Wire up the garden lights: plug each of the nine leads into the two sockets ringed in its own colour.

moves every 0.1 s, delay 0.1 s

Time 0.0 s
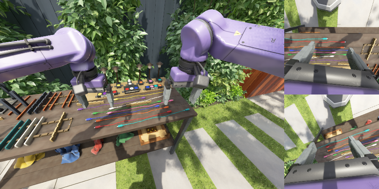C540 R534564315500600500400500494094e600526266 L454572318500600500400500494094e396527259

hold
R500497500 L500497500
R500491500e500491500 L500491500e500491500
R500482500e500482500 L500482500e500482500
R500473500e500474500 L500473500e500474500
R500467499e499470499 L500467499e502470499
R500466500e498470499 L500467499e502470499
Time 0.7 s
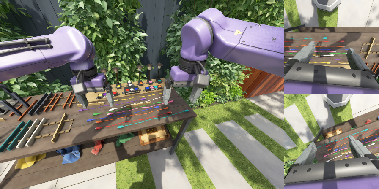C540 R534564315500600500400500494094e600526266 L454572318500600500400500494094e396526259

R500469500e499471499 L500469500e501471499
R500473500e500473500 L500473500e500473500
R500475500e501474500 L500474500e500473500
R500477500e501474501 L500476500e499474501
R500482500e502478501 L500482500e498478502
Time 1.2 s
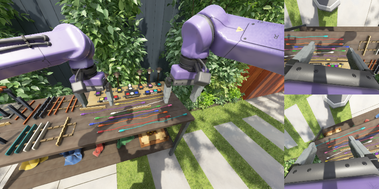C540 R534562315500600500400500494094e599525266 L454570318500600500400500494094e396526258

hold
hold
R500499500
hold
hold
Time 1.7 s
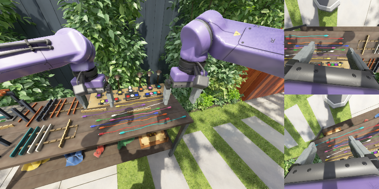C540 R534564315500600500400500494094e600526266 L454572318500600500400500494094e396527259

hold
B500500497
B500500486
B500500469
R502500500 L502499500 B500500451
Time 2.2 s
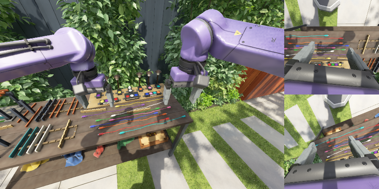C540 R534564315500600500400500494094e600526266 L454572318500600500400500494094e396527259

B500500438
L503499500 B500500432
B500500434
L500500500 B500500442
B500500455
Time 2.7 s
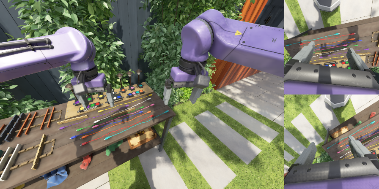C540 R534564315500600500400500494094e599526266 L454572318500600500400500494094e395526259

B500500472
L498500499 B502500489
R498500500 B510500499
B523500502
L498501503 B537500502
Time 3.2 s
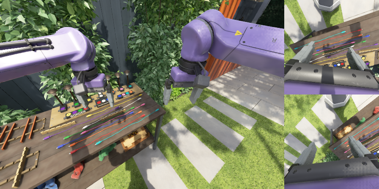C539 R534564315500600500400500494094e600526267 L454572318500600500400500494094e396527260

B549500501
B558500501
B564500500
B566500500
B565500500
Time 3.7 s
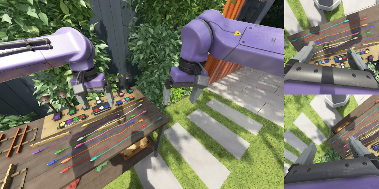C540 R534564315500600500400500494094e600526266 L454572318500600500400500494094e396527259

B560500501
B553500501
B543500500
B530500500
R500498496 B516500500
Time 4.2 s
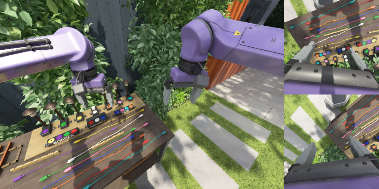C540 R534564315500600500400500494094e600526265 L454572318500600499400500494094e396526257

B505500504
B500500512
B499500525
B499500539
L498501502 B500500551
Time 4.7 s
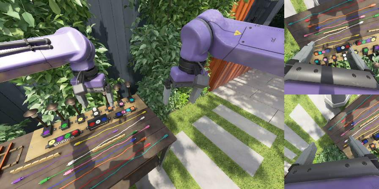C539 R534564315500600500400500494094e599526267 L454572318500600500400500494094e395527260

R498500502 B500500561
L498500499 B500500569
R498499499 B500500575
B500500579
B500500581
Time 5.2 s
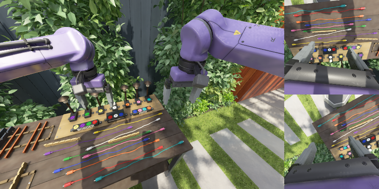C540 R534564315500600500400500494094e599526266 L454572318500600500400500494094e395527259

B500500581
B500500578
B500500573
B500500566
R501500499 B500500557
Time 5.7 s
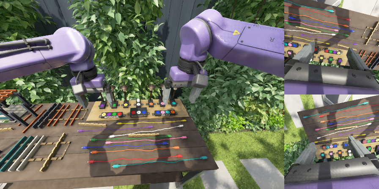C540 R533564315500600500400500494094e600526266 L454572318500600500400500494094e396527258

B500500546
B500500534
R502500499 B500500521
L502500500
hold
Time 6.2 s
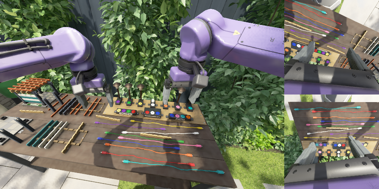C540 R533564315500600500400500494094e600526266 L454572318500600500400500494094e396527259

R502500500
hold
hold
hold
hold
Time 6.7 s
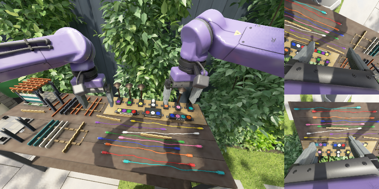C540 R534564315500600500400500494094e600526266 L454572318500600500400500494094e396527259

R500501501
R501504505502500500500
R501508510504500499500
R502513516506500498500
R502517522509500498500
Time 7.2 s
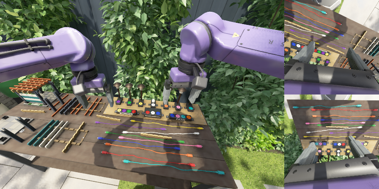C540 R534565317500600503400501494094e600526266 L454572318500600500400500494094e396527259

R502522527511500498500
R501525532513499498500
R501529536515498498500e501506507
R499532539517497499500e501506508
R496535541519496500500e503508508
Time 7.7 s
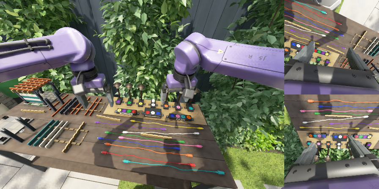C540 R535575329504598519400505493094e600528269 L454572318500600500400500494094e396527259

R493537541520494502500e504511510
R489540540520492504500e505513511
R485542536519490506500e506515512
R480545530518489509500e507516512
R475549522516487512500e508518512
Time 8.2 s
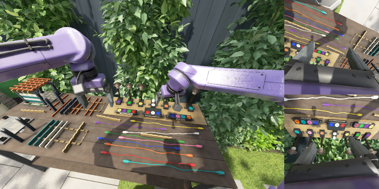C540 R531591345497590544401504485094e601533273 L454572318500600500400500494094e396527259

R470551513514485516500e510520511
R465550502512483519500e510522510
R461547492509482523500e510522509
R456540483507480526500e509522509
R453531477505478528500e507521510
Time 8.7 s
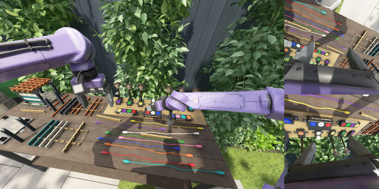C540 R518611349466576556408485464094e605540278 L454572318500600500400500494094e396527259

R451520472503475529500e504519510
R451511468501472527500e501516511
R455505464499468524500e496513512
R463506460497465517500e492509514
R476514457494463508500e489507514
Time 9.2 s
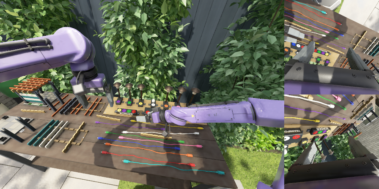C540 R498618338424553537438458434094e606547283 L454572318500600500400500494094e396527259

R493526455491462497500e487506515
R511540457488463485500e486505515
R531551461487465474500e485504515
R549559467488469463500e483502514
R565561475490473455500e481502514
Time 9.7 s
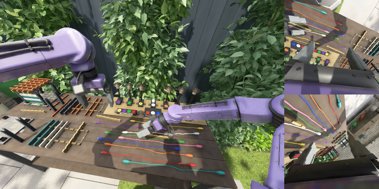C540 R499631320424564488472451418094e601550289 L454572318500600500400500494094e396527259

R576556483493477450500e479500514
R582545491496480448500e477498513
R582531496499482448500e476496512
R577518500501484450500e475495511
R570506503503484453500e475493510
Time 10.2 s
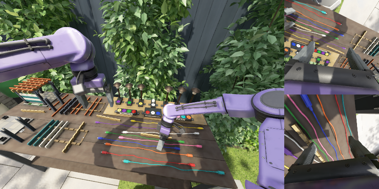C540 R529650314487593466468463413094e593550294 L454572318500600500400500494094e396526259

R561496506504485457500e475493509
R553488508505485461500e475493508
R545483509505485466500e477492506
R537480510505486470500e478491504
R530480510505487474500e480493504
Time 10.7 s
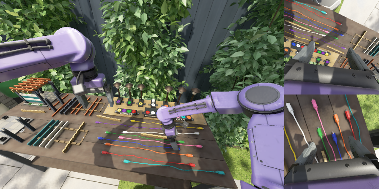C540 R553648316545585474473486405094e584548297 L454572318500600500400500494094e396527259

R523480510505489477500e483495503
R517482509505490481500e486496502
R513485509504492485500e488497502
R509488507503494489500e491497501
hold
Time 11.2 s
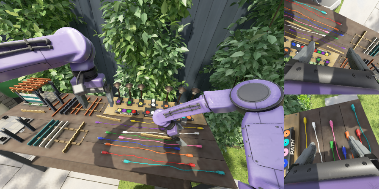C540 R561641320570570488485498401094e578546298 L454572318500600500400500494094e396527259

R502496502501498497500
hold
hold
hold
R499500500500500500460 L497515503497509504494
R498501500500500500460 L494530506493518508486
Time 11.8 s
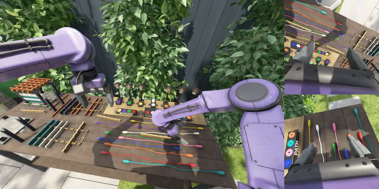C540 R562639321573567491487500401094e577545298 L454572318500600500400500494094e396527259

R497504500500500500460 L492543510489527511500
R498506501500500500476 L491548512488530512493e511516534
R499508501 L490550512488531513500e511519535
R500509500 L490550511488531513493e512522534
R500509499 L490549511488531513500e514523533
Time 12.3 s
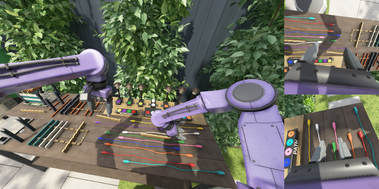C540 R561641321574567491487500401037e576546299 L451588321484598489405488528073e399531269

R501510499 L490549512488531513493e515524532
R501509500 L490549514489531513500e514526531
R502510500 L490549514489531513493e514528529
R501509500 L489548514489531513500e514530528
R501509499 L490548514488531513493e514533526
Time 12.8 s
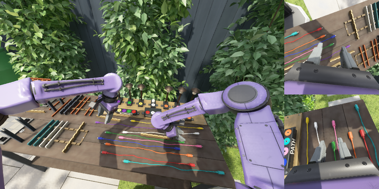C540 R562645321574567491487500401037e575549300 L447608327460591485430480568052e405541282

R501508499 L490548515488531513500e514535525
R501508499 L491549515488531513494e513536522
R501507500 L491549515489531513500e511539520
R501506500500500499500 L491549515489531513496e509542517
R501505500 L491550513489531512500e506544514
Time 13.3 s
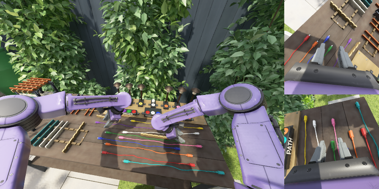C540 R562648321573567491487500401037e575551301 L443628333439579493469485594039e411556292

R500505500 L492551511489529512500e505545511
R500504500 L493546507491525510500
R500504500 L495538503493520508500
L497524501496513505500
L499512500
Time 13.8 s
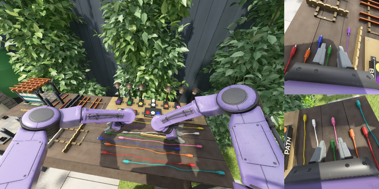C540 R562650321574566491487500401037e574553302 L440647337427568508509498600035e413572297

L500504500
hold
hold
hold
R503507499500500501488 L497508500500499500490
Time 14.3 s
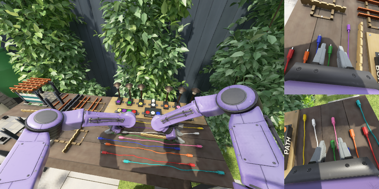C540 R562650321574566491487500401037e574553302 L440650337426567511515500599035e414575297

R506515499 L495515500
R507520499 L493520501500498500500
R506520500500499500500e501508503 L495520501e498516499
R504516500e502514504 L496517501
R503513500 L497514500
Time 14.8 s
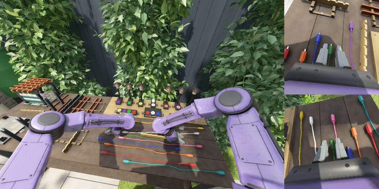C540 R564656320574567491488500401025e574556303 L438656337426567509513500599025e413578297

R502508500 L498508500
hold
hold
R500500499500500500475 L500500500500500500475
hold
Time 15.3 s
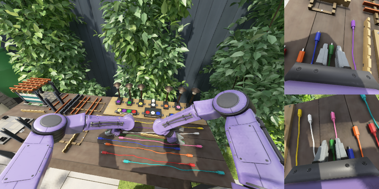C540 R565659321574567491488500401025e575559304 L437659337426567509513500599025e413581297

hold
R500500500
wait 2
R499483498503502504500 L499485497502498495500
R499465495506505508500 L499469495504495489500
R498443493509508513500e541454468 L498449493507491483500e462466483
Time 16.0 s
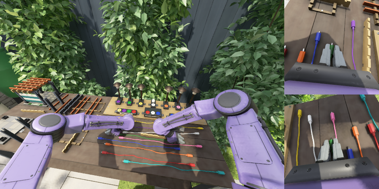C540 R565657320572568491487501401014e576558303 L437657337428569509512499599013e413581297

R498430489511510516500e550451456 L498438490508489479500e456464475
R496422490512511518500e554454446 L498430490509488477500e453464469
R492422493513512519500e549461443 L499428492509487475500e455467465
R476434504515513522500 L500432501510486474500e461475466
R459450516516514524500 L503439512510485472500e469485471
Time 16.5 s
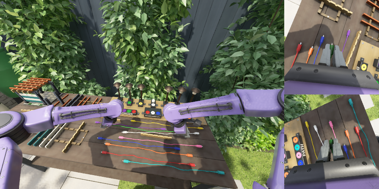C540 R563628317553585496472513405014e595540287 L436632334451587509494486599013e396567288

R441473530517515525500 L506455530510485471500
R431492540517514524500 L509470547510486470500
R425506546516514524500e475507526 L511485562511486470500
R422512548516513524500e472512529 L513494572512486471500e506520511
R422513548516513524500e470514530 L516500576512485471500e513523515
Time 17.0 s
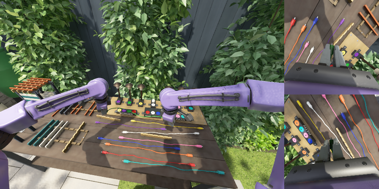C540 R539620330523597510448521417014e595536284 L440616349487598516467481592013e388565281

R422512547517513524500e467515528 L518503577512485471500e517525519
R422511547517513524500e465515526 L522505575512485470500e520525519
R422511548517513524500e462516524 L527509572513485470500e523525519
R422511548517512524500e458517523 L534513568513485470500e526527519
R423511548517513523500e455519521 L540519563512485471500e530529519
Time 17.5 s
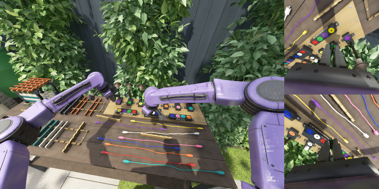C540 R507625350495595530427517434014e580542295 L449618379522592531441487580013e395574288

R424513549517513524500 L542529557511487474500e533532517
R428518549517513523500 L541540551510488478500e537534516
R440528550516511522500 L534550540507491484500e539535514
R453538548514510520500 L526555530505494490500
R469542539510507514500 L518551520
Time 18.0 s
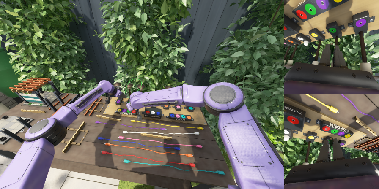C540 R479632370476581553413506451014e561551303 L464631401543577548426499568013e410586296

R482539526506504509500 L513542512502499498500
R491526514 L508527506
hold
R499505501
hold
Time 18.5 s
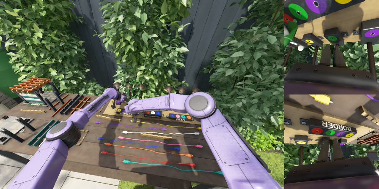C540 R472644379470574560410499456014e551563306 L468644405545574550425500566013e420594298

hold
hold
hold
hold
R500505500 L501504499499500501500
R500509500500500499500 L502509500
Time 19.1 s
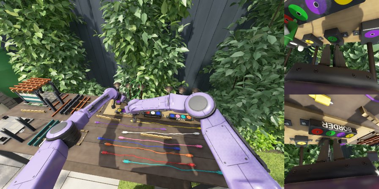C540 R472644379470574560410499456014e551563307 L468645405545574550425500567013e420594298

R500512500 L502512500
R500511501 L501512500
R500511500 L500511500
R499512500 L500512500
R500516500 L500516499
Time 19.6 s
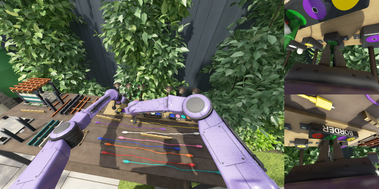C540 R472648379471575560410500456014e550565307 L469648405544575549425500567013e423595298

R500520500e497515502 L500521499
R500519500 L500520500
L500519500
R500514500
hold
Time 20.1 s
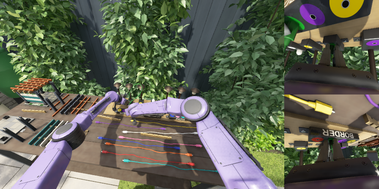C539 R472651381470573562410500456014e549568309 L468651407545573552425499566013e424597300

hold
R500507500 L500508500
R500502500496500498512 L500502499496501502512
R500501500 L500500499
R501498501498500499500
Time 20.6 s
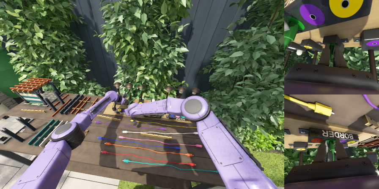C539 R472651380471574560410500456025e549568308 L468651406544574550425500566025e423596298

hold
R501496498 L500496498
R504488491498498497500 L494487492499501502500
R509478483495496493500 L486475484498502505500e466488493
R516466472492493488500 L476460474497504507500
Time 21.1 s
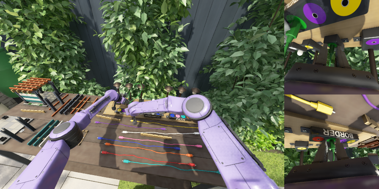C540 R473649378471576559411501455026e550566307 L468648404544576548426500567025e422595298

R524460463489491484503e526465493 L470450465496505510500
R532463461486488480500 L466447456495507514500
R538472462484487478505 L465451451493510519505
R542483467482485476500 L468464449490512524500e469467485
R544491471482485475507e511493498 L470478450488514528503e482472490
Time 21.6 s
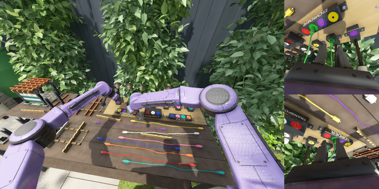C539 R484635365484589542420513442026e559553305 L456630389533586540433491574030e402584292

R545496474482485475500e509496498 L472491453487515530500e491478494
R546500476482485475500e505498499 L471499458487515531500
R547502478482486475500e501500500 L468506464488515531500
R548503480482486475500 L465510469488515531500
R548505482482486474500 L461514474487515530500
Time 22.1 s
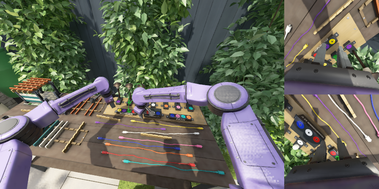C540 R502634354511598518440521423033e563551303 L443627371500598522455480587033e397574289

R548506483482485474503 L459517478487515530500
R549507485482485474500 L457519481487515531500e505501503
R549509486483485475500 L457520483488515531500
R548511487483486475500e491510504 L458521484488515531500
R545515488483486475500e488514505 L460524486488515531500
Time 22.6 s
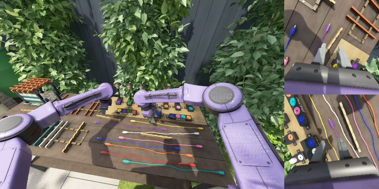C540 R522637347542591500465517408036e561551304 L426634363462592510483483597033e398573290

R539521491483486475500e482522507 L464528488488515530500
R531527494484487477500e477528508 L470533491488514529500
R520531496487489480500e475531507 L480534495490512524500
R511529498490491485500 L489531498493509519500
R505520499494494491500 L496521499496506512500
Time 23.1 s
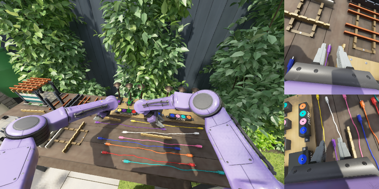C540 R535647344569572492485503401036e554560306 L414646359431572507507497600033e402578292

L499511499
hold
hold
hold
hold
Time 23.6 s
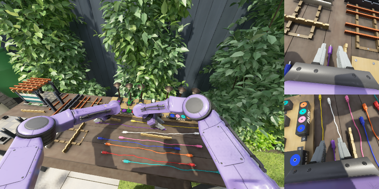C540 R536650344574567492489500401036e550565307 L413650359426566508511500599033e405581294

R503508499500500500490 L497509500500500499492
R505515499 L495516500
R507520498500499499500 L494522500
R506520499 L495520501
R504517500 L496517501
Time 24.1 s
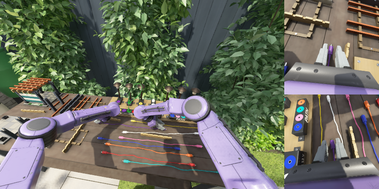C540 R538655344574567492490500401026e550567307 L412655359426567508511500599025e405583294

R503514500 L497514500
hold
R501504499 L499504500
hold
R500500499500500500475 L500500500500500500475
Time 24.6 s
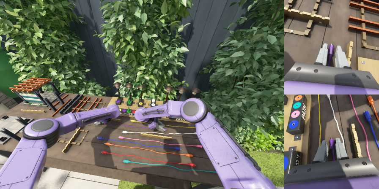C540 R539659344574567493490500400026e550570308 L411659359426567508511500599025e406585294

R500500500
hold
hold
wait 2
R500484499504503504500e513485499 L500484499503496493500e487492493
R499466499507507509500e524468497 L500467499507492486500e475482488
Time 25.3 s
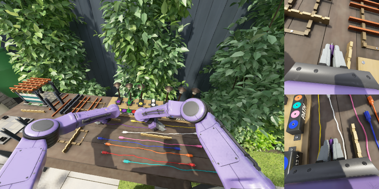C540 R539659344574567493490500400014e550570308 L411659359426567508511500599013e406585294

R499444499512511514500e537448491 L499448498511487478500e464472481
R497432498515514517500e541441485 L500438497514484474500e462468476
R492427498517516520500e542441479 L502434499515482472500e464469474
R483430500518517521500e537448476 L504434502515481471500e470473474
R467443502519518523500e523461479 L509442508515481471500e478479480
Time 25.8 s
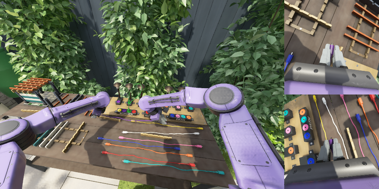C539 R537636343557582496472515405014e563552304 L411638359449586509489483598013e393576287

R451458505520519523500e508473484 L514450515515481471500e486486486
R435475507521519524500e493484492 L522462524515482471500
R424486510521519524500e482492497 L528472532515482471500
R417494510521519524500e474496500 L533482540515482471500
R415497512521518524500e469498500 L535489544515482472500
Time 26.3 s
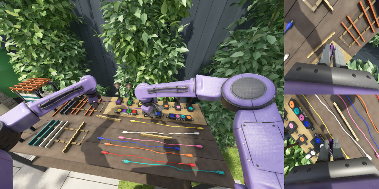C539 R515622346529595511442526423014e566541298 L419621367484597519455475586013e388570282

R416499515521518525500e466500500 L534496547516482472500
R419502520521518525500e463504500 L532501549516482471500
R425508528522518525500e461509501 L529507551516482471500
R430514537522518525500e458515502 L527512553516482471500
R438522547522518525500e456523503 L526523555516482472500
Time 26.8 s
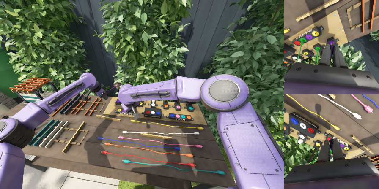C539 R482622354503593535417522449014e552541298 L432619386515591539426484566013e392574286

R445529554522518524500e454531503 L525534555515483474500
R459539556520517523500e457539504 L522547548512486480500
R471545554518514520500e465547506 L518555539509491486500
R483544542513510515500e478548508 L513554527505495493500
R491538528509505509500e486541507 L509545517503497497500
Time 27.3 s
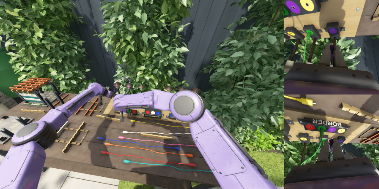C540 R463636375488579561403504476014e534554300 L441635405531575558412500548013e402586292

R496525515 L506530508
hold
hold
hold
R501501500
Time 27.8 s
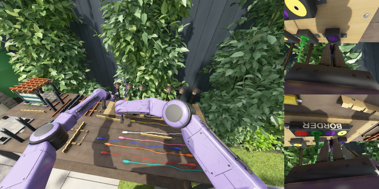C540 R461644381485574565402500478014e531565301 L443645409531574560411500546013e409592295

hold
hold
L500500500
hold
hold
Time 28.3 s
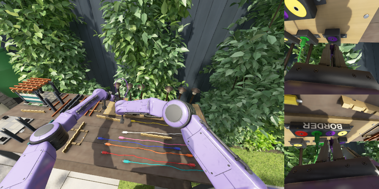C540 R461645381485574565402500478014e531565301 L443645409531574560411500546013e409592294

hold
hold
R500504500499501500500 L501504500499501500500
R500508500499501499500 L502508500499501501500
R500511500 L502511501
R500511500e501512502 L501511501499500501500
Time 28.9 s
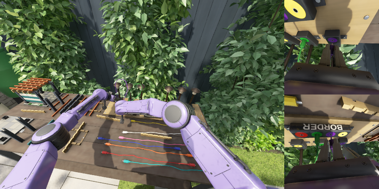C540 R461646381486575565402500479014e530566302 L443646409531575559412500547013e410593295

R500511500e503513503 L500511500
R501512500e504516505 L500512500
R500516500e501515502 L500515500
R500520500499500500500 L500520500
R500520500 L500520500
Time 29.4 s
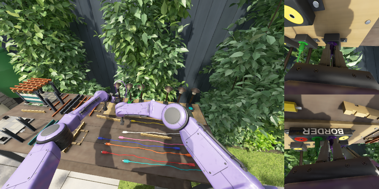C539 R461649382486574566402500479014e530571304 L443650410531574559412499547013e413594297

hold
hold
hold
R500508500 L500508500
R500502500496500499512 L500502500496501501512
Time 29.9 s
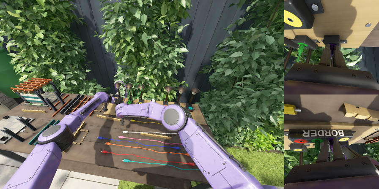C539 R461650383486573567402500479014e530573304 L443651411531573561411499547013e413596297

R500501500 L500501500
hold
hold
R501496497 L501496498
R503486488498498499500 L495486491500501502500
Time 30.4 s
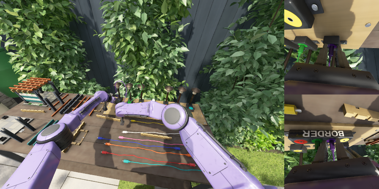C540 R461650381487575565402500479026e530571302 L443651409531575558412500547025e413594295

R506474477496497496500 L489474481499502503500
R514462462493494493500 L483459468498503505500e449477479
R523456450490492489503e534447497 L479449457496504507503
R538462443487488485500e544450497 L476446449494506510500
R552474441483486482500e550458496 L475450443493509513507
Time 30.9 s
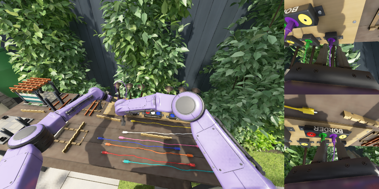C540 R467639368489581558404506473029e537558302 L438638399528578555414496550025e399588290

R563487442481484480500e552468496 L477464438490513518500
R569495444480484479504e551476495 L480478434487515523509
R571499444479483478500e549482494 L488492432485517526500
R572500445479483477500e545485492 L495501432485518528500
R573500444479483477500e541487491 L504509432484518528500
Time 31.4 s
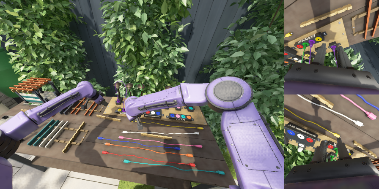C540 R492634345503594534417521449033e558544300 L430626373513591539427482566034e384577278

R573501444479483477500e538488489 L510513432484518528500
R573502444479484478500e534490489 L515515431484518528500
R573504445479484478503e530492489 L516515432485519528500
R573506445479484478500e526493489 L517514432485519528500
R573507445479483477500e523495490 L517514433485518529500
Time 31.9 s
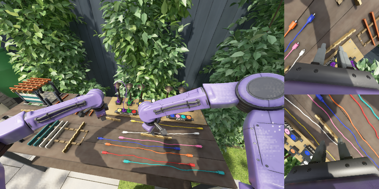C540 R521635323527596511439525425036e574540296 L434631346483596520456474586034e382572277

R573508445479483477500e519496491 L517514433484518529500
R572508445479483477500e516497492 L518514433484518529500
R571509446480484478500e513498493 L517514435484518528500
R568510448480484478500e508501497 L516516437485518528500
R560517455481485479500e499510507 L512522446485517527500
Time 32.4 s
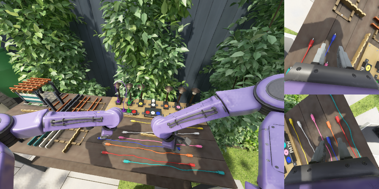C540 R550638301554584495466516407036e583538292 L441637319450586510489483598034e392565284

R550524464482486481500 L508529457486516526500
R534531477486489485500 L503533474489513521500
R519532488490492489500 L500532487492510515500
R507523496494495493500 L499523496495506508500
R502512498
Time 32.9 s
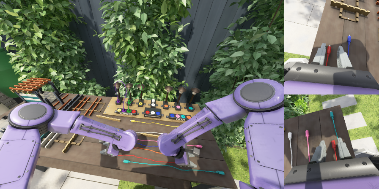C540 R566648289572568489484501401036e579544297 L443648305427568509512499599034e411564295

L500504499499501501500
L500500499
hold
hold
R502508501500499501490 L497508500500499500491
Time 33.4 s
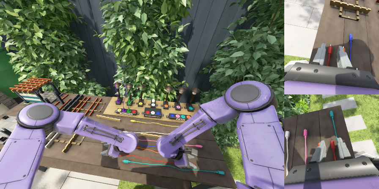C540 R566650289574566489485500401036e576547300 L443650305426567509513500599034e414566297

R505515500e506513505 L495516500
R507520499 L494521500500498500500
R507520499 L495520500
R505517500 L496517500e495516500
R503514500 L496513500
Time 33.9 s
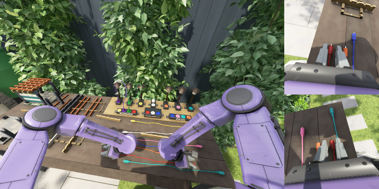C540 R568657289574567490486500401026e577552301 L441657305426567508511501599025e414571297

L497508500
hold
L500501500
R501501500500500501475 L501501500500500500475
hold
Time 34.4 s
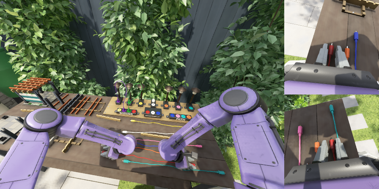C540 R569659289574567490486500401026e577554302 L441659305426567508511500599024e413573297

hold
hold
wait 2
R500485507504503504500 L501485507505496494500
R501468514508506508500e532470476 L503468514509490488500
R501448524513510513500e552456457 L504449523514484482500e464467480
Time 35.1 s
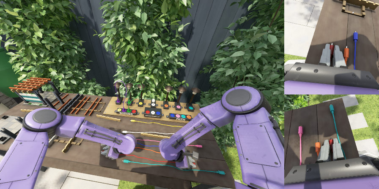C540 R569657290572569490485501401014e579553301 L441657306428569508509498600013e413573297

R502437528515513516500e562456442 L505438527516481479500e460465474
R502430532517514518500e563462431 L506432530518479477500e461467470
R501428535518515519500e558474428 L507431532519479477500e465470469
R494433539519516520500e546487438 L510436535519479476500e472478473
R484443544520517521500e531496456 L514446537519479476500e480486479
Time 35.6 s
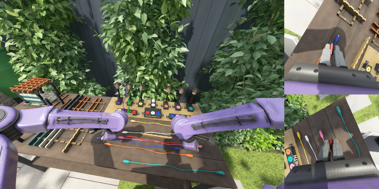C540 R569631302551586496465517408014e602538279 L443632318450586510478477595013e397560287

R469461550521518522500e513500482 L520461540519478476500e488495489
R455479555521519523500e499501504 L526477543519478476500e496503498
R444495559522519524500e487502520 L533493547519478476500e503511507
R437505561522518524500e480503529 L539505549519479476500e508517512
R434510561523518525500e476505533 L543513550520479475500
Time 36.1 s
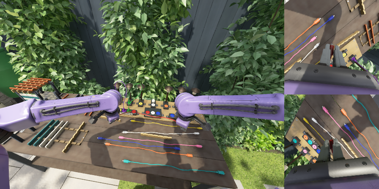C540 R555619323524596513436526428014e608537271 L453619335476594522441467574013e393558283

R432511561523518525500e472506534 L545516550520479475500
R432511560523518525500e469507534 L545517550520479475500
R432511561523518525500e464508534 L544518551520479475500
R434513561523518525500e461510534 L542520551520479475500
R439517562523518525500e459515535 L539524552520479475500
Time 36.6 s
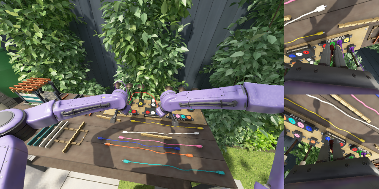C540 R528623348500591541413520456014e595538285 L471625355498590544413477543013e399566289

R451528559521516524500e463525535 L530533551519480476500
R464538555519514521500e471535533 L521541549518482478500
R479543542513509515500 L512544539513487484500
R488539529508505509500 L507540528509492490500
R494526515504502504500 L504527514
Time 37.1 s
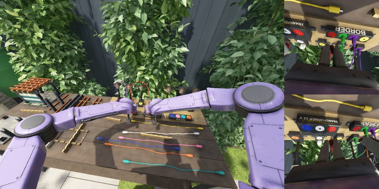C540 R512636370487576564403502478014e581548298 L481639375509576564401498516013e407578294

L502515505
R499505500
hold
hold
hold
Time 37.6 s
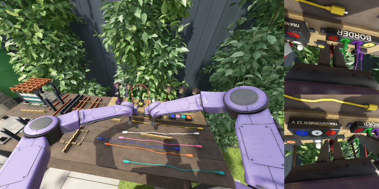C540 R511641373486574566402500479014e579554302 L482644378509574566401500514013e409583296

hold
hold
hold
hold
hold
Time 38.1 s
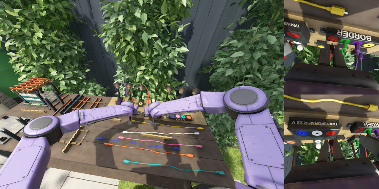C540 R511641373486574566402500479014e579554302 L482644378509574566401500514013e409583296

hold
hold
R500504500499500500500 L500505499499500500500
R499509500 L500509499
R499512500 L500512500
R500512500499500500500 L500511500
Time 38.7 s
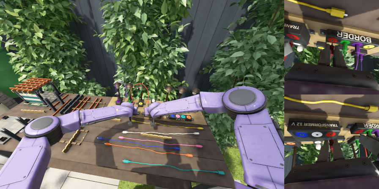C540 R511643373486575565402500479014e578554302 L482646377509575566401500514013e409583296

R500511500 L500511500
R500512500 L500513499
R500515499 L500516500
R500520499 L500520500e503511500
R500519500 L500520500498500501500e505511501
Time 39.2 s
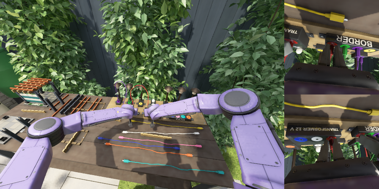C539 R510646374486574566402500479014e577557304 L482650378509573567401500514013e410585297

R500518500
hold
L500514501496500500500
hold
hold
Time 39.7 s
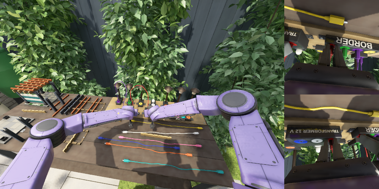C539 R511647375486573567402500479014e577559306 L482651379509573568401500513013e410587298

hold
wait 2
R500507500 L500507500
R500502500496500500512 L500502500496500500512
R500501500 L500501500
L500498501
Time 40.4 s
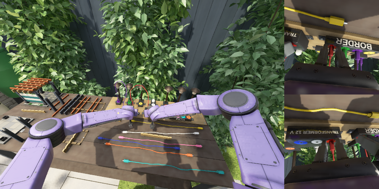C539 R510647373486574566402500479025e577558304 L482651377509574567401500513025e410586296

hold
R500497498499499499500 L501496498499501501500
R502487489497496497500 L499488489498502502500
R505476479495493493500 L497478479495504505500
R509464467491488488500e512463481 L493465466492506508500e484475494
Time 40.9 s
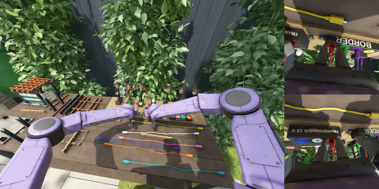C540 R511646371486576563403501477026e577556302 L482649375509576564401499514025e410585296

R513459457489484484503e515460476 L490458455488508512503e482469492
R517464453486481481500e517465475 L483460446485511516500e481466490
R521473452485479479500e516473477 L476468442482513519500e482466488
R524483455483479478500e514482482 L470478441479514521500e483470488
R526489457483478477503e512487486 L466486442478515522503e486474488
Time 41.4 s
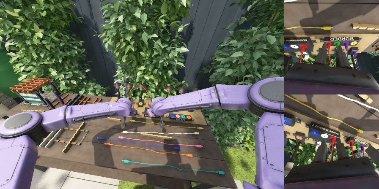C539 R517632355492588547413517454029e583542294 L475634357501587549406484529028e402573293

R526493459483478477500e509490489 L465490443478515522500e489477489
R528496460484478477500e506492491 L464492444478515522500e491478490
R528497460484478477500e503493493 L464492445478515522500e493479490
R528497462484479478503 L466492448479514521503e497480492
R525497467485482481500 L471493456482512518500e498482493
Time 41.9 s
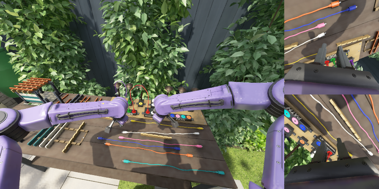C540 R528629338510596527439528425035e588537289 L461630334480595524422470555034e397563288

R521497474488485484500 L477494466486509514500e500486495
R514498483492491489500 L485496479491505509500e500491497
R507499491496495494500
hold
hold
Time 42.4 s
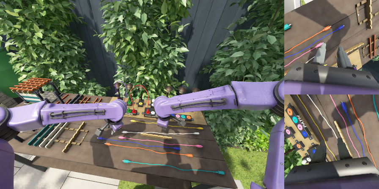C540 R535628330524596517457526413035e587535287 L454628323468594512433468566034e396558285

L500500500500500501500
hold
hold
B500500496
B500500484
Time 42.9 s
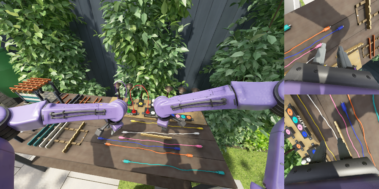C540 R535628329524596517458526413035e587535287 L454628323467594512433467567034e396558285

B500500465
R502500500 L502500500 B500500448
R504501500 B500500436
L503500500500501500500 B500500431
L501500500 B500500430
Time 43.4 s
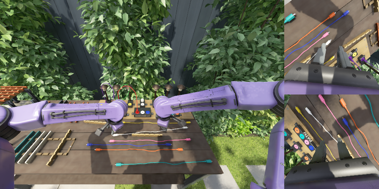C540 R535628329524596517458526413035e586535289 L454628323467594512433468567034e395558283

B500500436
R499499499 B500500447
B500500463
B500500481
R498500500 L498500500
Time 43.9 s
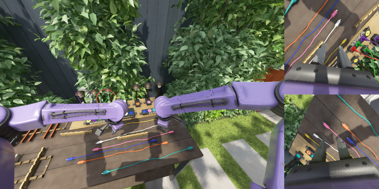C540 R535628329523596517458526413035e587535288 L454628323467594512433468567034e395558285

R497500500 L497500499500499500500
hold
hold
L501500500
hold
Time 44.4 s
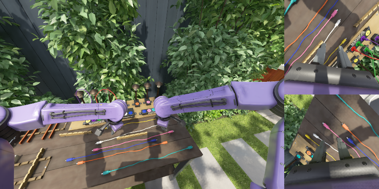C540 R535628329524596517458526413035e587535287 L454628323467594512433468567034e396558285

hold
hold
R513504493497495494500 L500504486495503503500
R528509485494490488500 L500508470490507507500
R542513477491485482500 L500513453484511512500e516494508
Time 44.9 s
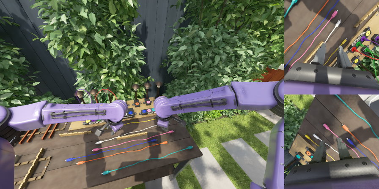C540 R537629328526595516460526412035e588535287 L454629321466593511434468568034e397558285

R550515474490482479500e506501497 L500515443480513514500e521494511
R553516472489481477500e506502498 L500516438478514516500e526495514
R555516472489480476500e504502500 L499517436477515516500e531496515
R553517473488480476500e499503503 L499519438477515517500e536500518
R551520475488480476500e494505507 L499521441477515516500e540507520
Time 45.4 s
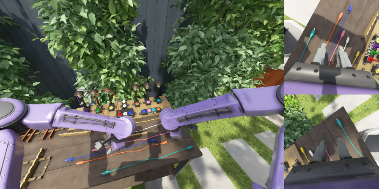C540 R557635318550586513491520402035e590535286 L453635298448585494455478587034e405555289

R544526479489481477500e486511516 L498527451478514515500e540517520
R535532484490482478500e478517524 L497532464480512513500e537525519
R522533491492485482500e473522528 L496533479485510511500e529529516
R511530496494489487500 L496530490489507508500
R504520499496494493500 L497520497
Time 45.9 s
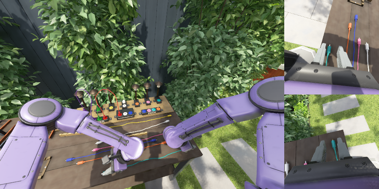C540 R572647311570570517520503402035e584540292 L452647281430569483474497597034e420562297

hold
hold
R500501499 L501500499
hold
hold
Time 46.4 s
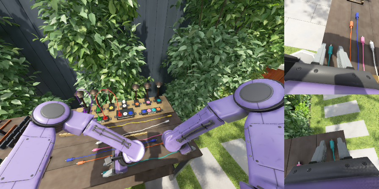C539 R573651311572567517523500403035e580544297 L452651281428567483476500597034e423566299

R502508502500500500491 L497508500499499500491
R505515503 L495515499
R506520504500499499500 L494520499499498500500
R506520504 L495520499
R504517502e500515507 L496517499
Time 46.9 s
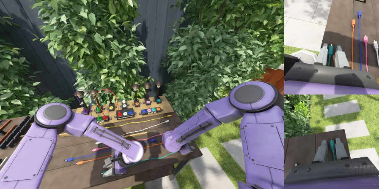C540 R574655311572567517524500403026e580547298 L451655281428567481475501597025e422569299

R503513501501500500500 L497513499
R502508500 L499508499
R501504500
hold
R499500500500500500475 L500501500500500500475
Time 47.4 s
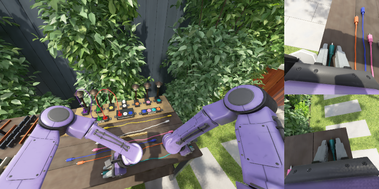C540 R575659312572567518524500403026e579551300 L450659280428567481474501597025e422573300

Le498502500
R500500500 L500500500
hold
hold
hold
R498486507502503506500 L498485508503498496500
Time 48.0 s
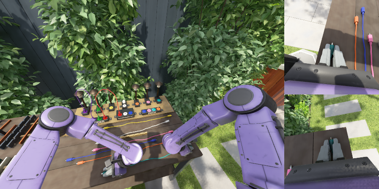C540 R575660312572567518524500403014e579551301 L450659280428567481474501597013e422574299

R495471516504507512500 L497469518506497492500e469475489
R492453526507511518500 L496450529510494487500e454462480
R491442531509514522500e554469453 L495439534511493484500e447458471
R489435535510516524500e554475449 L494432539513492483500e447458465
R489433538511517526500e548485450 L497431543513492482500e451464462
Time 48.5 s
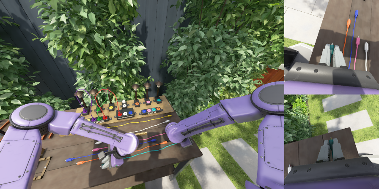C540 R573647319562577516513509401014e591543290 L449647288438577483469496595013e410564294

R488438543511517527500e538494459 L508438550515491480500e463477469
R487445550511517528500e529501471 L521449557517490478500e477490481
R485458558511518528500e518508488 L538468563517490477500e494505498
R484470566512518529500 L551486566517490477500e508515512
R484482572512518529500 L560501566517490477500e518522520
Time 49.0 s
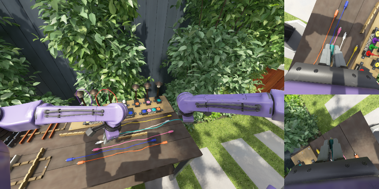C539 R568623337533593517482524404014e607540276 L454623309465593495454488588013e396555284

R483490576512518529500 L564507566517490477500e521527522
R483495578512518529500 L565509565517491476500e525529522
R481497578513518529500 L565509565517491476500e527530521
R478500577513518529500 L565509565517491476500e528530519
R475503575513519529500 L565509565518490477500e532529518
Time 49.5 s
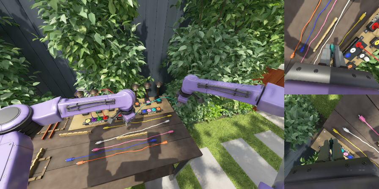C540 R561618367500596528449524418014e605547283 L479625335495599514439486578013e405564293

R471510572513519529500 L565509565518490477500e534530516
R467516569513518529500 L565509565518490477500e537530514
R465527565512517527500 L564510565517491477500e540529512
R465538560510515524500 L561515564517491477500
R470550549508511518500 L554526559516491478500
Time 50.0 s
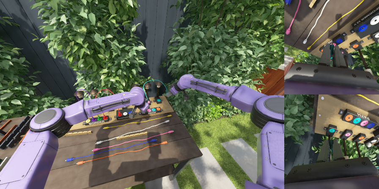C540 R550621397473584547423510437014e597558295 L505628361521590537425491565013e420576299

R477557537505507511500 L545537553515492481500e540537502
R484554523503504506500 L531541539511494486500e534536500
R488545514 L520538526507497492500
R492529506 L510526513504499496500
hold
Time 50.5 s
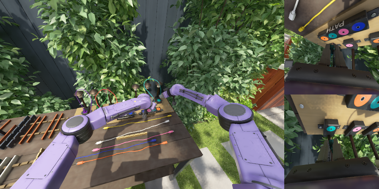C540 R541641412464575556415500447014e585576304 L522641381537576554417500556013e436589300

L502505500
R499502499
hold
hold
hold
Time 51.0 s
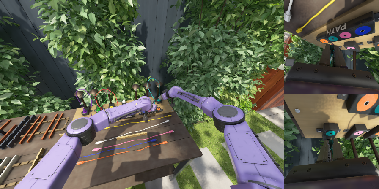C540 R540645413465575556415500447014e583578305 L523644383538574556417500556013e438591300

hold
hold
hold
R499504500 L500505500499499500500
R498508501500500499500 L500510501498499501500
R498511501 L500513501
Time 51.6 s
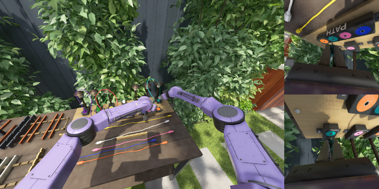C540 R540645413465575556415500447014e583579305 L523645383538574556417500556013e438591300

R499511501 L500512501
R500511500 L500511500
R500512499 L500512500
R500515499 L500516500
R500520499 L500520500
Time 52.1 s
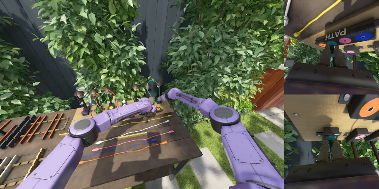C539 R540649413465574557415501447014e581581306 L523649383537575555417500555013e440593300

R500520500 L500520500
hold
hold
hold
hold
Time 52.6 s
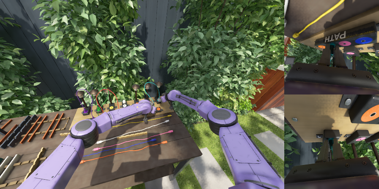C539 R540651415465573559415501447014e581584307 L523651385537573557417500555013e441594301

hold
hold
R500508500 L501508500e503505499
R500502500496499499512 L501502500496501502512
R500501500 L501501500
hold
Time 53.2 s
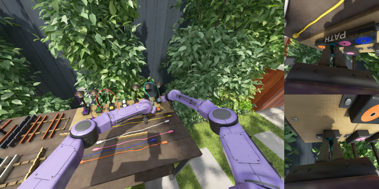C539 R540651414465573558415501447014e581583306 L523651384537574556417500555022e440594300

R499499500 L500498500499500500500
R500497497 L498496497
R505486490499498497500 L493487490499501502500
R513472480498497495500 L487476481497502505500
R521457468497495492500e540454481 L478463470494504508500
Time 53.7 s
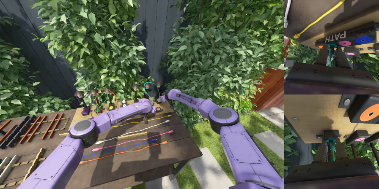C540 R540650412465575556416500446026e581581305 L523650382536576554417500556025e439593300

R526447457496493490503 L468457460491505512503
R529445448494490485500 L455462452488508517500e457468498
R530450443492487480504 L445473448485510521500e458470495
R528466443489484475500e521468479 L436486447483511524500e461474493
R523481445488483472500e511468480 L432494448482512526505e465475492
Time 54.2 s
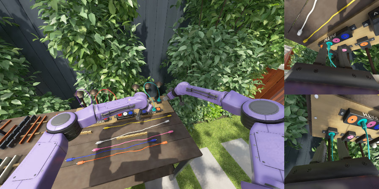C539 R550631396473583548423510437032e597561296 L509636367526587542422493563028e423582300

R516495447487482470500e500473488 L429499448481512527500e469477490
R510502449487481469500 L428500448480512527500e472476489
R503508448487480469500 L428501447480512527500e475479489
R497512449487480469503 L428502447480512527500e476481488
R493515449487481469500 L428505448481512528500e479481488
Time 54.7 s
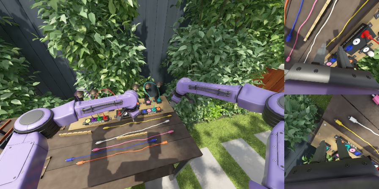C540 R556627374500596529449525418032e598549290 L481634346497598517438485577033e409572296

R490517449487481469500 L428507448481512528500e481482488
R489518449487481469500 L429509449481512528500e483483488
R488517450487481469500 L429509449480512527500e484485488
R488519451487481469500 L431510450481512527500e487487489
R488520455488481470500 L434512452481511526500e489491491
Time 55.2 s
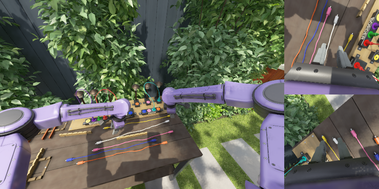C540 R552634353535592517484523404035e586542293 L452637325461592496459486590033e401565290

R491525461488481470500 L443519459483511525500
R494530469488482471500 L454526468484509523500
R498534480489484475500 L470531480487508518500
R500533491492488481500e461528516 L484531490491505513500
R501524497495492488500 L494522497495503507500
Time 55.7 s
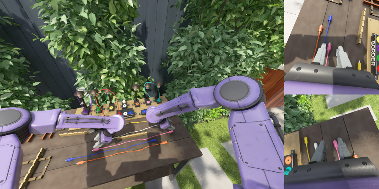C539 R549644339566573516517506402035e563544300 L430645310432572485475497597033e400565290

hold
hold
hold
hold
hold
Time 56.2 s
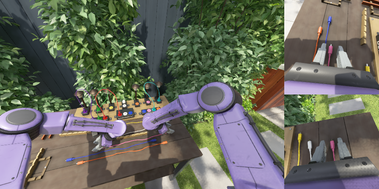C540 R549650338572567518524500403035e557549303 L428650309428567484478500598033e403568292

R503508502500500500490 L497508500500499500492
R505516503 L494516499e497513500
R506521503 L493520499500498500500e496518500
R505520503 L494520499e497517500
R504517502 L495517499500499500500e497514500
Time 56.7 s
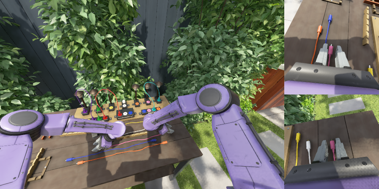C540 R550654338572567518524500403025e557552304 L427654309428567483477500597025e402571292

R503513501 L497513499e498511500
R502508500500500501500 L498508499
hold
R500502500
R500500500500500500475 L500500500500500500475
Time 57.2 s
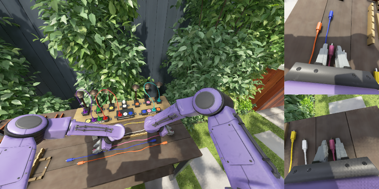C540 R551660339572567517524500403025e557556305 L426660309428567482476500597025e401576292

R500500500
hold
hold
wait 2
R500485499501502505500 L501483500503498497500
R500469499502504511500e529473488 L501465499506496493500
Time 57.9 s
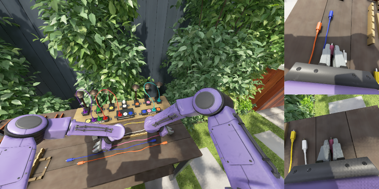C540 R551660339572567517524500403014e557556305 L425660309428567482476500597013e401576292

R500449499503507518500e548459479 L502443499510493488500
R500438497503509522500e559455470 L502430498513491486500
R500430498504510524500e563456462 L505422500515489484500
R499428500504510526500e563464458 L510423504516488482500
R498433510504511528500e560478460 L525436516517487479500
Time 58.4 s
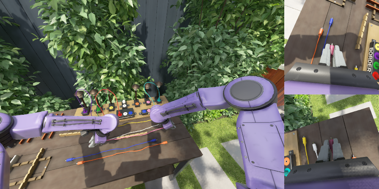C540 R551641338556581515514508401014e574541297 L426638309441579486467491594013e390562282

R496441523504512530500e553493468 L542453528519486478500
R494458542504512531500e540509484 L558476541519486477500
R493474558504512531500e526521500 L567494550519487478500
R492488570504512530500e514529513 L571506554519487478500
R490495577505512530500 L572511556519488478500
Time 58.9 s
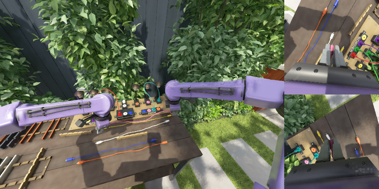C539 R549618349521597514493515401014e594538286 L443621320468595500446481582013e388556279

R488498579506512530500 L573511555519488478500e530521530
R486500578506512530500 L573511554519488478500e531522528
R479503574506512531500 L573511554519488478500e533522526
R470508569506512531500 L573510555519487478500e535522524
R457513561506513532500 L572510555519487478500e539522523
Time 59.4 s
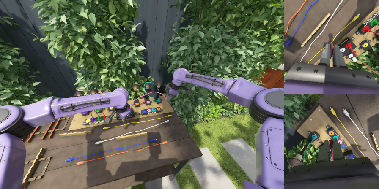C540 R544617380482596519470513406014e592552295 L472625342495597522427481565013e401563290

R447519553506513531500 L572509555520487478500e541524521
R443529544505512528500 L570512556520488479500e544527519
R446540537505510524500 L566516556520488479500
R455550529504507517500 L555528555518489480500
R465555521503504511500 L542538552516490482500
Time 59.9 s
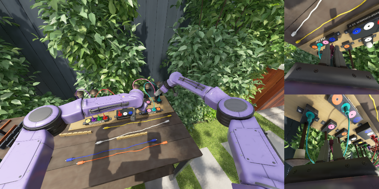C540 R525625402449580531451503413014e580570305 L501629365516587547412491547013e419572299

R475551513 L527542541512493487500e529537504
R483542508 L515538528508496492500
R489527503500501501500 L507526514
hold
hold
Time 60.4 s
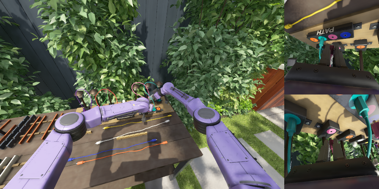C540 R516643408443574535448500415014e565586308 L513643380525575562407500537013e431584300

hold
hold
hold
hold
hold
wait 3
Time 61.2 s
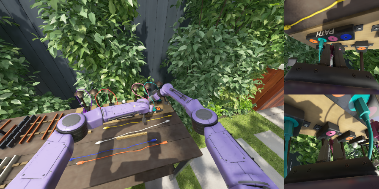C540 R515644408443574535447500415014e564586308 L513644381525575562407500537013e431585301

hold
R500504500500500499500e492499501 L500505500
R499509499499499498500e486502499 L500510501499500500500
R499511499 L500512501
R499511500 L500512500
R500511501 L500511500
R500512500 L501513499
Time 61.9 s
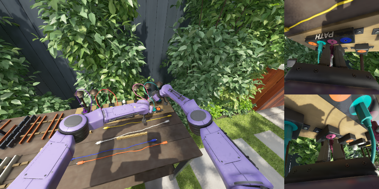C540 R515647408444575534448500415014e560588308 L513648381525575561407500537013e432587301

R500516499 L500516500
R500520498 L500519500
R500521498499500499500 L500519500
R500519498
hold
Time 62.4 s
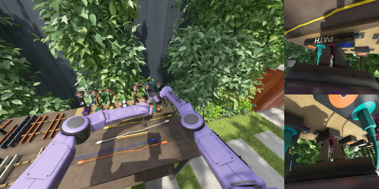C539 R515651409443574536447501415014e554593309 L513651382525573563407500537013e434589302

hold
hold
R500507500 L500507500
R500501500497499497512e513489502 L500502500496500502512
R500500500 L500501500
hold
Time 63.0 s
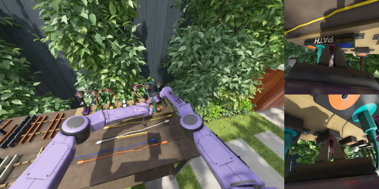C539 R515651409443574535447500415024e554593308 L514651381525574563407500537025e433588302

L499499501499500500500
R501496499 L498497499
R507489495500500499500 L496487490499501501500e489494500
R516479491500499497500 L491475480497503504500e480485500
R526466484500498496500 L484463467494505507500e469474498
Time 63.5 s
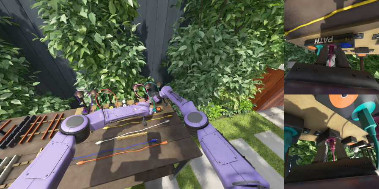C540 R515650407444576534448500415026e559589308 L513650380524575561407500537025e433587300

R533457478499497494500 L474458457492506510500e462468496
R537452472498497492500 L460462451489508513500
R539454467497496489504 L448473448486510516504
R540461460497494485500 L437486449484512518500e453474484
R540470454496492480506e529446475 L432494451483512520500e457480481
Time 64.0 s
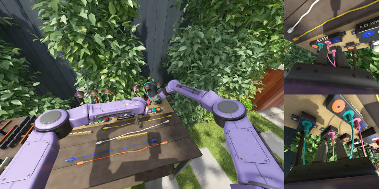C540 R528635399450581532451504413027e581569305 L501637364518584550411492546029e417576299

R536481448495490476500 L429498452482513521500e458485480
R529490445495489473500 L428499452482513521504e462485479
R517498443494489471500 L427500452481513521500e463486477
R505504443494489470500 L427500453482512521500e466485476
R492508444494489470500 L426501453482512521500e470486476
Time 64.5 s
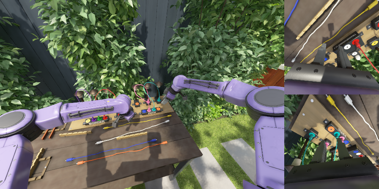C540 R541626379475594522465513407033e590548295 L473634345500596528425481564033e400568290

R483511444495488470500 L426502453482512521500e471489475
R476513444495488470500 L427504452481513521500e473492475
R472514444495488470500 L427505452482513521500e474495474
R470515445495489470500 L427507452482513521500e475496473
R469515445495489471500 L427507453482512521500e475499472
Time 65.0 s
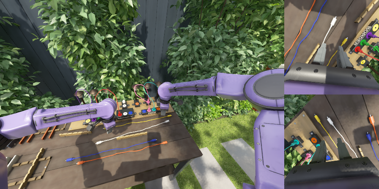C540 R534630356512598514487516402033e573534292 L443635326475597507444480580033e387564280

R469515444495489471500 L428508453482512521500e476501471
R469515445495489471500 L429507453482512521500e477503470
R471517447495489472500 L430508454482513521500e478505469
R473520452495490473500e438523498 L433510456483512521500e480508471
R480526462495491475500e453535508 L442517463484511520500e486511479
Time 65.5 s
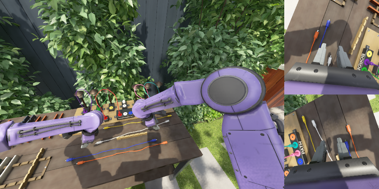C540 R522636333549586513508510401033e543532289 L414638307448585492464487592033e376565267

R487532474496492478500e466544516 L454525471485510518500
R495533486497493483500e478544518 L470531483488508514500
R499529495498495488500e488539517 L483531491491506510500
R501519498499497493500e495526512 L493522496495504506500
hold
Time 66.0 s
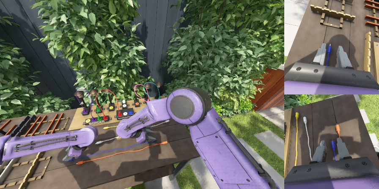C540 R516648322571569515520501402033e529547294 L396648296429569485478499598033e373570263

L500504499
hold
R500500500
hold
R502505501500500500492 L499504500500500500492
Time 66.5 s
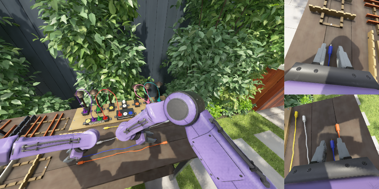C540 R516651322573567516522500402033e529551296 L395651296427567485480500598033e374572266

R505512502e508513509 L496511499
R506518503e512519513 L495517498
R506520503e513521514 L494520499500501500500
R505519503e510519511 L496518500
R504516502500499500500e508516509 L497515500
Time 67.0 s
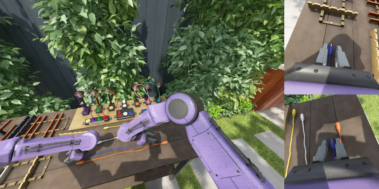C540 R518655323573567516522500402025e531555299 L394655296427567485480500598025e374574266

R503511501e508512507 L498510499
R502506500e504507504 L499506499
Re502504502
hold
R500500500500500500475 L500500500500500500475
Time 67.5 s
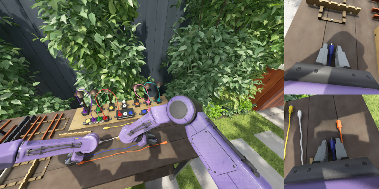C540 R519659324573567517523500403025e533560301 L393660295427567486481500598025e374576266

hold
R500500500
hold
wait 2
R500486501503505506500 L500483502504497496500
R499470503507510512500 L500464504507494493500
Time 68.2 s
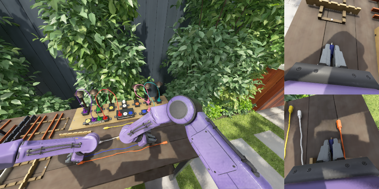C540 R519659324573567517522500403014e534560301 L393660296427567486481500598013e374576266

R499454505511515519500 L500442507512490489500
R499446505513518521500e542448489 L500429508514488487500e480486449
R499442506514520523500e547449484 L501422510516486485500e483491448
R498440507514520523500e549453480 L505422513517486484500
R497442509515520523500e548458477 L517431521519484482500
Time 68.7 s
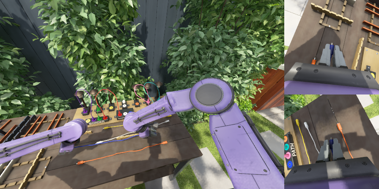C539 R518640326556582515498519402014e546543299 L393635299442581489466488593013e367571250

R497445510515520523500 L532445530521483481500
R496454515515520524500 L550467540522482480500
R494465521514520524500 L563487547522482479500
R492478528514520524500 L571501552522483479500
R489489533514520523500e522500497 L574508554522484479500e519488543
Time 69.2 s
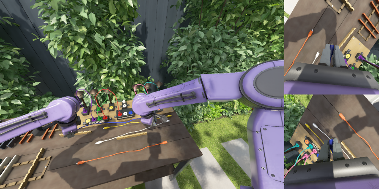C539 R516621332531593521462532413014e564529289 L409618313466594504440475576013e368564249

R488500539515520523500 L574510554522484480500e521493543
R486508543515519523500 L575511553521484479500e523498543
R486514546515519524500 L575510553521484479500e526499542
R485517547515519524500 L575510554522484479500e529502542
R486519548516520524500 L574509554522484480500e531504541
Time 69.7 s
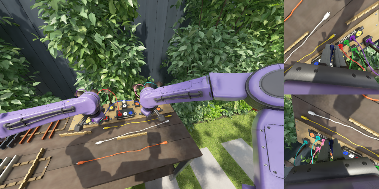C540 R511622348508593535430530435014e571531290 L439622334489596527418476551013e378560267

R486521548516520524500 L574509554522484480500e534507541
R487523548516520524500 L572511555522485479500e539511541
R487526547516519524500 L567516556522485479500e539516538
R489533545515518523500 L553527556521485480500e535526533
R491538541514517521500 L537538554518487483500e530532527
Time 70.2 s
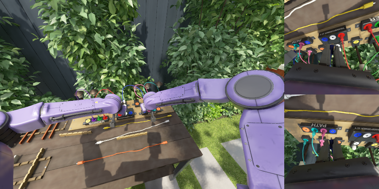C540 R506631368491583555408514464014e567537295 L468626357505584554404489525013e393562284

R493539532510512516500 L520542543513491488500e523533520
R495535522506507510500 L510539530508495492500e516528513
R497523512 L504527515e507519506
hold
L500505501
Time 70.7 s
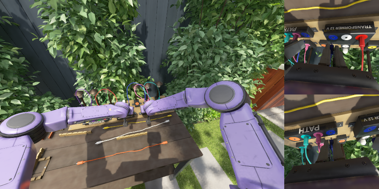C540 R504644379485575565402500478014e562548302 L475640371510575566401501514013e402573292

hold
hold
L500501500
hold
hold
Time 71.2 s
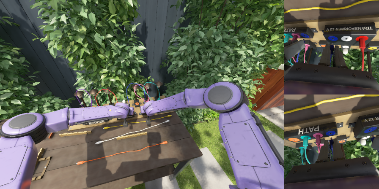C540 R504645379485574565402500478014e562550303 L475641371510575566401501514013e402574292

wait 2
R500501500 L500501500
R500505500 L500505500500499501500
R500509500499501499500 L499510500
R500511500 L499512500
R500511500 L500511500
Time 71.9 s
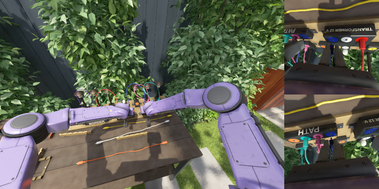C540 R504646379486575565402500478014e562550303 L475642372509575566401500513013e403575293

R500511500 L500511501
R500512500 L500512500
R500515500 L500516500
R500520500 L500520500
R500519500 L500520500
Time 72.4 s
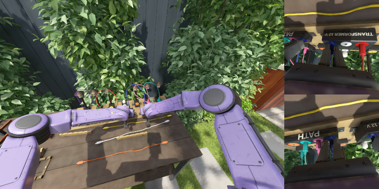C539 R504649380486574566402501479014e560553305 L475646372509574567401500513013e404577294

R500517500
hold
hold
hold
hold
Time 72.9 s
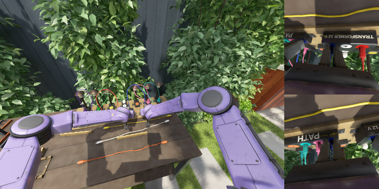C539 R504651381486573567402501479014e560555307 L475647373509572569401499513013e404578295

hold
hold
hold
R500507500 L500508500
R500502500496500500512 L500502500495500500512
R500500500 L500501500
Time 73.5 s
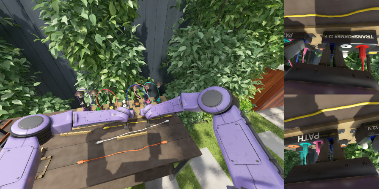C539 R504651381486573567402501479014e560555307 L475647373509572569401499513013e404578295

hold
hold
R500497497499499499500 L500496497499501501500
R502487488497496495500 L499487488498502503500e494493496
R505475478494492491500 L497475478495504505500
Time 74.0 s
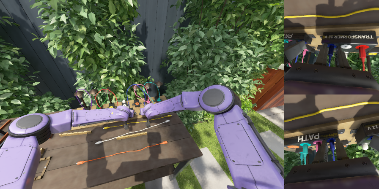C540 R504650379486575565402500479026e560553304 L475647371508575566401500513025e404576293

R509465465491487485500 L491463463491508509500
R512461456488484480500e511457477 L484458450486511512503
R516469452486481477500 L475466442482514516500e476467479
R518479452484479476503 L467478441479516519500e476474478
R519491455483478475500 L460492444478518521500e479481479
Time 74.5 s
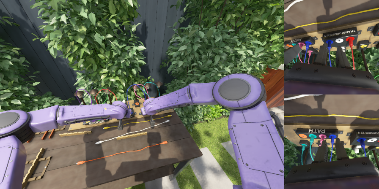C539 R507638366493584554409516462026e563539297 L471634357505584555404490525028e397566288

R520498458482478474500 L456500446477519522505e480487480
R521502459483479474500 L453505447476519522500
R521503460483479474500 L452506447476518522500
R522504460483479474500 L452506447476518522500
R522505460483478474503 L452507447476518522500e490493487
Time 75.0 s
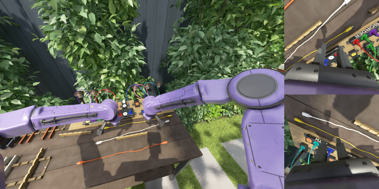C540 R515636348511594533434532432029e567535294 L453633335489596527419475553033e389560280

R523505461483478474500 L452508447476518523500e490494488
R523505462484479474500 L452509447476518523500e492496490
R522504463484479474500 L452508448477519522500e495496491
R522505464484479474503 L453509448477519522500e495496492
R521506465483479474500 L453510449477518522500e496497494
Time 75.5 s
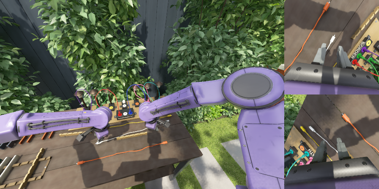C540 R524638333537591519470531410032e562534294 L434636313463593503444475579033e384558274

R521509468483479474500 L455513451477518522500e500499499
R519515473484479475500 L460519457477518522500e505503508
R516521479484479476500 L466526465478517521500e511509517
R511527486486482478500 L477531477482514517500
R507528493489485482500 L486531489487510513500
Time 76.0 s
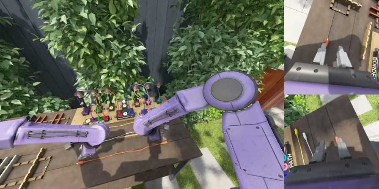C539 R532643320563577515507513401035e551538296 L417642295436576489473491596033e384558275

R503521498493490489500 L494523496
hold
R501504500 L500504499499501501500
hold
hold
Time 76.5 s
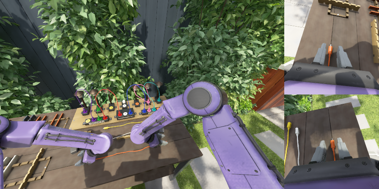C540 R534650318572567516522500403035e543545298 L413651292427567487482500598033e389563281

hold
R503508502500500499491e501508504 L497508500500498500492
R506515503 L495515500500497500500
R507520503 L494520499
R506519503 L495519500
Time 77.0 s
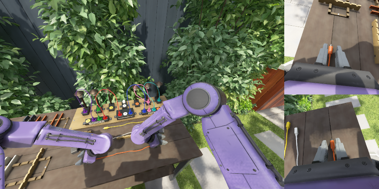C539 R535652319573567517522500403026e543547300 L412652292427567486481500598025e389564282

R504516502 L496516500500499500500
R503513500 L497513499
R502509500 Le497510499
hold
L500501500
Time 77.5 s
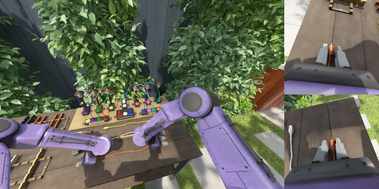C540 R537659320573567516522500402026e542552301 L411659292427567484479500598025e389568283

R500500500500500500475 L500501500500500499475
hold
hold
hold
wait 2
R499490502501502504500 L500484503503498497500
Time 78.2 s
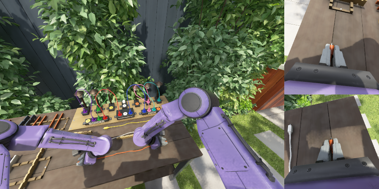C540 R537659320573567516522500403014e542552302 L411659292427567485479500598013e388570282

R499479504503505509500e523479496 L500467508507495494500
R498465507504507514500e538467492 L499446513511491490500
R498457508505509518500e548462488 L499434515513489488500
R498450511505510520500e554461482 L500426518515488487500
R497447512506511521500e556463477 L502425521516488486500
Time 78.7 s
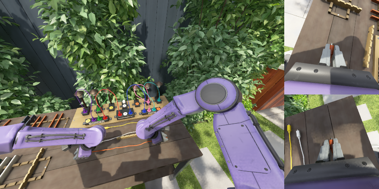C540 R536649322562577515514507401014e552544299 L410643296437577487469491595013e381561272

R497446513506511522500e557468473 L513431528518486484500
R497446513506511522500e556475472 L526440537519484482500
R498450516506511522500 L543459546520483481500
R499457519506511523500 L556477553520484481500
R501467525506512523500 L564492556520485482500e525491534
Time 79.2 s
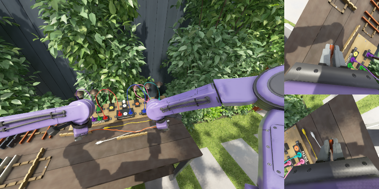C539 R535627328538591514495517402014e575531289 L419618310459591498447478582013e376552260

R503476531506512523500 L567499558520486482500e528496538
R505487537506511523500 L568502557520486482500e529501538
R506497541506511523500 L568503557520486481500e531503537
R507506545506511523500 L569502557520486481500e532504535
R508511548507511523500 L569502557520486481500e535505534
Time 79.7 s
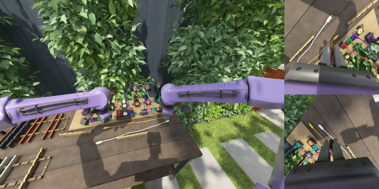C540 R536619341509598518472520406014e592534284 L446618333481597517426474562013e388550274

R509513550507511523500 L568501557520486482500e537507533
R510514551507511523500 L567502558520485482500e538509531
R510514551507511523500 L564503560520485481500e540512530
R510515550507512523500 L559507563520485481500e540516528
R508517549507512523500 L547515567520486481500e536524526
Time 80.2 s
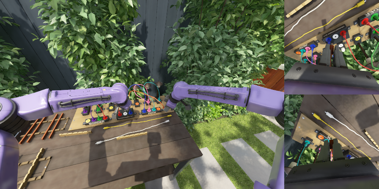C540 R540625362481594527452515414014e602547286 L473618356498591541409482538013e403552287

R504518548507512523500 L535524571520486482500e532530523
R498523545507511522500 L522534572518488484500e530537521
R491527540507511522500 L513542570515490487500e532540519
R485532532506510519500 L508548564511493491500e535544517
R483534525505508516500 L506548557508495494500e538546514
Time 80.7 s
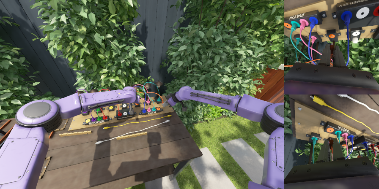C540 R540633380459582540435505424014e605560289 L485629385508579561402497518013e418564297

R484531516503505510500 L505543546505497496500
R488525510502502506500 L504535534504498498500
R492516504 L502522520
hold
L500505502
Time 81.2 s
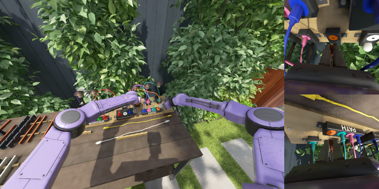C540 R536644386452575546431499428014e602570294 L487643401509574566401500514013e432579301

R499500499 L500502500500500500500
hold
hold
hold
R499505500500500499500 L499505500499500500500
R498509500 L499510500498500501500
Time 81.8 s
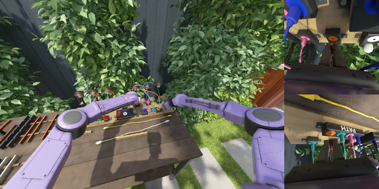C540 R536644386451575546431499428014e602570294 L488644401509574566401500513013e433580301

R499512500 L499513501
R499511501 L499513501
R500511500 L500512500500500500500
R500512500 L500512499
R500516499 L500516499
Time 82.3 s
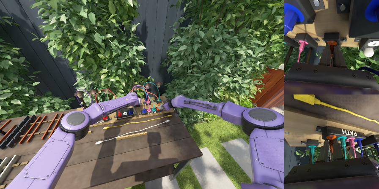C540 R535648386452575546431500428014e601572295 L487648401509575565401500514013e435582301

R500519499 L500520500
R500519500 L500519500
hold
R500514500
hold
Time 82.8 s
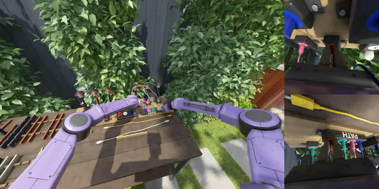C539 R535651388451573548431501428014e600575298 L487651403509573568401500513013e436584303

hold
hold
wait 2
R500507500 L500508500
R500502500496499497512 L500502500496500500512
R500500500 L499501500
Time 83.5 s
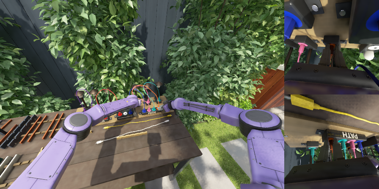C539 R535651388451573548430501428014e601575298 L487651403509573568401500513013e436584303

hold
hold
R500498499 L500496497
R505492495498497493500 L499486488498501502500e486490499
R509485490496493486500e498479498 L497472476497503503500
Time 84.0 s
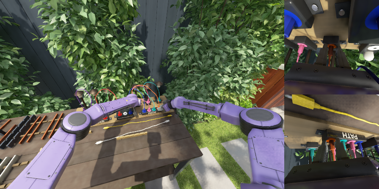C540 R535650386453575545431500428026e600573296 L487651401509575565401500513025e435583301

R513478486494490479500e495473499 L495456462495504505500
R515474483493488476500e492470499 L493446451493506506503
R517474483493488474500e489470500 L494444440489508510500
R518475484493487473500 L495451434484511513505
R518480485493487473500 L495467432480514517500
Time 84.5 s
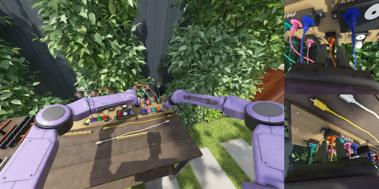C540 R540643381469588534442511419026e598563296 L485635386507580559402495519028e422569299

R517484487492487473503 L492482435476517520500
R516490489492487473500 L484496442474518522500e498485495
R515494491492487473503 L473505449474519522500
R515499492492487473500 L463511456474519522500
R513504493493487473500 L455514462474519522500
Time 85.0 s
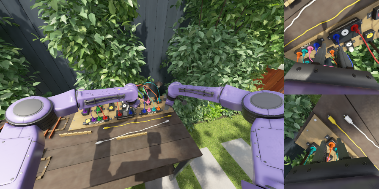C539 R547637376499598522465520409031e590554298 L480627361494595532413479545033e417558296

R512508495493487473500 L449515468473518523500e498502500
R511511496493487473504 L445516473473518523500e499505501
R510513497493487474500 L443516480474518523500e501509503
R508515498492487474500 L441517486474519522500
R506516499493487474500 L440518493474519522500
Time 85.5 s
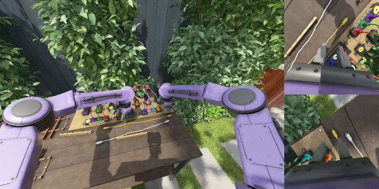C540 R552640373532594514490519402035e577553302 L460633349468595502436477573033e415559295

R505518499493487473500e462520512 L440520497474518522500
R503519500493487473500e462524510 L446526500475518522500
R502519500493487474500e464527509 L454532500476517522500
R501517501494489478500 L469535500480515518500
R501513501496491482500 L482534500485511514500
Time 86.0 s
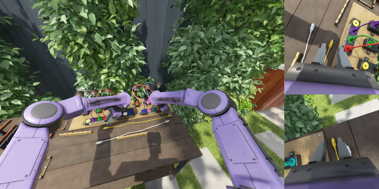C540 R554647373562577514513507401035e561561307 L438642347439578483463491592033e420567298

R501508500497495489500 L493524499491507508500e514525505
R500504499499497494500
hold
hold
hold
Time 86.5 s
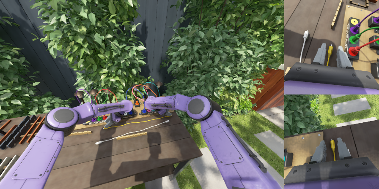C540 R554651373573567516522500402035e555567308 L433651347429567480473500596033e425575300

hold
R504508501500499501490 L498508500500502500492
R507515502 L496516499500504501500
R508521503 L495520499500504501500
R506520503500499500500 L495520499500504500500
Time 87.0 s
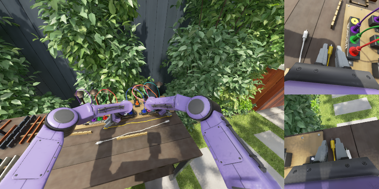C540 R555652374572567517523500403025e555568308 L432653347428567481475500597025e425577300

R504518502 L496516500
R503513501500499500500 L497513499
L499508499
R501504500
hold
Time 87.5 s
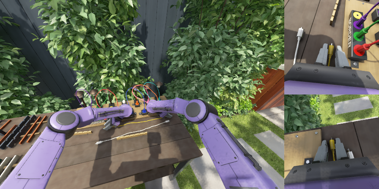C540 R557659374572567517524500403025e555572308 L431659346427567483478500598025e424580300

R500501500500500500475 L500500500500500500475
hold
hold
hold
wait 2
R498485499502504508500 L502486500506496494500
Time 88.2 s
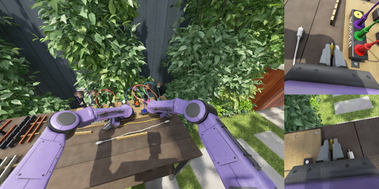C540 R557660374572567518524500403014e554573308 L431660346427567483478500598013e424580300

R495471498504508516500e526469496 L505471501511492488500e471475494
R493455498506512524500 L507456502516488482500
R491448496507514528500 L509448501518486478500
R490445496508515530500 L510445501520485477500e453463477
R489446495508516531500 L512446500520485476500
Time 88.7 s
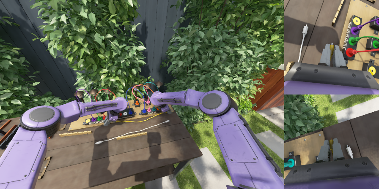C540 R555646374555582515510511401014e564561306 L433646347444582489465489593013e414570297

R487450491508516531500e549467476 L515450497520485476500
R485454485507515531500e550472473 L518454493520485476500
R484461477507515531500e553478469 L524460486520485476500
R483467470507515530500e553482466 L528467481520486477500
R483475468507514527500 L528475479518488479500
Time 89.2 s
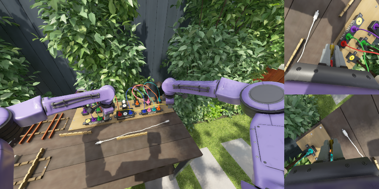C540 R549627368519597518481521404014e584546296 L441627344476597507441480578013e395559285

R485481471505511523500 L525481481515490482500
R490489480503507515500 L516489487509493488500
L509495493
hold
hold
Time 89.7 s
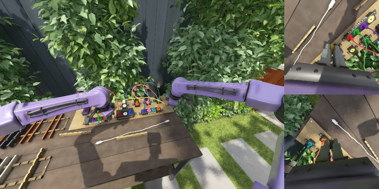C539 R545620360497597523464520409014e599543286 L448621339493597521428480567013e386558277

R500500500
hold
hold
hold
hold
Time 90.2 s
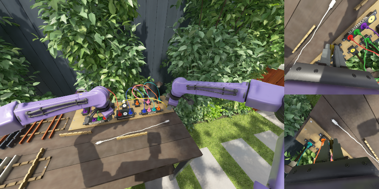C540 R545620359497597523464520409014e599543286 L448621338493598521428481567013e386558276

hold
B500500504
R500499499 B500500517
B500500535
R498499500 L497500500 B500500552
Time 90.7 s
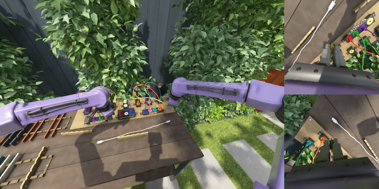C540 R544621359496597523464520409014e599543284 L448621338493598521428481567013e386558278

B500500563
R497500500 B500500569
R498500500 L499500499 B500500569
B500500562
L501499499 B500500549
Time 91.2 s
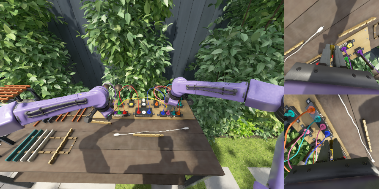C540 R544620359497597522464520409014e600543283 L448621338494598521428481567013e387558278

R501500499 B500500532
R502500499 L502499500 B500500514
R504500499
L503500500
hold
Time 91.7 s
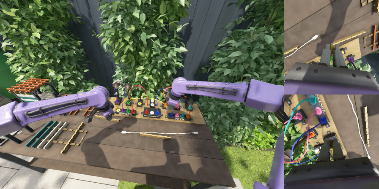C540 R545620359497597523464520409014e599543286 L448621338493598521428481567013e386558276

L500500500
hold
hold
hold
hold
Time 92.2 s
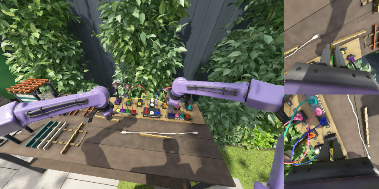C540 R545620359497597523464520409014e599543286 L448621338493598521428481567013e386558276

R484499501502506503500 L498502507502500498500
R466499502505513507500 L496504515503500495500
R446498503508520510500 L493507525505500491500
R434497503510524513500e463483510 L491508531507501489500
R428497504511527514500e454481511 L489509537508501487500
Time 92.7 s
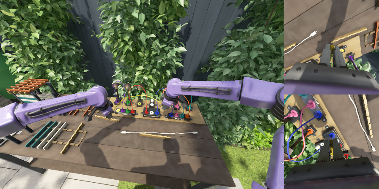C540 R534620360494596529450522416014e594540287 L447622343499597524427483567013e384560276

R426497504511528515500e446481509 L489509540509501486500
R428498505511528516500e438480507 L489510543510500485500
R431499508511528516500e433483503 L489511544510500485500
R439502516512528516500e432489502 L490512544511500484500
R450507526512529515500e433499503 L492513544511501484500
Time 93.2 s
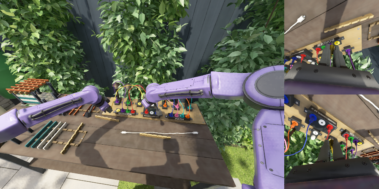C540 R505619363490588547418519446014e572532291 L443626360518592535425490566013e382568275

R467516541512529515500 L496517542511501484500
R481524553511527515500 L501520540511500484500
R492533562510524513500 L507525534510500485500
R497538564509519511500e465550524 L512527529509500487500
R498542560507515508500e474559525 L514528521506500491500
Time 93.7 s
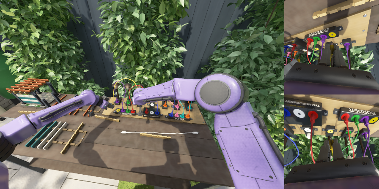C540 R494628381495578562402506484014e547538295 L443634376538580547424497565013e383577277

R499541554505510506500 L512526516504500493500
R499537543503506503500 L510521510e509517508
R501530533502503502500 L506517506
R501519519 L504510503
L502505501501500500500
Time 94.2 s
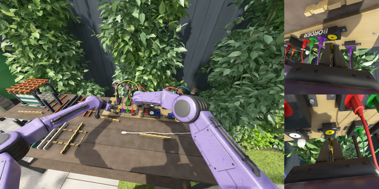C540 R493643400497575566400500496014e539562304 L447644381544575550424500565013e386585280

R502503503 L500501500
L500500499
hold
hold
hold
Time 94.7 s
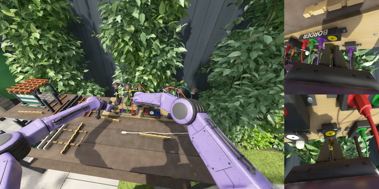C540 R493645402497574567400500496014e539566305 L447645382544574551424500565013e386586281

hold
R501500501
hold
hold
hold
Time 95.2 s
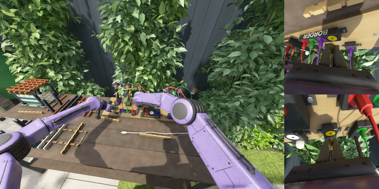C540 R493645402497574567400500496014e539566305 L447645382544574551424500565013e386586281

hold
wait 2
R500504499 L501505499499500500500
R500508499499501499500 L501509498499500501500
R500510499 L501512498
R500510499 L501512499
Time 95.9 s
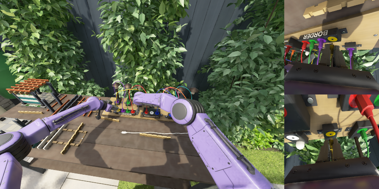C540 R493646402497575567400500496014e539567305 L447646382544575550424500565013e387586281

R500511499 L501512500
R500512499 L501512500
R500515500 L501515500
R500520500 L501519500
R500519500 L501519500
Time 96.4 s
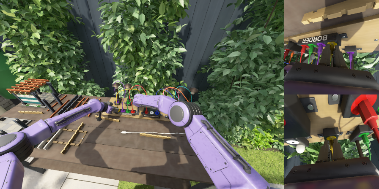C539 R493650402498574567400500497014e537570306 L447650382543574551424499565013e387587282

hold
hold
L500515500496501501500
R500513500
hold
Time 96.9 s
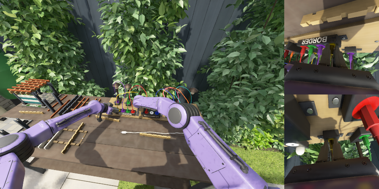C539 R493651403498573568400500497014e536572306 L447651383544573553424499565013e387588283

hold
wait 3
R500507500 L500508500
R500501500497500500512 L500502500497501502512
R500500500 L500500500
R500498501
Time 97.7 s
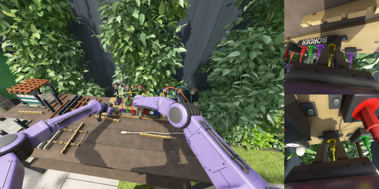C539 R493651402498574567400500497025e536571305 L447652382544574551424500565025e387588282

hold
R501496497 L500497498499500501500
R501486488499499499500e506480499 L496491494498501503500e496496497
R501474477498498498500 L491483488497503506500
R501459464497496497500 L485473481495505511500
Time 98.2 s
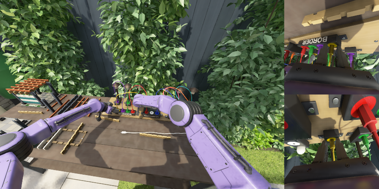C540 R493649400498575566400501496026e537568304 L447650380542576549425499566025e387586281

R502449453495495495503 L483467475494507514500
R503446443493494493500e520433477 L486468472492508518500
R503450436491492490505e523441476 L493473470491510520500
R507464433487488486500 L502482470490510522500
R513479433483484483500 L509489471490511522503
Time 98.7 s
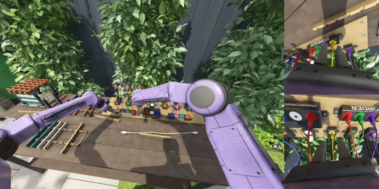C539 R494629380499580560401509488034e544543298 L442638371529588538433490574025e384577279

R529493441480481480500 L515496472489511523500e518484516
R545502451479479479500 L518500474489511523500e523485519
R562508461478479478500 L522503474489511523500e528486522
R572512468478479478500 L523504475490510523500
R577512472478479478500e546504500 L524504475490510523500
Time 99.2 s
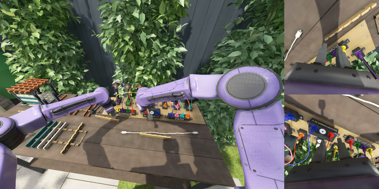C540 R509627358510592538414527458034e558533293 L448636359504598521450483585028e391570284

R579512473478479478500e543506499 L523505475490510523503
R580512474478479478500e539507498 L523504475490511522500
R581513475478479477500e533507497 L523504475490511522500
R581513477478479477500e529507497 L523503476490511522500
R581513478478480477500e526507497 L523504476490510523500
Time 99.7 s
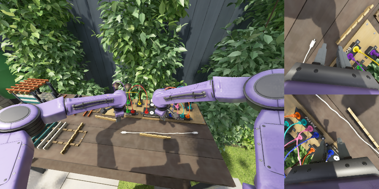C540 R541632348531594516441532426034e576535292 L457638349475596510469482593031e406564293

R581512479478480478500e524507497 L522505477490510523500
R582512480478479478500e522508497 L521506478490510523503
R581513481479479478500e520509497 L520509479490511522500
R578515483479479478500e517511499 L517512482490511522500
R568522485480481479500e511516505 L511519487490510521500
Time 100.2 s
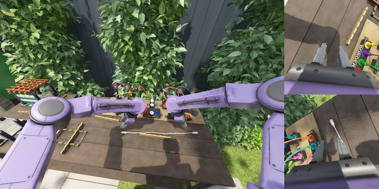C540 R573637340556583502474520405034e586538290 L466641340446584503488489599034e427561298

R555528488482482480500e503521512 L506524491491509520500
R536533492486486484500e495523517 L502525496492508517500
R520532496490489488500e490522518 L499522498494506513500
R508522499494494493500 L499514500496504508500
hold
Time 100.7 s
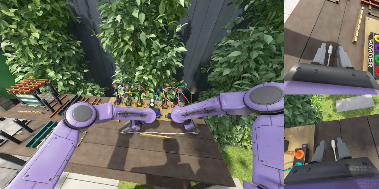C540 R591648336573568500498502400034e587546294 L468649337427568501501499600034e444569300

R500504499
L499500499
hold
hold
hold
R503507501500499500492 L498508501501499499491
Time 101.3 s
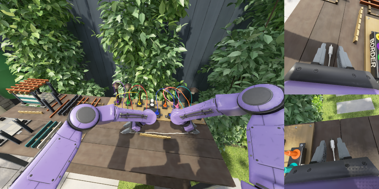C540 R592650336574567500499500400034e586548297 L468650337425566502503501600034e446571300

R506515502 L495516501
R508520502 L494521501
R507520501499499500500 L494520501
R505516501 L496516501
R503513500 L497513500
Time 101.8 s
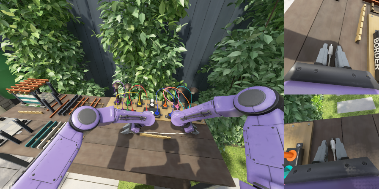C540 R594656336574567500500500400026e586552298 L466656337426567502502500600025e446574300

R502508500e502508502 L498508500
hold
R500501500
R500500500500500500475 L500500500500500500475
R499500499
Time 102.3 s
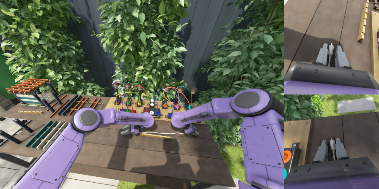C540 R595659336574567500501500400026e586554299 L465659337426567502502500600025e446576300

L500500500
hold
R500500500
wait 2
R500486503503503505500 L500487502503496495500e489490501
R501470506506506510500 L501474505507493490500e478477500
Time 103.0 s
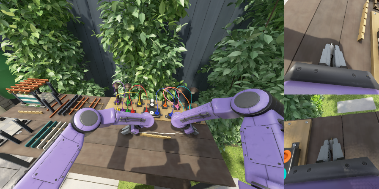C540 R594659336574567500501500400014e586554299 L465659338426567502502500600013e446576301

R501450511509509516500 L501457509511489484500e467465499
R501438513511511519500 L501447510513487481500e461458495
R497432515513513522500 L502441512514485478500e458457491
R491432518514514524500 L504441513515484477500e459461488
R478442520514515526500 L509448514515484477500e464469487
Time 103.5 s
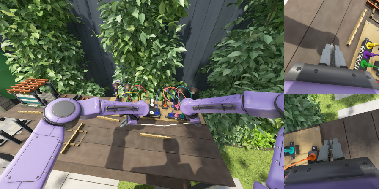C539 R594638341556583502485512402014e599543286 L466641341444583503484485598013e433563300

R465454523514515527500 L515456515515484477500e471478489
R450469525515515527500 L524467516515484477500
R439481527515515527500 L531477516515484477500
R431488528515515527500e496502507 L538487517515485477500
R428491528515515528500e494504510 L544493516515485477500
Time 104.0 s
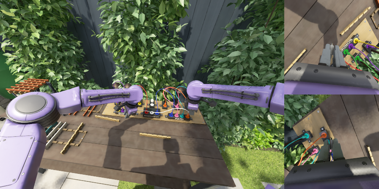C540 R577622351523596512459521412014e605539277 L474626347471595512456475586013e422554295

R427492529515516528500e494506511 L548498517515485477500
R428493530516516528500 L551501517516484477500
R432497534516515528500 L552502517516484477500e508510505
R437503538516515528500 L552503517516485476500
R445513546516515528500 L551504518516485476500
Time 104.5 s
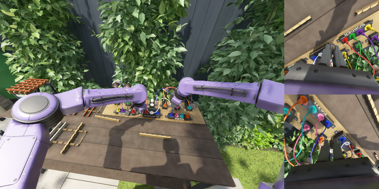C540 R549619364491594532433518428014e602541282 L494625354497595530430477568013e424555296

R453523553515514527500 L548506520516485476500
R459533557514513524500e476528534 L545510522516485477500e514512505
R465541557512510520500 L539516525516485477500e514516506
R468546552509508515500 L531527528514486478500e514526508
R472547546506505510500 L522534531513488480500
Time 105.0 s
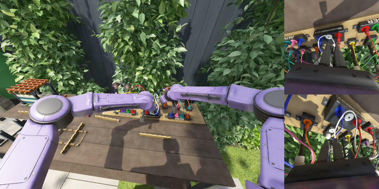C540 R531629385469580552417504445014e593549293 L512628363518584552412490546013e429560298

R477542536504503506500 L513537526509492486500
R483535526503502503500 L508532518506495492500
R490523515 L504521509
L502511503
hold
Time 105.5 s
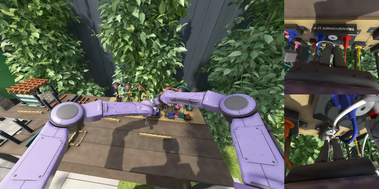C540 R523643398466574557414500449014e582563303 L518640372525574562407501537013e434569300

hold
hold
R499501500
L498493497500501500500
L494479492500502500500
L489466486500504500500e477478495
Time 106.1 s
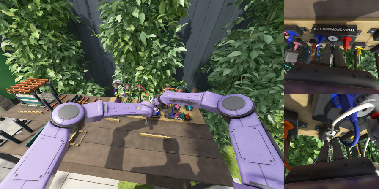C540 R523644398466574557414500448014e581564304 L517641372525574562407500537013e434570300

L485460482500505500500e471476493
R503493494 L481461480500506501500e466477490
R508483485 L478466479500507501500
R515471475 L474471479500507501500
R519463467 L472475479500507500500
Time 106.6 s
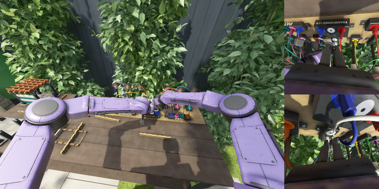C540 R524643397466574558414501449014e582561303 L511626365529574561410500543013e423561297

R522459460499501500500e531458469 L469479481500507500500
R524459454499502500500e533458463 L467483485499508500500
R528462448499503500500 L465487489499508500500
R532466441499504500500 L463490493500507500500e461503481
R538470436499505500500 L462493495500507500500e463505480
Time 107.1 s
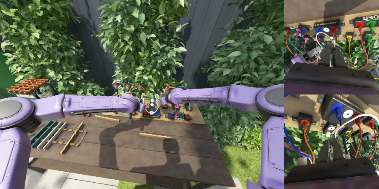C540 R533627381467574558413500450014e594544290 L499618358535574557415500553013e407556291

R544474434499506500500 L462494497500507500500e465508480
R546480440499505500500 L464495498500506501500e469506480
R544487450499505500500 L469496498500506501500e474506482
R542491459499504500500e545524444 L472497499500505501500e478507484
R532495467499503500500e554560453 L475498500500504500500
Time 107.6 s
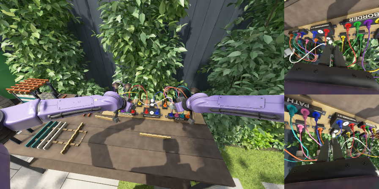C539 R550616357471574560410500456014e612537265 L484616357540574554420500561013e393558283

R523497476499502500500e556598464 L478498500500504500500
R518498482500502500500e543613475 L481498499500503500500
R518498488 L484498500500503500500
R513498492 L489499500
hold
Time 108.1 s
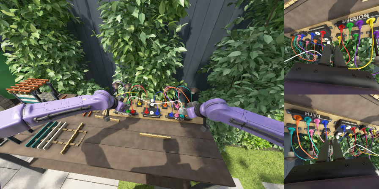C540 R560615346472574561409499460014e630570249 L475615356543574551424499565013e385561277

hold
hold
hold
R499500501500501500500 L500498500
R488500503500504500500e494454512 L497489500
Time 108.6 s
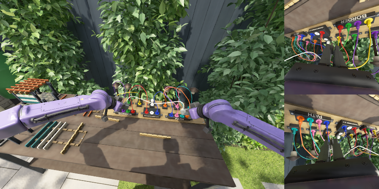C540 R562614345473574561408500460014e631579248 L473615356544574551425499566013e385561276

R474501506500506500500e485430526 L493478500
R456503509500509500500e470416545 L488463501500499500500
R438505512500512500500e451419563 L484450502
R425506514500514500500e433427573 L482440503499498500500
R418506515500515501500e416439574 L481435502
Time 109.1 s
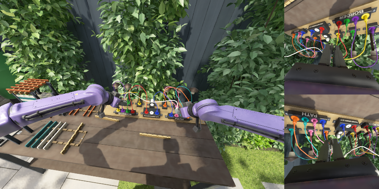C539 R552615348480575564405501470014e624554260 L470605357543574551424499565013e383558274

R421509522500516501500e407454568 L483433502500498500500
R428512532501517501500 L488434502500498500500
R445518546501517501500 L502445503500498500500
R466524560501517501500 L520461504500498500500
R487530570501514501500e450529540 L534482505500498500500e523484515
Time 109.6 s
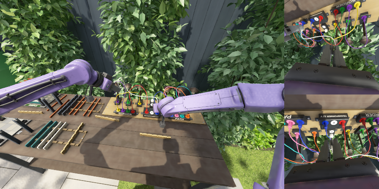C539 R522619359496575566400501493014e588535288 L465578358542574552422500563013e384550270

R500536573501511501500e463540536 L541498505e524488518
R506541570501507501500e472546532 L542509505500498500500e524492519
R508544564e475549527 L541513503e524493518
R507542553e480546521 L537514502e523494516
R507536541e484541516 L531512501501499500500e520496513
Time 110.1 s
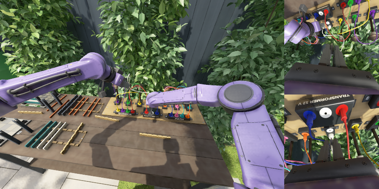C540 R519634386505575566400500508014e570550302 L479576359540575553421500561013e394545276

R506525527 L523508501
R504514515 L513504500
R503505506
hold
hold
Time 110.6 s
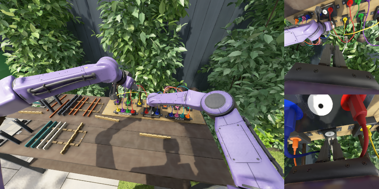C540 R521645398505574567400499508014e566561306 L488579360539575554420499560013e399543280

hold
hold
L500500500
R501504500499501500500
R502508501
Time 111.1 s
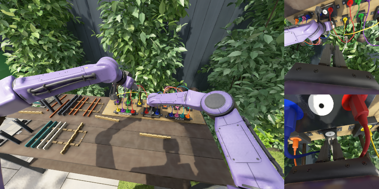C540 R521645398505574567400500508014e566561306 L488579360540574554420499560013e399543280

R502510501498501500500
R502510501
R501511500
R500513499
R500515499
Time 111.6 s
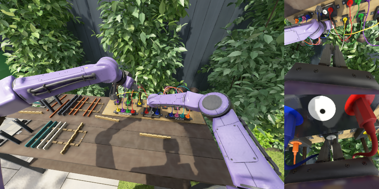C540 R522648398505576565400500509014e565564307 L488579360540574554420499560013e399543280

R500517499
R500516499
hold
R500512499498500499500
hold
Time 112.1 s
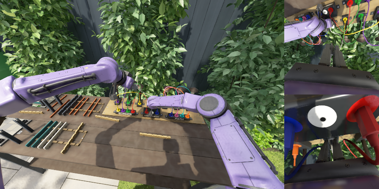C539 R522651399506574567400500509014e564565308 L488579360540574554420499560013e400543281

hold
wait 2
R501506500
R501501500497500501512
R501500500
hold
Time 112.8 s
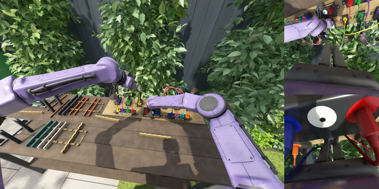C539 R522650399506574567400500509014e564565308 L488579360540574554420499560013e400543281

hold
R499496497
R499487489e508488497
R498476479500499500500e514475493
R497461467500498500500e522462487
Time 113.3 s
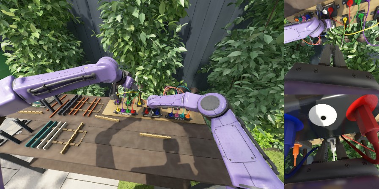C540 R522650397506575565400500509026e565564307 L488579360540574554420499560013e400543280

R497451457500497500500 L503501500
R499447449500496500500 L515505505500496500500
R502450443500495499500 L530512511500492500500
R509459438500493499500e539459467 L548523518500486500500e553490522
R519470436500490499514e549469464 L558532523500483500500
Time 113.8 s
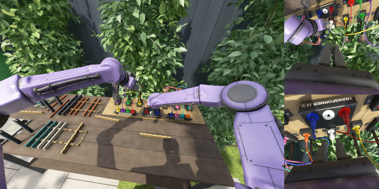C539 R521631381503575566400500505026e575546299 L492581362538575555418500557013e404542282

R531479437500488500500e562481459 L558546522500481500500
R542485442500486500529 L550558518501481500500
R553490451500485500500 L536570512501482500500
R560493459500485500521 L524577507501483499500e550519514
R562495467499486500500 L515580504501485499500e542526514
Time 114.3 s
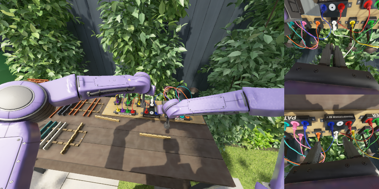C540 R533622356492574566401500488063e599538282 L512600369523575562406499535013e430542291

R559496472499488500510e569548430 L510579503501487500500e537530513
R548497479500490500500e556558439 L507571503501490500500e532531511
R534498484500492500500e542565452 L505563503500494500500
R519500490 L503552503500497500500
L501542502
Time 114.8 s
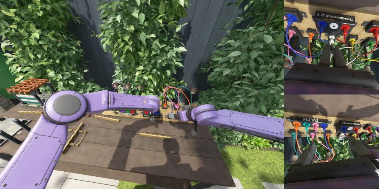C540 R555619345481574564404500472094e626557256 L517630371512574566402499518013e445553296

L499527502
hold
hold
hold
hold
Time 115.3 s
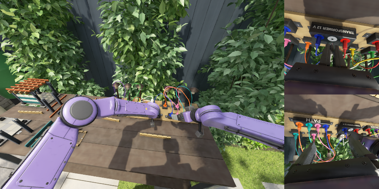C540 R558620344480575564405500470094e629564252 L518641372511575566402500518013e449559297

hold
L500504500
L501508500499499500500
L501511499
L501511500
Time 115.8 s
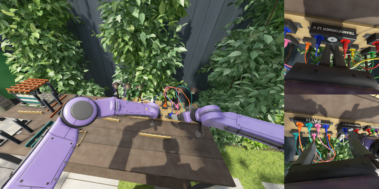C540 R558620344480575564405500470094e629564252 L518642372511575566402500517013e449560298

L500511500
L499512500
L499514500
L500517500
L500516500
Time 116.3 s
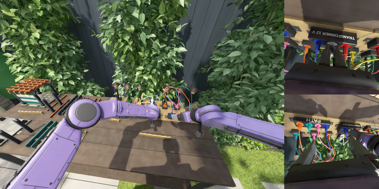C539 R558619344480574564405500470094e629564253 L518646372511574566401500517013e451562298

hold
hold
hold
hold
L500506500
L500501499497501500512e495500501
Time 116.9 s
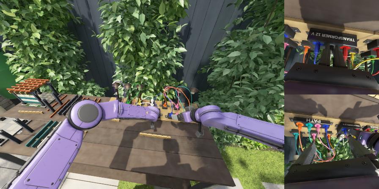C539 R558619344480574564405500470094e629564253 L518647373511573567401500516013e452563299

L500500499e494500501
L500499500
hold
L500496498
L498488490
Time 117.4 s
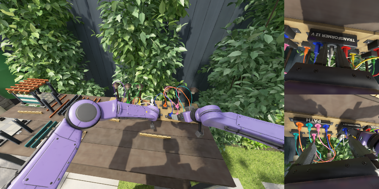C540 R558620344480575564405500470094e629564252 L518647372511575565402500517025e450563298

L496478481500499500504
L493465469
L489456460500500500523e478454487
L480453454e469451483
L472455452499500500529e463452479
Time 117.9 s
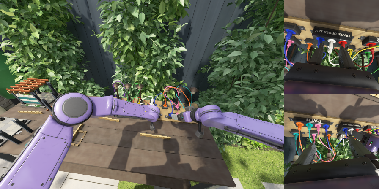C540 R558620344480575564405500470094e629564252 L516638364511575566401500517052e446552295

L465462454e461456476
L463468458499500501513e461463475
L467476466500500501500
L474483474
L484490485
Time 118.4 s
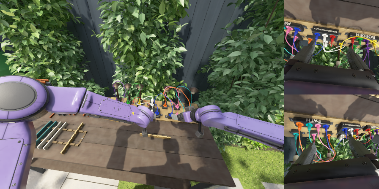C540 R558620344480575564405500470094e629564252 L504622346512575565402500517094e431535287

hold
L497499498
hold
hold
hold
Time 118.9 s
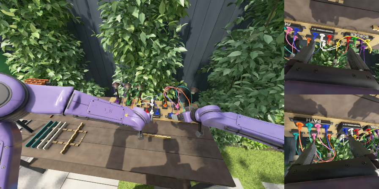C540 R558620344480575564405500470094e629564252 L499620342511575565401500517094e427532284

hold
hold
hold
hold
hold
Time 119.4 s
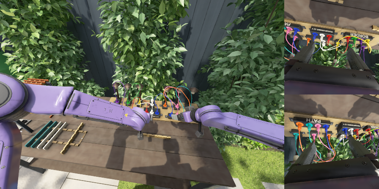C540 R558620344480575564405500470094e629564252 L499620342511575565401500517094e427532284

hold
hold
hold
hold
hold
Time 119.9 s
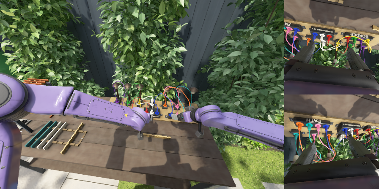C540 R558620344480575564405500470094e629564252 L499620342511575565401500517094e427532284

done
